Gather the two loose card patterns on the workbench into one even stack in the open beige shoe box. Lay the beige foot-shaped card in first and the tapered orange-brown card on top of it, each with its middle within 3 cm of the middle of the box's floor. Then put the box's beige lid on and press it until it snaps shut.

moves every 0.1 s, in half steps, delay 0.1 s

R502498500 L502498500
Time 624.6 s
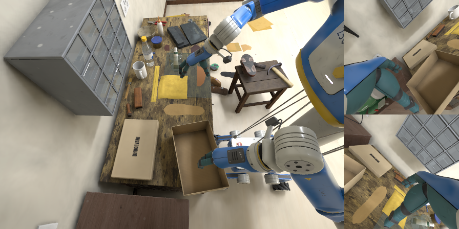C561 R515640377500600500400500504096t515488623i521606624m504606625e587608444 L527630276500600500600500496096t515512623i521394624m504394625e607633243

B496500500
B488500500
B483500500
R510492499 B488501500
B496507500
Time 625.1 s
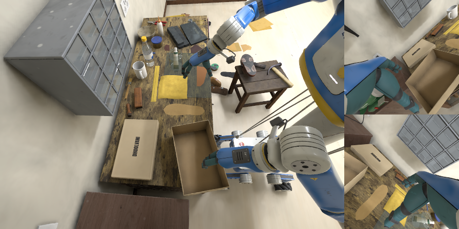C561 R521640377500600500400500504096t515488623i521606624m504606625e593608443 L532630276500600500600500496096t515512623i521394624m504394625e612633243

B500520500
B501535500
B501544499
B501542499
B501530500
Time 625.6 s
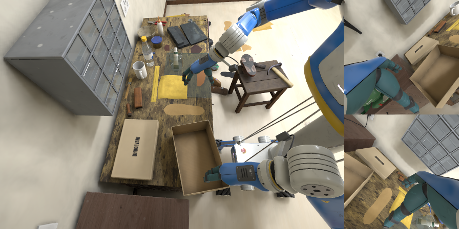C561 R518640357500600500400500504096t515488623i521606624m504606625e591608426 L530630256501600501600499496096t515512623i521394624m504394625e612633226

L508494501 B501513500
hold
hold
hold
hold
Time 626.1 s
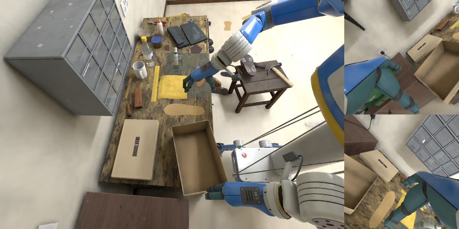C561 R518640359500600500400500504096t515488623i521606624m504606625e592607425 L530630258501600500600499496096t515512623i521394624m504394625e610633224

hold
hold
hold
hold
hold
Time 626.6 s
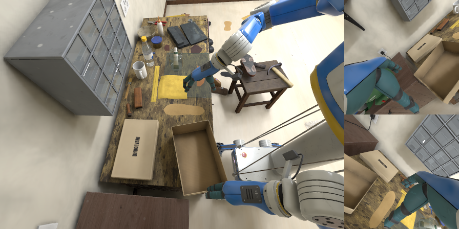C561 R519640356500600500400500504096t515488623i521606624m504606625e591608423 L530630255501600500600499496096t515512623i521394624m504394625e611633223

hold
R499506508496512498500t500506501i500494501m500493500 L499500506 B500500500
R497516512495524493500t500512501i500488501m500488500 L493502505
R493528513491536491500t500513501i500486501m500488500 L487506505
R490534517489544489500t500512500i500489500m500488500 L485508505
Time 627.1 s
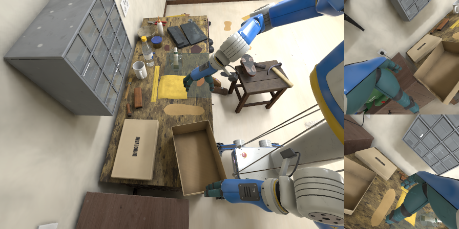C561 R517644359504600495403506522077t515501624i521592626m504594625e592611421 L528631257501600500600499496096t515512623i521394624m504394625e609633223

R490538521489550489500t500512500i500489500m500488500 L483510506
R490540523489552487500t500512500i500489500m500488500 L481512508
R490540523489552487500t500512500i500489500m500488500 L479512512
R490540523487550489500t500511500i500488500m500488500 L477514514
R492540521489550489500t500510500i500488500m500488500 L475516514
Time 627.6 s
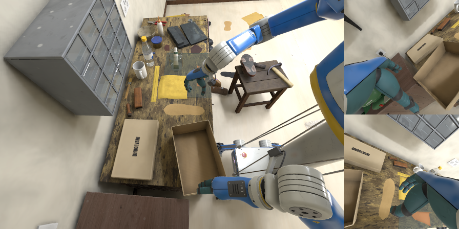C561 R515654364510598482420519557044t515517625i521576626m504576625e592618413 L523634259501600500600499496096t515512623i521394624m504394625e607633225

R492538523489550487500t500509500i500494500m500495500e495520471 L473518511
R492538521489552487500t500503500i500495500m500495500e493518471 L473518513500502502500
R490538523489552489500t500503500 L473518513
R492540521489550489500t500502499i500496499m500498499 L470516515
R492540523487550487500t500508498i500494498m500497499 L472518515
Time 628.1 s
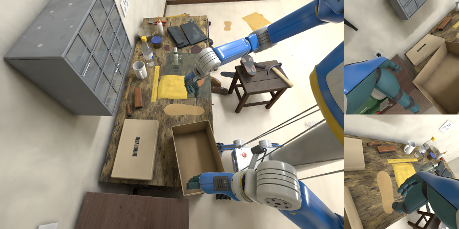C561 R512664369510594468456533583027t515525624i521567626m504568625e591623405 L516640263500600500600500495096t515512623i521394624m504394625e602634227

R494540524487550487500t500501500i500501500m500499500 L473518513
R494540522489550489500 L473516513
R494548518489548489500t500498501i500503501 L475514512
R493556513491544489500 L479514512500502500500
R494568503493534491500 L481512510
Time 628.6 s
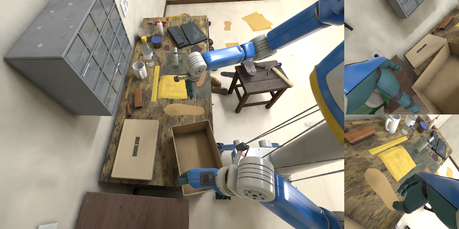C561 R510676374504589455497545589025t515526624i521567626m504567625e589627396 L509644266500600500600500495096t515512623i521394624m504394625e598634230

R497574492496522496500 L483510508
R500578484e494506475 L487508507
R500574482 L489506505
R500566482 L491504505
R502556484 L494502503
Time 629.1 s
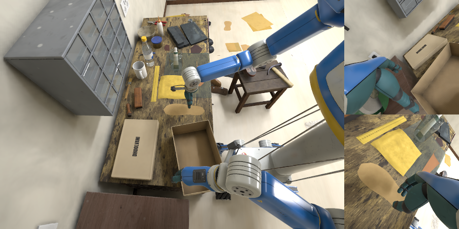C561 R509696370501588453507547588025t515526624i521567626m504567625e588629390 L505647268500600500600500494096t515512623i521394624m504394625e596634231

R503534488
R502510496
hold
hold
L502498500
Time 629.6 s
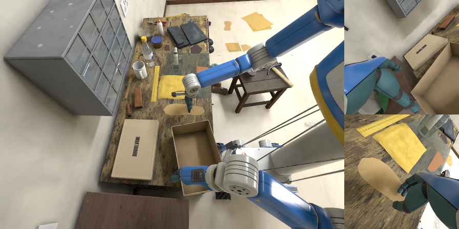C561 R509700369501588453507547588025t515526624i521567626m504567625e587629388 L504647268500600500600500494096t515512623i521394624m504394625e595633231

hold
R502496500
R502494500
hold
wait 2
R502504500
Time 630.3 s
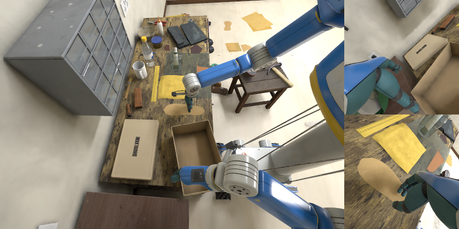C561 R509700369501588453507547588025t515526624i521567626m504567625e587629388 L504647268500600500600500494096t515512623i521394624m504394625e595633231

R502516500
R502522498
R502518498
R502514500
R502512500
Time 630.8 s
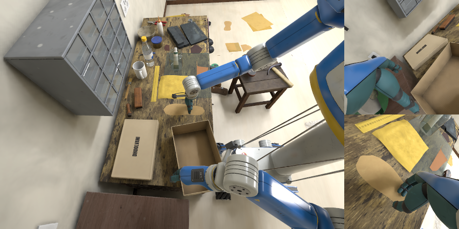C561 R509705369501588453507547588024t515526624i521565625m504567625e587629387 L504647268500600500600500494096t515512623i521394624m504394625e595633231

R502510500
Ri500503501
R502504498i500505501m500502501
R502502498m500503501
R512502497i501506501
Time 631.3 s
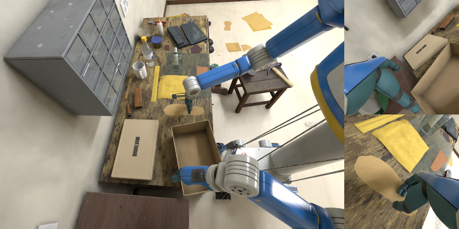C561 R509705369501589454507546588023t515526624i521564625m504566625e586629386 L504647268500600500600500494096t515512623i521394624m504394625e595633231

R528504497i501507501m500503501
R544504498m500503501
R551502497i500507502
R553504497i500507502
R553504497m499503501
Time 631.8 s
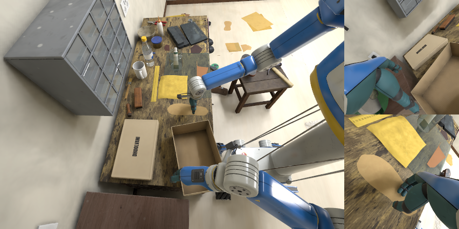C561 R518704368500589454506546588025t515526624i521566625m504568625e595632388 L504647268500600500600500494096t515512623i521394624m504394625e595633231

R555504497
R553504497i500507501
R553504497
R553504497
R553504497m500501501
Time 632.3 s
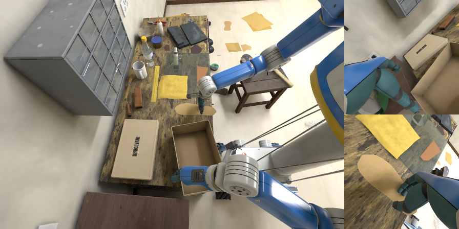C561 R530704368500589454506546588026t515526624i521567625m504568625e606634390 L504647268500600500600500494096t515512623i521394624m504394625e595633231

R546504498i500506502
R536504499
hold
Ri500507501
Rm501500500
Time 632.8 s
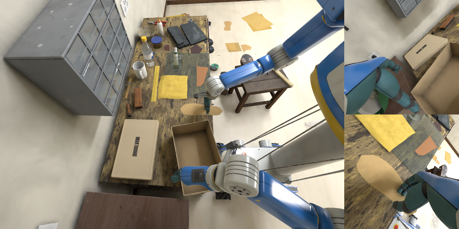C561 R535704367500589454506546588026t515526624i521567626m504568626e612635391 L504647268500600500600500494096t515512623i521394624m504394625e595633231

R506506499
R502494500
R506474501496504500500m500499500
R512458503494510501500
R521462508490520503500i500498499m499499499
R527476511485528505500i500495499
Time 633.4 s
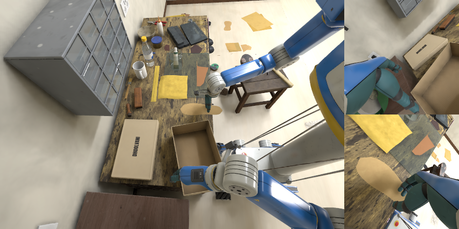C561 R537698368495586449514551585028t515526624i521572626m504567625e616635392 L504647268500600500600500494096t515512623i521394624m504394625e595633231

R531488513483532506500i500495499
R529494513483534506500
R529496511483534506500
R529496511483534506500i500499500
R529496511483534506500
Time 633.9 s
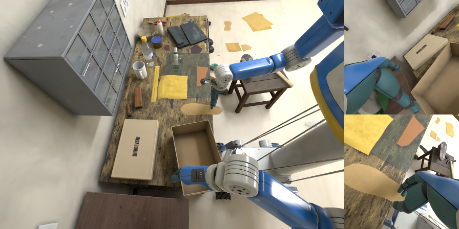C561 R543697371476578442532563571026t515526624i521568625m504567625e629636389 L504647268500600500600500494096t515512623i521394624m504394625e595633231

R529496511483534506500e550498485
R529498511483534508500
R529498511483534508500
R529498511483534506500
R529496509483534506500
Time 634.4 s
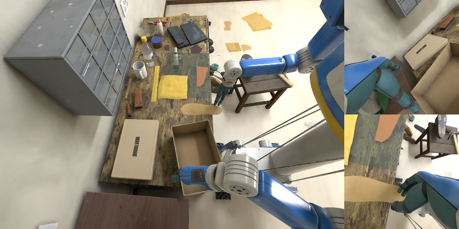C561 R549696374454567442546574549025t515526624i521567625m504567625e642635383 L504647268500600500600500494096t515512623i521394624m504394625e595633231

R529496509483534506500e548488486
R529496509483534506500e548484499
R529498511483534506500e547484496
R529498509483534508500e547484492
R527496509483534508500e547482494
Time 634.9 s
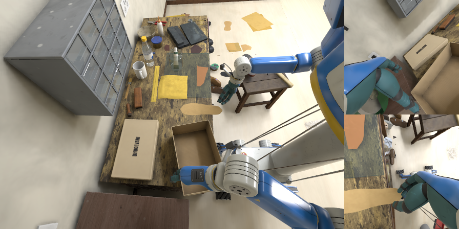C561 R555695377432554451552583520025t515526624i521567625m504567625e654632380 L504647268500600500600500494096t515512623i521394624m504394625e595633231

R527496509483532506500e543482488
R527498507483532508500e541482488
R526504504485532511500e543480492
R522520504488524519500e542478502
R518538504493516527500e531480507
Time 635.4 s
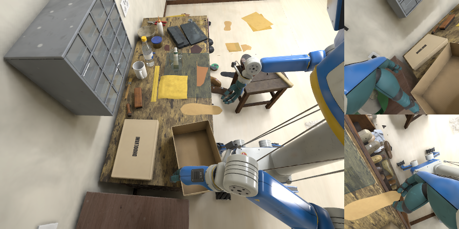C561 R560697379416540463545589496025t515526624i521567625m504567625e664627379 L504647268500600500600500494096t515512623i521394624m504394625e595634232

R512556501499508534500e520486506
R504560498503504536500
R493556489505500533500
R480542482504500524500
R467522469503500514500
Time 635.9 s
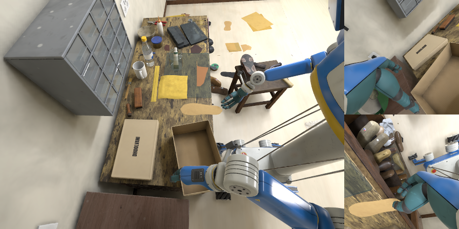C561 R559709377408519466521598496025t515526624i521567625m504567625e664627380 L504647268500600500600500494096t515512623i521394624m504394625e595633231

R459506462e471518487
R460498460e472516495
R465498465e476512502
R478498478e484508502
hold
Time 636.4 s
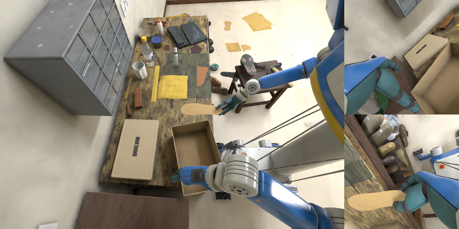C561 R550710369407517466519598497025t515526624i521567625m504567625e658630379 L504647268500600500600500494096t515512623i521394624m504394625e595633231

hold
hold
R500496504t500505500i500495500m500495500
R499496506
Rt500505500i500494500m500495500
R500498502t500504500i500494500m500495500
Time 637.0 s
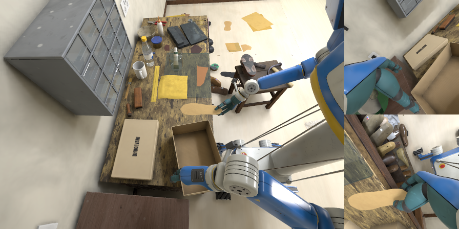C561 R550710369407517466519598497017t515530624i521563626m504563625e658630379 L504647268500600500600500494096t515512623i521394624m504394625e595633231

Rt500504500i500494500m500495500
Rt500505500i500494500m500495500
Rt500505500i500494500m500495500
Rt500505500i500494500m500495500
Rt500505500m500495500
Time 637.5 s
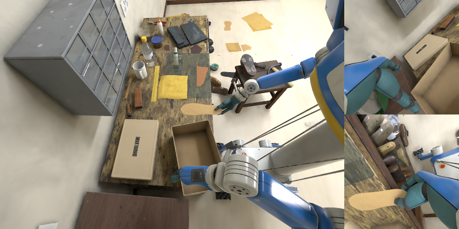C561 R549710369407517466519598497002t515537625i521554626m504555625e657631379 L504647268500600500600500494096t515512623i521394624m504394625e595633231

Rt500505500i500496499m500495500
Rt500507500i500494498m500494500
Ri500496498m501496499
Rt500508497i499493498m501497498
Rt500510496i499492497m501496497
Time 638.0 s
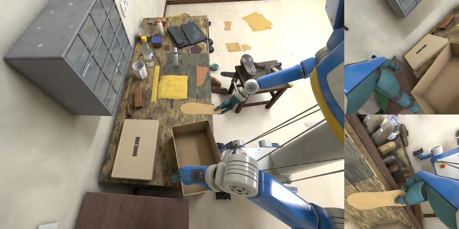C561 R549710369407517466519598497000t515539626i522553626m504552627e657631379 L504647268500600500600500494096t515512623i521394624m504394625e595633231

hold
R502498500
Rm500497499
R502482502
R502454504
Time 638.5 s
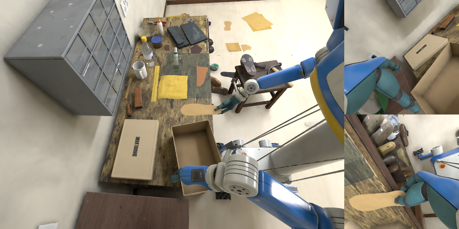C561 R549708370407517466519598497000t515538625i522551626m504551626e658630379 L504647268500600500600500494096t515512623i521394624m504394625e595633231

R501428508502500502500
R501412508
R497402512502498504500
R489394513e526484506
R482390516499498506500
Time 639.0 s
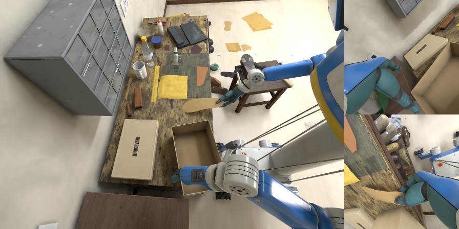C561 R548685372407515466517599498000t515538625i522551626m504551626e665627377 L504647268500600500600500494096t515512623i521394624m504394625e595633231

R476388518499498506500
R470396517499492506500
R458408514500478504500
R455430512500466502500
R453448512500460502500
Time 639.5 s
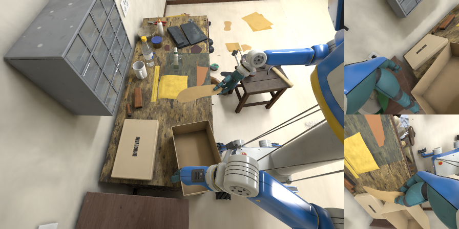C561 R539663375414513451514599501000t515538625i522551626m504551626e661626389 L504647268500600500600500494096t515512623i521394624m504394625e595633231

R457466504500460500500
R460472496500460500500
R464478482502458500500
R469484469502458500500
R472490459504460498500
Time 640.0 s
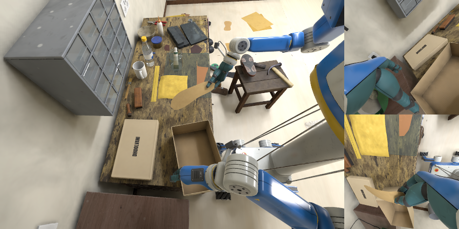C561 R530658371437514424513599507000t515538625i522551626m504551626e643626406 L504647268500600500600500494096t515512623i521394624m504394625e595633231

R472494453504460496500
R473494449504460496500
R473496449504460496500
R473496447504460498500
R473496447504460498500
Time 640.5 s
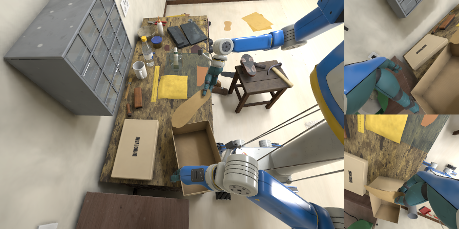C561 R524657359464518408512598514000t515538625i522551626m504551626e622626411 L504647268500600500600500494096t515512623i521394624m504394625e595633231

R473496447504460496500
R473494447504458496500
R473494445504460496500
R473496445504460498500
R473496443506460499500
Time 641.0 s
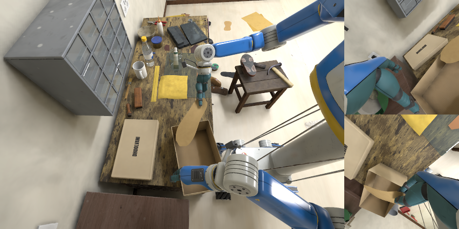C561 R518657344502522402508597522000t515538625i522551626m504551626e599624409 L504647268500600500600500494096t515512623i521394624m504394625e595633231

R473496443506460499500
R473494443504460496500
R473496445504460496500
R473498443506460499500
R475504441508460499500
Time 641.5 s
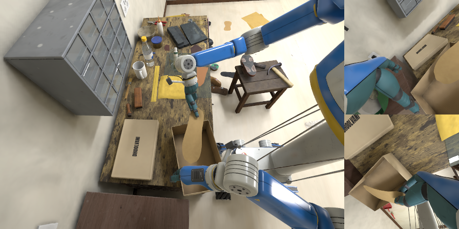C561 R513657332533525409503596527000t515538625i522551626m504551626e576618398 L504647268500600500600500494096t515512623i521394624m504394625e595633231

R480516436512462499500
R488534433520468500500
R498546440524476500500
R503544452522482502500
R505532470516490502500
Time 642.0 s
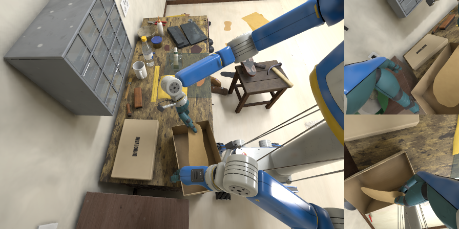C561 R511667317556538426494590542000t515538625i522551626m504551626e560612381 L504647268500600500600500494096t515512623i521394624m504394625e596633231

R505514486510496503500
hold
hold
hold
hold
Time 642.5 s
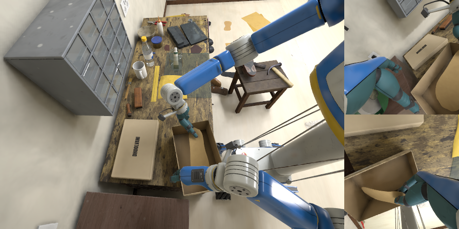C561 R511669316556541428493589545000t515538625i522551626m504551626e560612378 L504647268500600500600500494096t515512623i521394624m504394625e596633231

R495522491508500501500
R490544483518500502500
R488556481528500503500
R491552487534500505500
R494544495535500507500
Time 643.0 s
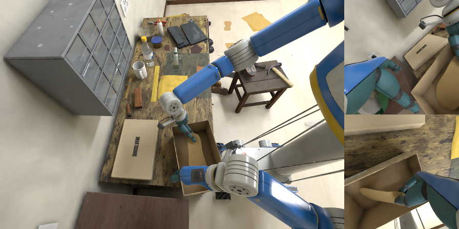C561 R509680313555553436492580559000t515538625i522551626m504551626e556608367 L504647268500600500600500494096t515512623i521394624m504394625e596633231

R500536504537500508500
R501532510539500508500
R501530510540500506500
R501530508536500505500
R504528504532500505500
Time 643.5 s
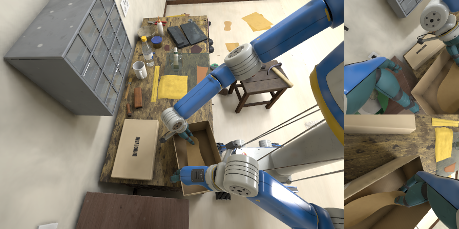C561 R508691316552575458488555583000t515538625i522551626m504551626e554604352 L504647268500600500600500494096t515512623i521394624m504394625e596633231

R504518504524500504500
R504504504514500503500
hold
hold
hold
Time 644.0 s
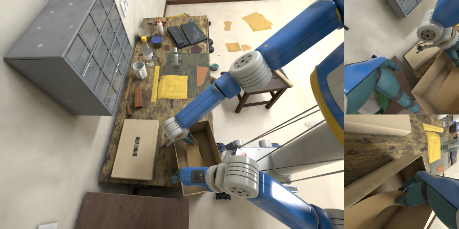C561 R508693316550579465487547587000t515538625i522551626m504551626e554599340 L504647268500600500600500494096t515512623i521394624m504394625e596633231

hold
hold
Rt501507498i499497499m500500499
Rt500496499i499508501m500510500
Rt500487499i499516501m500518500
Rt500484499i499518500
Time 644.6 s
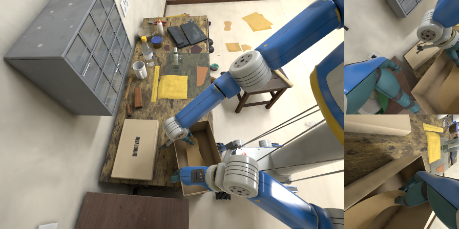C561 R508693316550579465487547587009t515534625i521558626m504560626e554599340 L504647268500600500600500494096t515512623i521394624m504394625e596633231

Ri500515499m500511499
Rt500494500i500507499
hold
Rm500501500
hold
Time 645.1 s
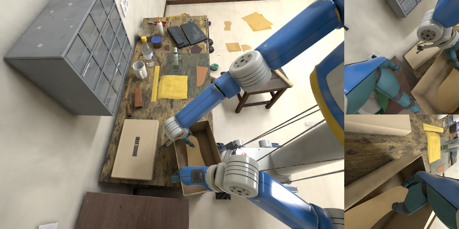C561 R508693316550579465487547587034t515522625i521571625m504571625e554599340 L504647268500600500600500494096t515512623i521394624m504394625e596633231

hold
R502496504504500504500e498512526
R503494506511500509500e496522544
R507496509519502514500
R507494507525502516500e498508524
R505496507526502519500e495498506
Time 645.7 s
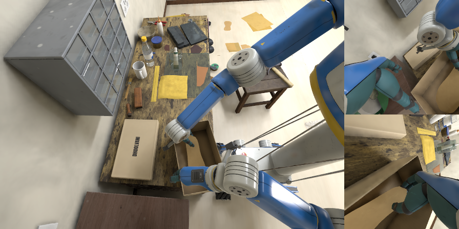C561 R508693318542588477483533593034t515522625i521571625m504571625e554603348 L504647268500600500600500494096t515512623i521394624m504394625e596634231

R503494508528502521500
R503496508528502521500
R505498509528502519500
R505498509528502519500
R505498509528504519500
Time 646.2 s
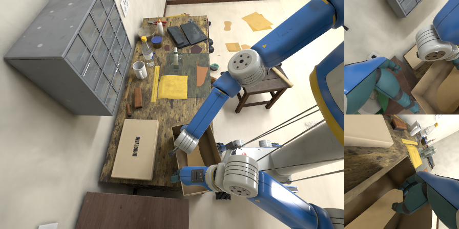C561 R508693320525597499482506598034t515522625i521571625m504571625e555603345 L504647268500600500600500494096t515512623i521394624m504394625e595634231

R505498509530502521500
R505498507528502519500
R504496504521502514500
hold
R504496504
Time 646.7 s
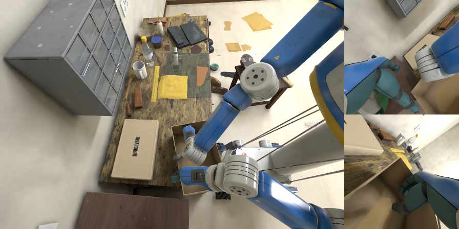C561 R507693321514598515484487598034t515522625i521571625m504571625e562603330 L504647268500600500600500494096t515512623i521394624m504394625e595634231

hold
hold
hold
hold
hold
R504476502t500503500i500497500m500498500
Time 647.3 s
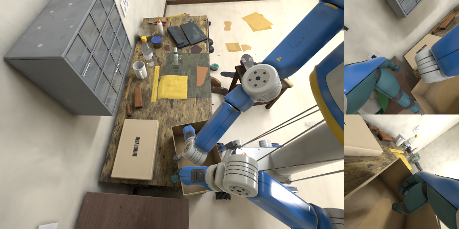C561 R507694322514598515484487598034t515522625i521571625m504571625e562603330 L504647268500600500600500494096t515512623i521394624m504394625e595634231

R504456502t501504499i500498499m500499500e450490586
R501440508t501506499i500497499m500499500e449480588
R503426512496500500500t500501500i500499500e454470584
R506406521494502501500t500504500i500498500m500499500e452466598
R513418549484508502500i500498500
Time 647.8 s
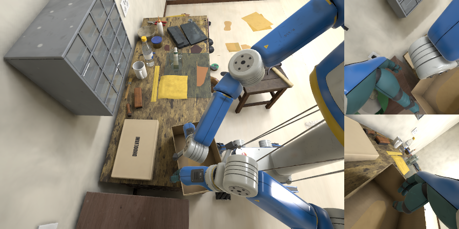C561 R508681323513598514484489598027t515526624i521568625m504570625e549598353 L504647268500600500600500494096t515512623i521394624m504394625e595633232

R523456591471516505500t500499500i500501500m500501500
R528486627461522506500t500502500i500499500m500499500
R533500642455524506500t500498500i500500501m500498500e549498702
R533502642453524508500e570488688
R535504638455524508500
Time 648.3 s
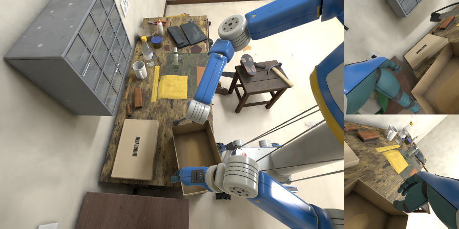C561 R513674347508598483499517599024t515528624i521567625m504568625e556596400 L504648268500600500600500494096t515512623i521394624m504394625e595634231

R533504636459522508500
R533508636463520507500
R531514634471514505500
R532522628e576466570
R530528625496502500500e558468550
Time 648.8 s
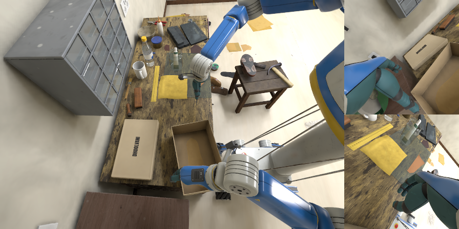C561 R520676380498588453512547588025t515527624i521567626m504568625e580590429 L504647268500600500600500494096t515512623i521394624m504394625e596633231

R528528623e549470539
R530530625
R530530625
R530530623
R530528623
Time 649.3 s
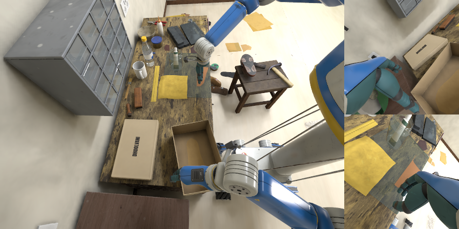C561 R527684412498588453513547587025t515527624i521567626m504568625e592584437 L504647268500600500600500494096t515512623i521394624m504394625e595634231

R527530615
R525536601
R517542572
R511546537
R505536511
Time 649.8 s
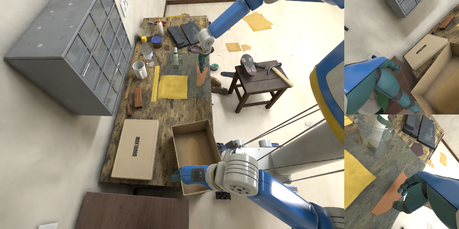C561 R532694437498588452513547587025t515527624i521567626m504568625e596588437 L504647268500600500600500494096t515512623i521394624m504394625e595633231

R504518500
hold
hold
hold
hold
R500496498
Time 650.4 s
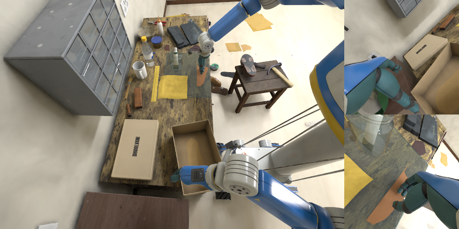C561 R533698437498588453513547587025t515527624i521567626m504568625e595590436 L504647268500600500600500494096t515512623i521394624m504394625e595633231

hold
R500496496
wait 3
R500502498
R500512498
R502518498
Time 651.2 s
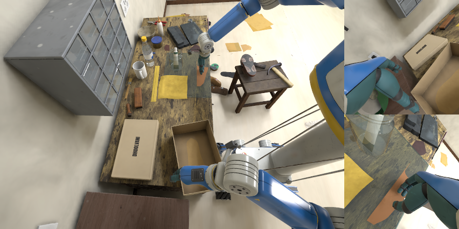C561 R532700437498588453513547587025t515527624i521567626m504568625e595591436 L504647268500600500600500494096t515512623i521394624m504394625e595633231

R502518498
R502514500
R502510498
R502508498i500502500
R502504496
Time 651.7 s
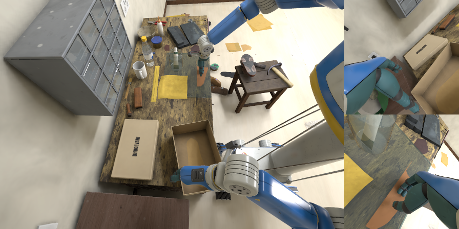C561 R532703438498588453513547587023t515527624i521564625m504566624e594593434 L504647268500600500600500494096t515512623i521394624m504394625e595633231

R503502494500504500500i500505501m500502501
R504500496500512500500
R508502497498522500500i501506501
R510502499498530500500i501507501m500502501
R512502499500536500500m500503502
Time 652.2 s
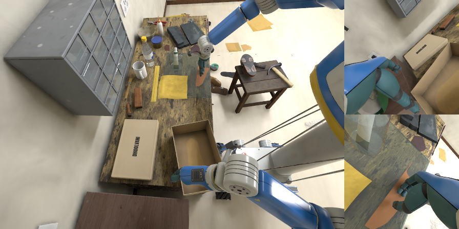C561 R533703437491588454524547585023t515527624i521565624m504566624e595594434 L504647268500600500600500494096t515512623i521394624m504394625e595633231

R512500499500538500500i500507501
R514502499500540500500i500507502
R514502499498540500500i500507502
R514502499498542500500
R514502499498542498500m500503501
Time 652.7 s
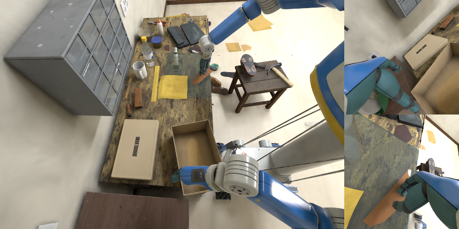C561 R534702438475588460553547570025t515527624i521566625m504567626e597594435 L504647268500600500600500494096t515512623i521394624m504394625e595633231

R514504499500542498500
R514502499500540500500i500507501
R514502499500540500500
R514502501498540500500
R514502501498542500500i499507501
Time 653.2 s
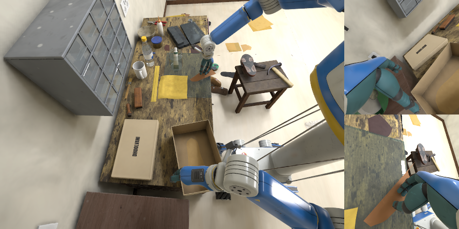C561 R536702439463588471574547548026t515527624i521567625m504568626e599595435 L504647268500600500600500494096t515512623i521394624m504394625e595633231

R516502500500540500500
R514502499500538500500m501501500
R512502499500536500500
R512502499498530500500
R510502499498522500500i501507501
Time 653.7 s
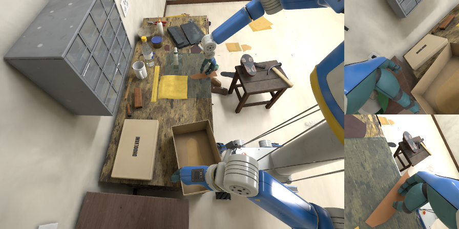C561 R538702440456588483585547525026t515527624i520567625m505569626e601595435 L504647268500600500600500494096t515512623i521394624m504394625e595633231

R508502499500514500500
Rm499500500
Ri501507502
hold
Rm500499500
R502494500
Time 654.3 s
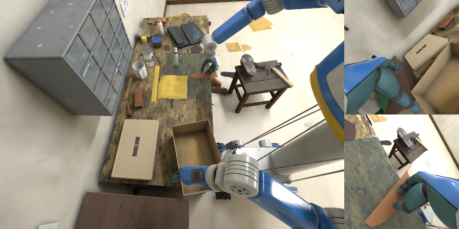C561 R539702440455588485586547521026t515527624i521567626m504568626e602595436 L504647268500600500600500494096t515512623i521394624m504394625e595633231

R508474501498500504500
R520454502495500508500
R542456506492498519500i500498499
R564470506491498531500i499494499
R576484507488498537500i499494499
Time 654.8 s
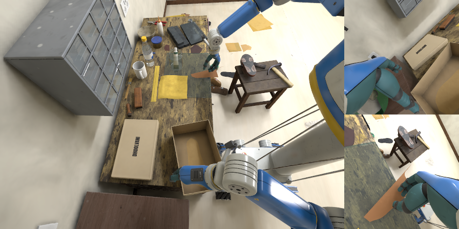C561 R545695441445581481579558519027t515527624i521571626m504567626e613586442 L504647268500600500600500494096t515512623i521394624m504394625e595634231

R576488507486496539500
R572492507486496539500
R572494505486496539500
R562502506488498539500
R550514507490498539500
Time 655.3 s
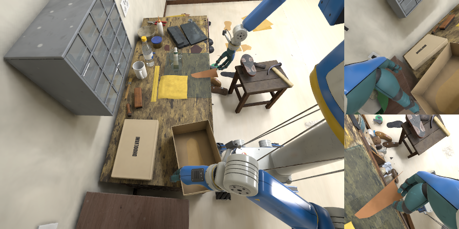C561 R562693442423556471555582513025t515527624i521567626m504567626e633578444 L504647268500600500600500494096t515512623i521394624m504394625e595633231

R534534505490498539500
R520550504492498539500
R506560501492500539500
R494560495493500535500
R475544488496500526500
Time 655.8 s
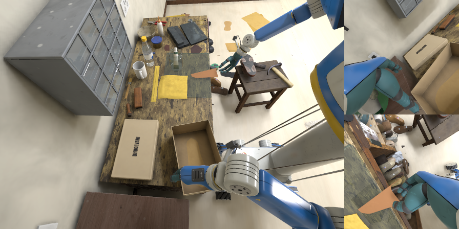C561 R566705444409526467526597505025t515527624i521567626m504567626e650607424 L504647268500600500600500494096t515512623i521394624m504394625e595633231

R453522483498500516500
R443506485
R449500485
R469496491
hold
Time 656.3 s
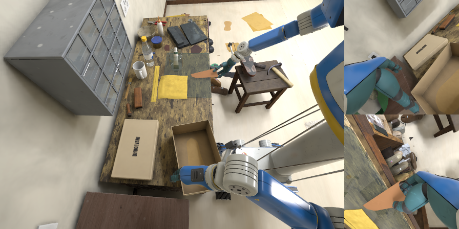C561 R554708441407519467519598504025t515527624i521567626m504567626e643615420 L504647268500600500600500494096t515512623i521394624m504394625e595633231

R500496498
hold
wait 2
Rt500503501i500493500m500495500
hold
Rt500504500i500493499m500494499
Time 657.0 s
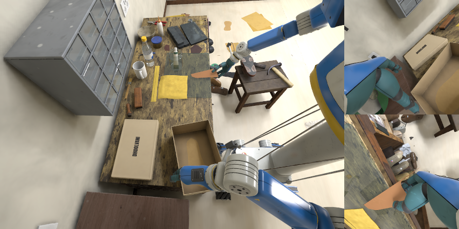C561 R554708440408519467519598504018t515529625i521561626m504563626e643615421 L504647268500600500600500494096t515512623i521394624m504394625e595633231

Rt500506500i500493500m500494500
Rt500506500i500494500m500495500
Rt500505500i500494500m500495500
Rt500506500i500494500m500495500
Rt500506500m500495500
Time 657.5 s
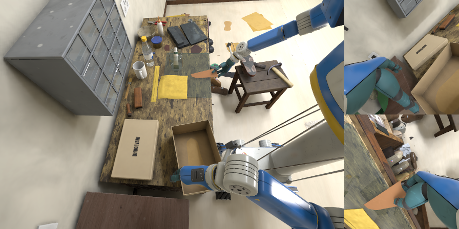C561 R554708440408519467519598504003t516536625i521553626m504556625e643615421 L504647268500600500600500494096t515512623i521394624m504394625e595633231

Rt500506500i500493499m500495500
Rt500507500m500494500
Rt499508499m500494499
Rt500507498m500498499
Rt500512496i499492497m500496497
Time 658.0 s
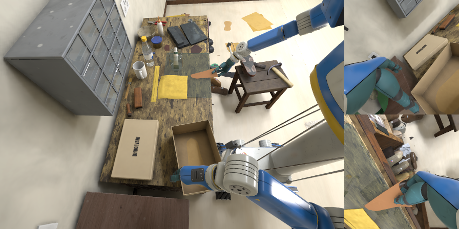C561 R554708440408519467519598504000t515537626i521551626m504552627e643615421 L504647268500600500600500494096t515512623i521394624m504394625e595633231

hold
Rm501496498
hold
hold
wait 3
R502468500
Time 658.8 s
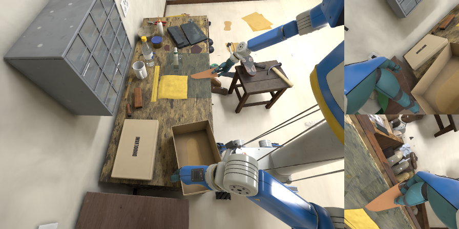C561 R554707440408519467519598504000t515537626i521550625m504552626e643615421 L504647268500600500600500494096t515512623i521394624m504394625e595633231

R500438498e529452535
R496414496500496500500e534430547
R493406487500492500500e525422551
R480400478500488498500
R469398465502482496500
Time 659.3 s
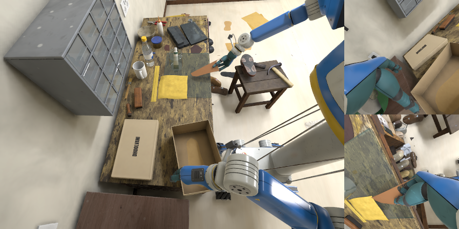C561 R553689438409520463520598505000t515537626i521550625m504552626e649598432 L504647268500600500600500494096t515512623i521394624m504394625e595634231

R462398456502478496500
R463404450502474496500
R462422436502470496500
R459442420505468494500
R461466406505466494500
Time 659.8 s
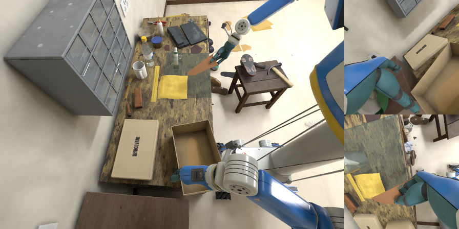C561 R543668423421526445522597513000t515537626i521550625m504552626e640578442 L504647268500600500600500494096t515512623i521394624m504394625e595634231

R460478398506464497500
R464488396506464497500
R464488394506464497500
R464488394507464495500
R464490394506464497500
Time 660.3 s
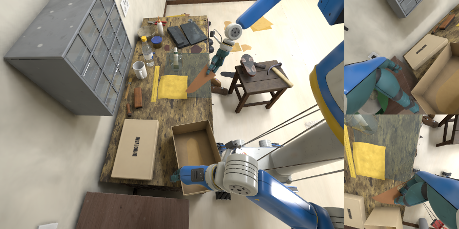C561 R534665394445532423519595526000t515537626i521549625m504552626e624579444 L504647268500600500600500494096t515512623i521394624m504394625e595634231

R462490394506464497500
R462490392506464497500
R462488392509464495500
R462488392509466495500
R462488394506466497500
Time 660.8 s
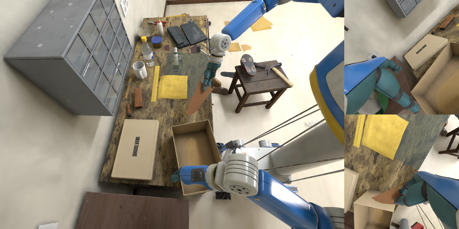C561 R526664370469538413514592536000t515537626i521549625m504552626e606591439 L504647268500600500600500494096t515512623i521394624m504394625e595634231

R462488392506464497500
R462490392506464497500
R462488390509464495500e395528438
R462490392509466495500e396520430
R464492390508466497500e399516422
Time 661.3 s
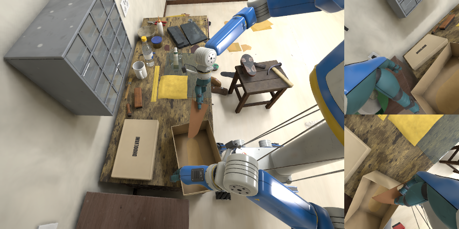C561 R516662340501545411504589545000t515537626i521549625m504552626e581600424 L504647268500600500600500494096t515512623i521394624m504394625e595634231

R474506391512468497500
R486520392518472498500
R500538398522476500500
R509548404524480502500
R511544423522486504500
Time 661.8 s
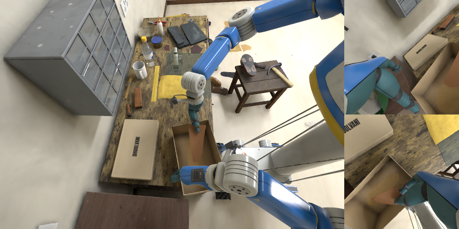C561 R515670317520557420494582557000t515537626i521549625m504552626e562604401 L504647268500600500600500494096t515512623i521394624m504394625e595634231

R510532443518490504500
R507518471510494501500
R505504490504498500500
R502498502
hold
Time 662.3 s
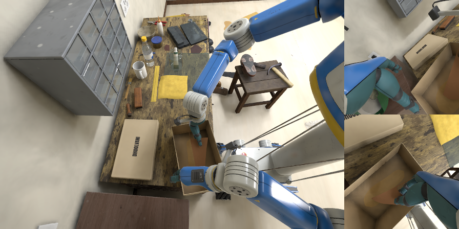C561 R516675309523564427490576564000t515537626i521549625m504552626e559605392 L504647268500600500600500494096t515512623i521394624m504394625e595634231

hold
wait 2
R504498500
R504498502
hold
hold
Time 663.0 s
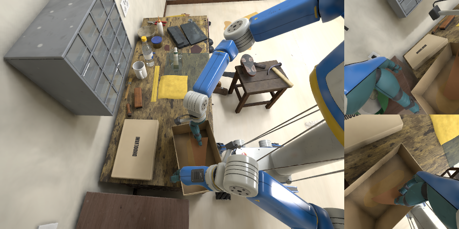C561 R516675310523564426490577564000t515537626i521549625m504552626e559606393 L504647268500600500600500494096t515512623i521394624m504394625e595634231

hold
R497516488506500501500
R492536477512500503500
R491552469516500504500
R491554473520500504500
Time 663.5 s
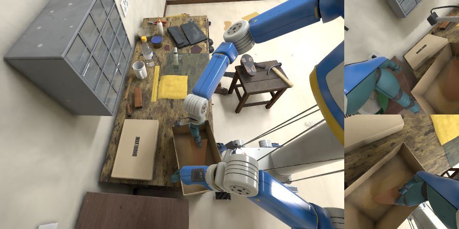C561 R515680307522568430489573567000t515537626i521549625m504552626e557607385 L504647268500600500600500494096t515512623i521394624m504394625e595634231

R493548487522502504500e486500440
R496542502524502504500
R499538512526500504500
R501536512524500504500
R501530512522500504500
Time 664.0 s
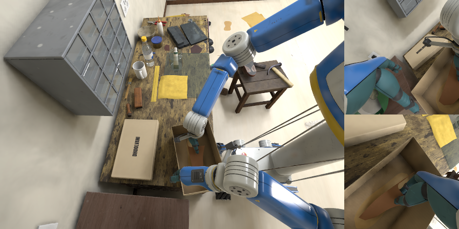C561 R513692306520581444488558580000t515537626i521549625m504552626e555607372 L504647268500600500600500494096t515512623i521394624m504394625e595633231

R501524510518500504500
R501512506
hold
hold
hold
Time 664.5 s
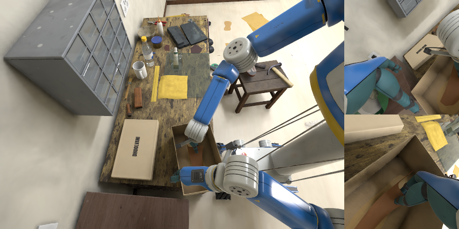C561 R513697308518586452487550585000t515537626i521549625m504552626e555608368 L504647268500600500600500494096t515512623i521394624m504394625e595633231

hold
Rt501512496i500495498
Rt501506498i500501500m500502499
Rt500495499i500513502m500512500
Rt500487499i500522501m500513499
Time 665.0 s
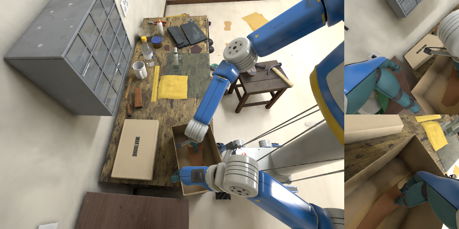C561 R513697308518586452487550585002t515536626i521550626m504556626e555608368 L504647268500600500600500494096t515512623i521394624m504394625e595633231

Rt501485499i500522500m500515500
Rt501490499m500510500
Rt500496499i500506499
hold
hold
hold
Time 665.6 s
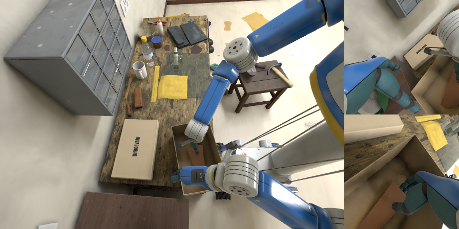C561 R513697308518586452487550585034t515522624i521572626m504571626e555608368 L504647268500600500600500494096t515512623i521394624m504394625e595633231

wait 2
R502498502502500500500
R501496510506500503500
R500494518512502505500
R500494524517502508500
R500494526519502510500
R500494526519502510500
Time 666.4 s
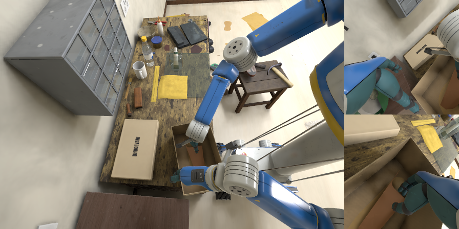C561 R513697312514591460486542590034t515522624i521572626m504571626e555607368 L504647268500600500600500494096t515512623i521394624m504394625e595633231

R500494526519504508500
R500496522515502507500
R500496518514502505500
R501496512
hold
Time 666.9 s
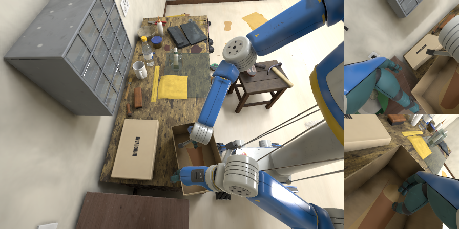C561 R512697317508596473485528595034t515522624i521572626m504571626e554607368 L504647268500600500600500494096t515512623i521394624m504394625e595633231

hold
hold
R502468500t500488501i500511500m500512500 L488500503t500497501i500502501m500501500
R502436500t500476501i500523500m500518501e479472526 L474502503t500491503i500506502m500503501
R500400502t501473500i500525500m500526500e472456538 L455506504502500502500t500496501i500502501m500502500
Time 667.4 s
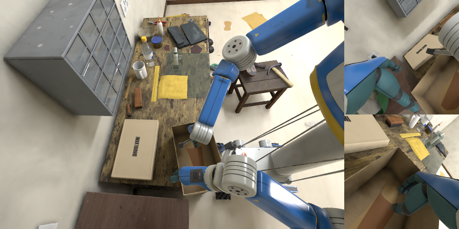C561 R512691317507596473486528595056t515511625i521583626m504582626e552604371 L502648268500600500600500494096t515509624i521397625m504395626e593633232

R495384506502498500500m500522499e472450540 L441508504t500501500m500502500
R474386518502486504500t500489499i500507500e472444542 L431510503504498502500
R451404533503472508500i500505499 L425510505
R427432549503458510500 L423510505504498502500
R416456556503452512500t500499500 L423510505
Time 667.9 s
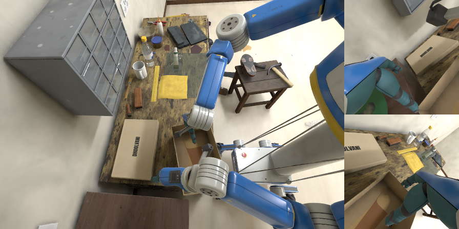C561 R500666324507597477464524590095t515491624i521599626m504603625e546591381 L482652269499600503600501495096t515510624i521398626m504397625e581630235

R410470560505450515500 L423512505504500502500
R410472560504450516500i500504499e494458538 L423510505
R410474558504450516500e497460536 L423510503504498502500
R412476560504450516500e501468534 L423510503
R412484558505450515500e505482529 L425512505504498502500
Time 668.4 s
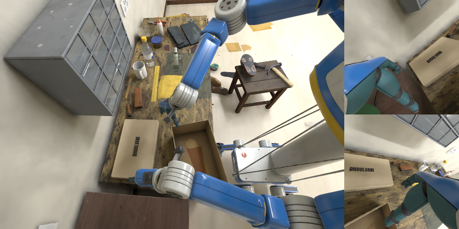C561 R477660339503598483427514566096t515490624i521603625m504603625e545581391 L462655270499600506600501496096t515510624i521398626m504397625e567622240

R412490560503450514500e504486522 L423510505
R412496560502450516500e501492514 L423510503502500504500
R412496560502452516500 L425510503502500504500
R414498558504452516500 L433510504504498502500
R419498552503454514500 L443506503
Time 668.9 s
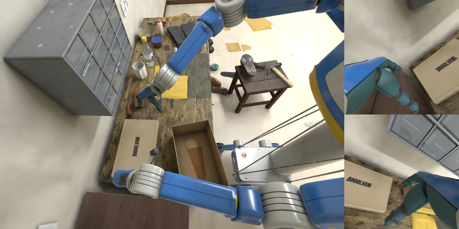C561 R456660353498599486406503533096t515491624i521603625m504603625e545579394 L445659270497600508600503497096t515510624i521398626m504397625e552609247

R436498542503462512500 L458504500
R453496532501474510500 L472502499
R479496514501486506500 L488498499500500502500
hold
R504496498
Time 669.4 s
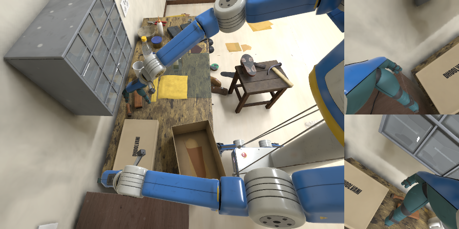C561 R445660360495599487401497513096t515491624i521603625m504603625e545581391 L437660271497600508600503497096t515510624i521398626m504397625e545600252

hold
hold
hold
hold
R506496497 L506494501
R506496497 L508492499
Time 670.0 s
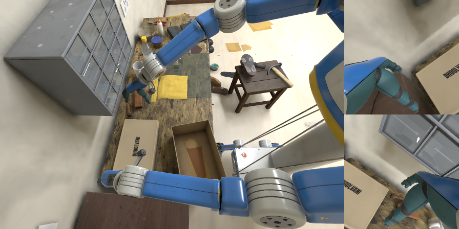C561 R445660359495599487401496514096t515491624i521603625m504603625e545581391 L437660271497600508600504497096t515510624i521398626m504397625e545600251

L508494499
hold
hold
hold
R504502498 L502502500
R504514498e497516494 L504512500e496510504
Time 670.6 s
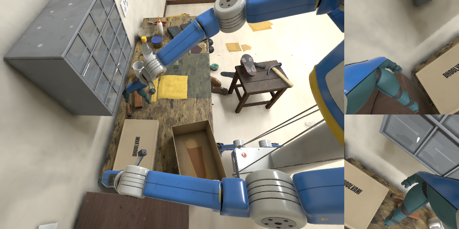C561 R445660359495599487401496514096t515491624i521603625m504603625e545581390 L438660270497600508600504497096t515510624i521398626m504397625e545601251

R504528498e497532494 L504526500e496528502
R504542500e499546494 L504542498e496540502
R502550500e499554490 L502552498e493536505
R502552500e499554488 L502552500e495536508
R504546500e499550492 L504546500e495538506
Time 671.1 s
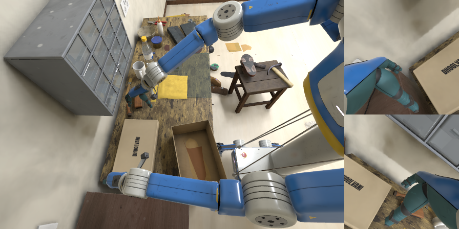C561 R445673359495599487401497514096t515491624i521603625m504603625e544591389 L438672271497600508600504497096t515510624i521398626m504397625e545611251

R504538500e498546496 L504538500e496538504
R504538500e498546496 L504538498e496538504
R504540500e499548494 L504540500e496540504
R504540500e498548496 L504540500e496540504
R504540498e498546496 L504540500e496538504
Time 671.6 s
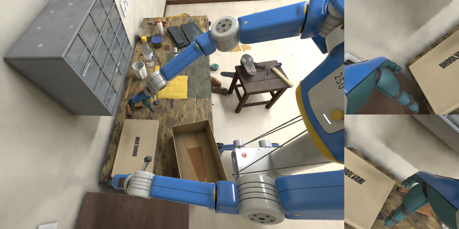C561 R445684359495599487401496514096t515491624i521603625m504603625e544603390 L438683271497600508600504497096t515510624i521398626m504397625e545622251

R504540498e499548494 L502540498e496538504
R504540498e499548494 L504540500e496540504
R502534500e498544498 L504534500e498542502
R502524500e498534502 L504524500e498538498
Le498518500
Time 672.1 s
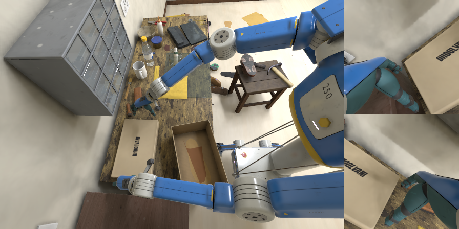C561 R445693359495599487401496514096t515491624i521603625m504603625e544613390 L438693271497600508600504497096t515510624i521398626m504397625e545633251

R504498498
hold
hold
hold
hold
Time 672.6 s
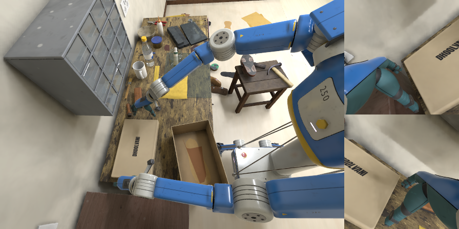C561 R445693359495599487401496514096t515491624i521603625m504603625e544613390 L438692271497600508600504497096t515510624i521398626m504397625e545634251

R504502500 L502502500
R504516500e500522496 L504514500e496512504
R504532498e501540494 L504532500e498532502
R504544498e498552496 L504546498e498544502
R502542500e498548496 L500542498e496540502
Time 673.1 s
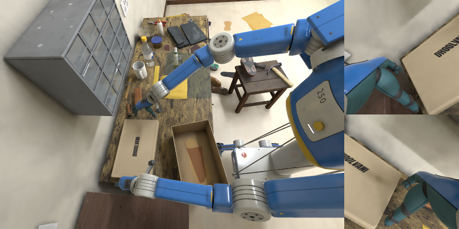C561 R445699359495599487401496514096t515491624i521603625m504603625e544620390 L438699271497600508600504497096t515510624i521398626m504397625e545640251

R502532500e498540496 L502532498e496534502
R502514498 L504514500e498518502
hold
R504494500
hold
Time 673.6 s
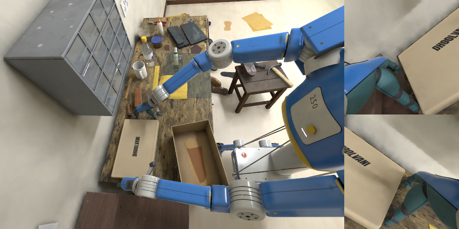C561 R445704359495599487401496514096t515491624i521603625m504603625e544624390 L438703271497600508600504497096t515510624i521398626m504397625e545645251

hold
hold
R503496494 L502496504
R501496486 L501496512
R498494482 L500496518
R500494484 L502498518
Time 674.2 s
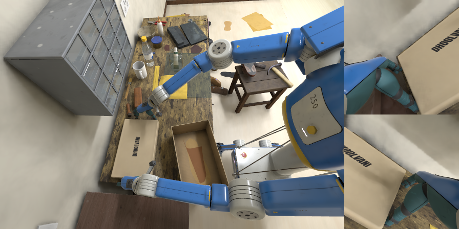C561 R445704357495599487401497514096t515491624i521603625m504603625e544625389 L438703273496600508600504497096t515510624i521398626m504397625e545644252

R499494486 L503498514
R502496484 L505498515
R504496484
R504496484t505500500i503500500 Lt504500501i503498500
Rt507499500 Lt506500501
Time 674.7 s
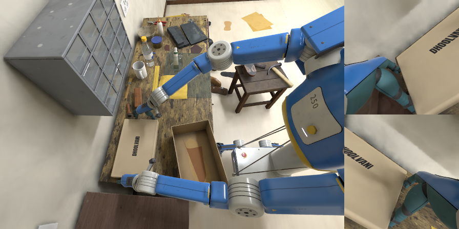C561 R444704357495599487401497514096t511491623i519602625m504603625e544625388 L438703274497600508600504498096t511509624i519397625m504397625e544644253

hold
Rt508500501i504501500 Lt507501500i504499500
Ri505502499 Lt508501500i505499500
Rt509501500 Lt509501500
R504494484t509501500i505502499 L505494511
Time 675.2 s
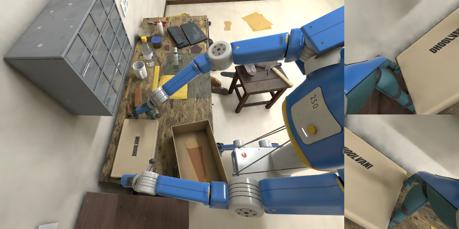C561 R444704357494599487401496515096t513490623i520602625m504603625e544625388 L438703274497600508600504498096t513508624i520396625m504397625e544644253

R504474484t509501500 L505476513t509502500i505500500
R504450482t509501501i505503499 L505452513t510502500
R504428482t510501501 L503428512t510502500
R506418482 L505418513
R504424482t511502500 L505424513t504498501i502499500
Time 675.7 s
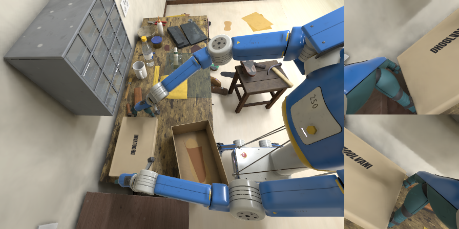C561 R444691357494599488401496514096t513490623i521602625m504603625e544618393 L438690273496600508600504498096t514511623i521399626m504397625e545644251

R504440482i505504498 L505440513t502493502i501502501m500502500
R504464482t511503500 L503464514t502492502i500503501m500503500
Rt510504501i504504498 L503482514
Rt510503501 Lt505498501i503503501m500501500
R502494484i503503498 Lt506500501i503502501m500499500
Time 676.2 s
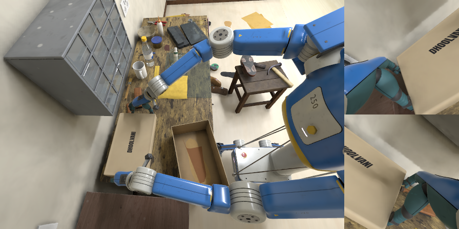C561 R444685357495599487401496514096t515491623i522603625m504603625e544615396 L437684274497600508600504498091t509505624i518398625m504399625e544643250

Ri503504498 Lt506501500i503501500
Ri503504497 Lt506501500i503500500m500498500
R504492484t510503500i503505497e497492490 L505494513t506501500i503499500
R504480484e495480489 L505484513502502500500e497482506
R502460484i502501499e495468489 L505466513t505501501e497466506
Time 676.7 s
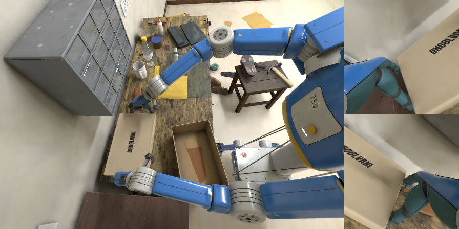C561 R445684357495599487401497514096t515493623i522606623m504603625e544613396 L437684274496600508600504498093t510506624i517398625m504397625e545642250

R502444484t511501500i502499501e497458492 L507448511i504500500e497456506
R503438486i501498502e497454494 L507440511t506503500e497450506
R503444486t510501500i501497502e497456492 L507446513e497450506
R501448486t510501500i501498501e497458490 L505450513e495450506
R501452486t509501500e495460489 L503454512e497452508
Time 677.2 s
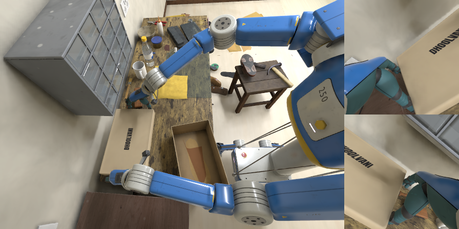C561 R444670357495599487401497513095t514494623i521605624m504603625e544601396 L438670274496600508600504498094t510508624i517400626m504397625e545632249

R501456486t509501500e495462487 L503460512e497454508
R503470486t508501500e495472485 L505472513e499460508
Rt508502501i502498501
hold
R501498486t508502501i502498501 L505500511
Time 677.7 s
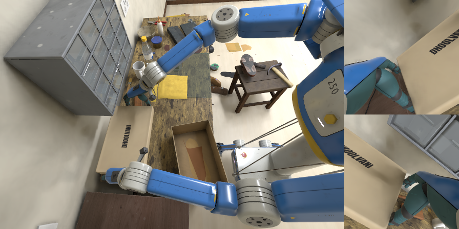C561 R445666357495599487401497514096t513493623i521604625m504603625e544595396 L438666274496600508600504498095t510508624i518400626m504397625e545625249

Ri502498501
hold
Rt508502500i502497501
hold
R514492483498498500500t507502500 L517496508
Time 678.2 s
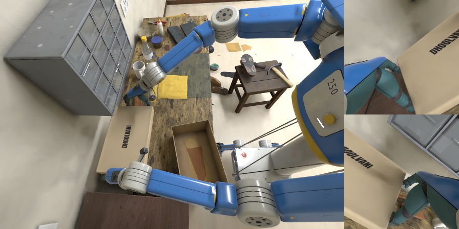C561 R445666357495599487401497514095t513493623i521603625m504603625e544595396 L438666274497600508600504498095t510508624i518400626m504397625e545625249

R530492481498496498500 L540494504500500498500
R550494477496494498500t507501500 L568494500500496496500
R565492474496492496500i503498501 L587488498498494496500
R573492473497492494500 L595488495499494494500
R575492471497492494500e517486534 L593488495499496494500
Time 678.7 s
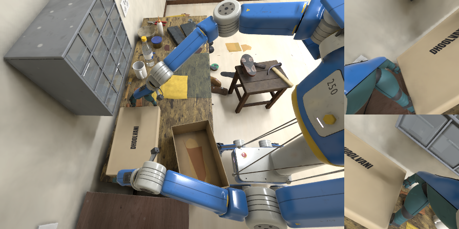C561 R456666354498599486400500510094t512494623i520604625m504603625e548593405 L453665271499600507600501503095t510509624i518400626m504397625e555637243

R571494471497490494500i504497501 L591492495499496494500
R571494471497490494500 L595492495499494494500
R571498471495490493500 L595492495501494492500
R575496471495492493500 L595490495499494492500
R577494471497492494500 L595490495499494494500
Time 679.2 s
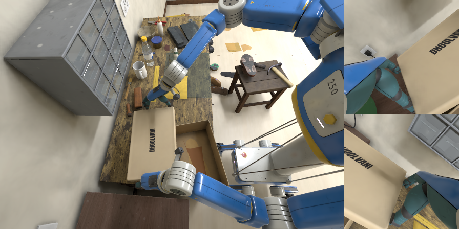C561 R475666350505599484400505503094t512494623i521603625m504603625e553591414 L478663267504600505599495510095t510509624i518400626m504397625e568648238

R573494471497490494500e514490519 L593490495499496494500
R573496469497490494500e512488517 L593490495499496492500
R573494469497490494500 L595490495499494492500
R575494469497490494500 L595492495499494494500
R575496471495490493500 L593490495499496494500
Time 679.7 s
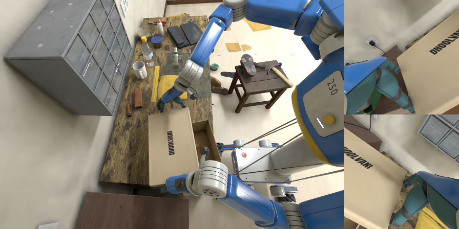C561 R493666346511598484401510496094t512494623i521603625m504603625e558588420 L500662264509600504598491517095t510509624i517400626m504397625e582655234

R573498471495490493500 L591490495499496492500
R571496471497490494500 L591490497499494492500
R563494472497492494500i504497500 L577494497501496494500
R553496475497494494500 L562496500500498496500
R536496479i504497501 L540496502500500496500
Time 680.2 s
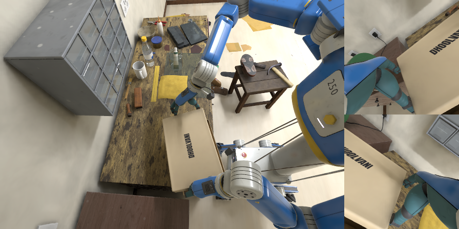C561 R506666343516597483401515491094t512494623i521603625m504603625e562589424 L518660261513599504597487522095t510509624i517400626m504397625e593659232

R520494484i504495502
Ri504493502
hold
Ri504493502
R503494486i504493502
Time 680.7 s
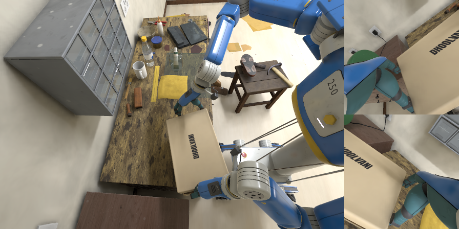C561 R508666343517597483402516491093t512494623i521601625m504603625e562589424 L520660261514599504596485522095t509509624i517400626m504397625e594659231

R505500486i504492502 L503504508
R503512486498496500500i504492502 L503514508
R503522486498496498500i504492502e489512487 L501522508500502498500
R503524486e489512487 L501526508
R510518483 L503520506
R518508480 L512512501502502500500
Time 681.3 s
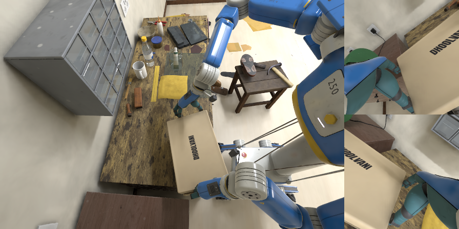C561 R507671343518597483402516490092t513493623i521597627m504603625e561591422 L520665261515599503596484522095t509509623i517401626m504397625e598659231

R522498476 L518502498
R524494476i505495501 L520498498
R522494476500498500500 L518500498502502500500
R518494476502498500500i505496501 L512512497506502501500
R510496475504496500500 L508518497508502501500
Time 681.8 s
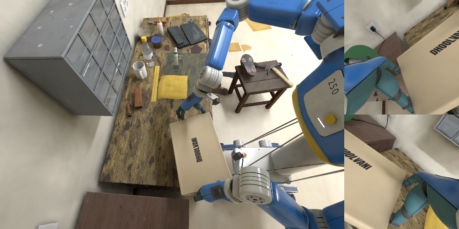C561 R511671340518597484402516491092t513493623i521597627m504603625e561592422 L524666258515599505596484522095t509509623i517401626m504397625e603660230

R508494475506496501500 L506522497510502503500
R510500479503496506500 L508520501507502507500
R520508482501498514500 L514522505503502514500
R525520486496498522500i504497500 L517522510498502522500
R523522488494496524500 L519522512498502526500
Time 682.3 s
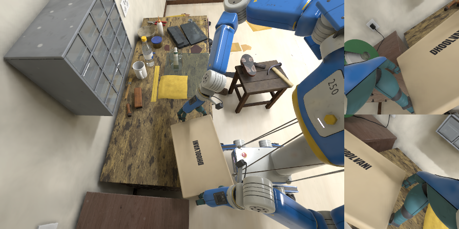C561 R513673338511599488401511492092t513494623i521597627m504603625e561596421 L525672256509599509597489522095t509509623i517401626m504397625e615661229

R517520490494496520500 L515520513498502522500
R509516489i504496501 L507518513
R503516490i504494502 L497518514
R499516490e495506493 L493518513
R499512490t506501500i504495501 L495512514
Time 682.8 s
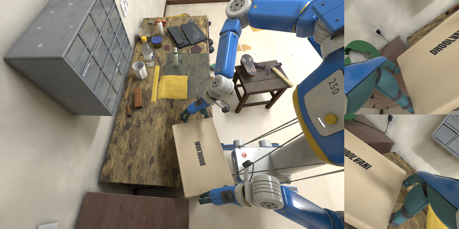C561 R513679339501599486400500491091t513494623i521597627m504603625e563601422 L526678257498600507598501522095t509509623i517401626m504397625e623661229

L499504512
hold
hold
R507496487
R507496491t506498500i504497501m500503500 L502496504i502496499
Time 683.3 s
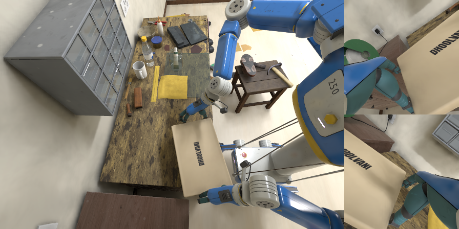C561 R513680339501599486400499491091t513494622i521597626m504603625e563601422 L526679257498600507598501522095t509509623i517401626m504397625e623661229

R506496505 L503496492t506501501i502495499m500498500
R503492514i503498500 L506492482t506502500i502494498m500497500
R503480514i502500500 L506482484500502502500t505503500i502495499m500497500
R501468508t499498501i500504499 L505472490i502497499
R502462500t497497501i498509498 L502468498
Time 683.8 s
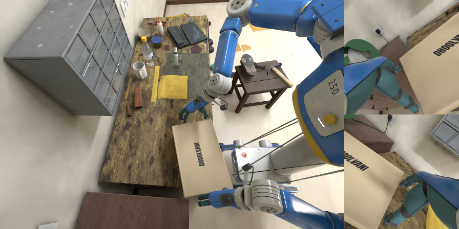C561 R513677342501599485401500490095t518491623i524597627m504606625e565599424 L526677255497600507598501521096t515512623i520395624m504394626e624660227

R499466488502498502500t497497500i497509498 L497470510498502500500
R495478465510496503500 L483480529494504499500
R491490443516492504500e447506445 L473492548492508499500
R490504435520492504500e440512432 L469504553490508499500
R491512443518492504500e452516437 L474512546492508501500
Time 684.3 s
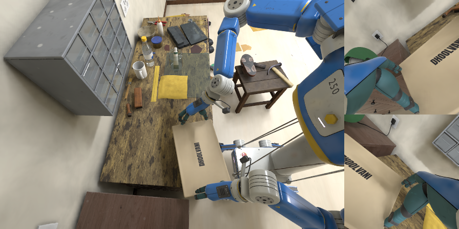C561 R511673333499600494401498485096t516488623i521605625m504606625e557598416 L522673263498600502599502516096t515512623i521397625m504394626e614661230

R497516468e475516463 L488516525
R501514488504498502500 L499516510
R504516500 L504514502
R504516502 L504514500
R502514502 L502514500
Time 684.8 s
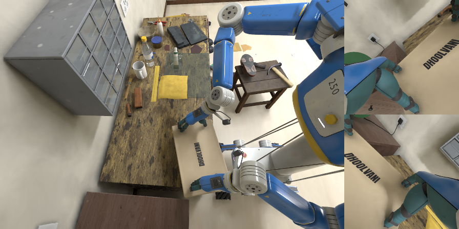C561 R511677329497600499401497483096t516488623i521605625m504606625e554602411 L520677266497600500599503514096t515512623i521397625m504394625e613661231

R502514500 L500514500
hold
R500514502 Lt501500500
Rm500500501
hold
R502514502
R502498502t500501500 L502498498m501500500
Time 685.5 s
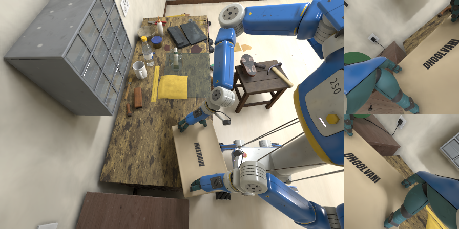C561 R511677328497600499401496483096t515487622i521605625m504606625e554602411 L520677266496600500599503514096t515513623i521397625m504394625e613661231

R502474504 L502474496t502499500e487498493
R499444514 L501442488e473494487
R498414524 L504414474t501500500
R499404536e515428536 L512406463t499501500
R498406544e522424540 L512406457
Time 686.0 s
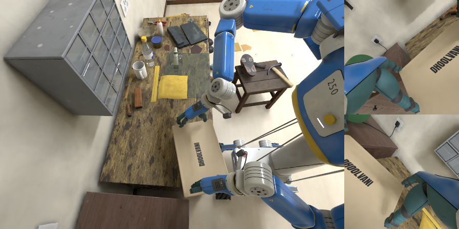C561 R510661334498600499401497483096t515489623i521604625m504606626e555592416 L521661260497600501599503514096t516513623i521397625m505394625e607660228

R496420540 L510420461
R497440532 L505438468
R498462520 L504462478
hold
R502494502
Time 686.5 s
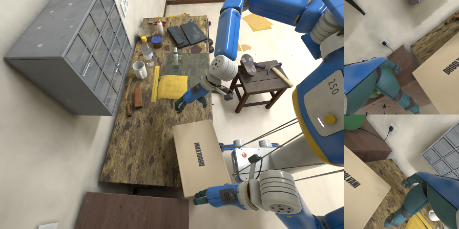C561 R509651340498600499401498483096t515489623i521604625m504606626e560582422 L522651255497600501599503514096t515513623i521396625m505394625e600658225

L502498500
hold
hold
hold
R500498500 L500498500
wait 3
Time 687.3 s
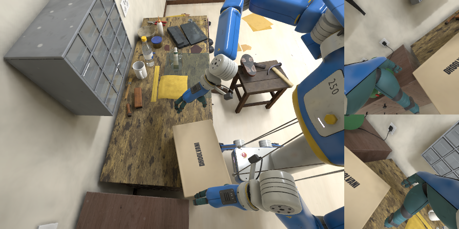C561 R509651340498600499401498483096t515489623i521604625m504606626e560582422 L521651255497600501599503514096t515513623i521396625m505394625e600658225

hold
hold
hold
hold
hold
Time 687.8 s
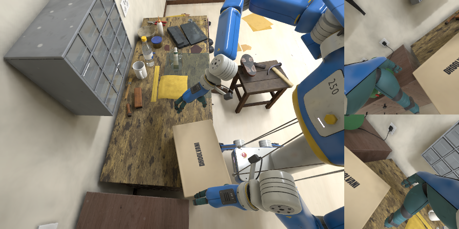C561 R509651340498600499401498483096t515489623i521604625m504606626e560582422 L521651255497600501599503514096t515513623i521396625m505394625e600658225

hold
hold
hold
hold
hold
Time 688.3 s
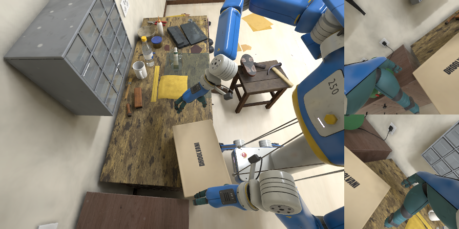C561 R509651340498600499401498483096t515489623i521604625m504606626e560582422 L521651255497600501599503514096t515513623i521396625m505394625e600658225

done
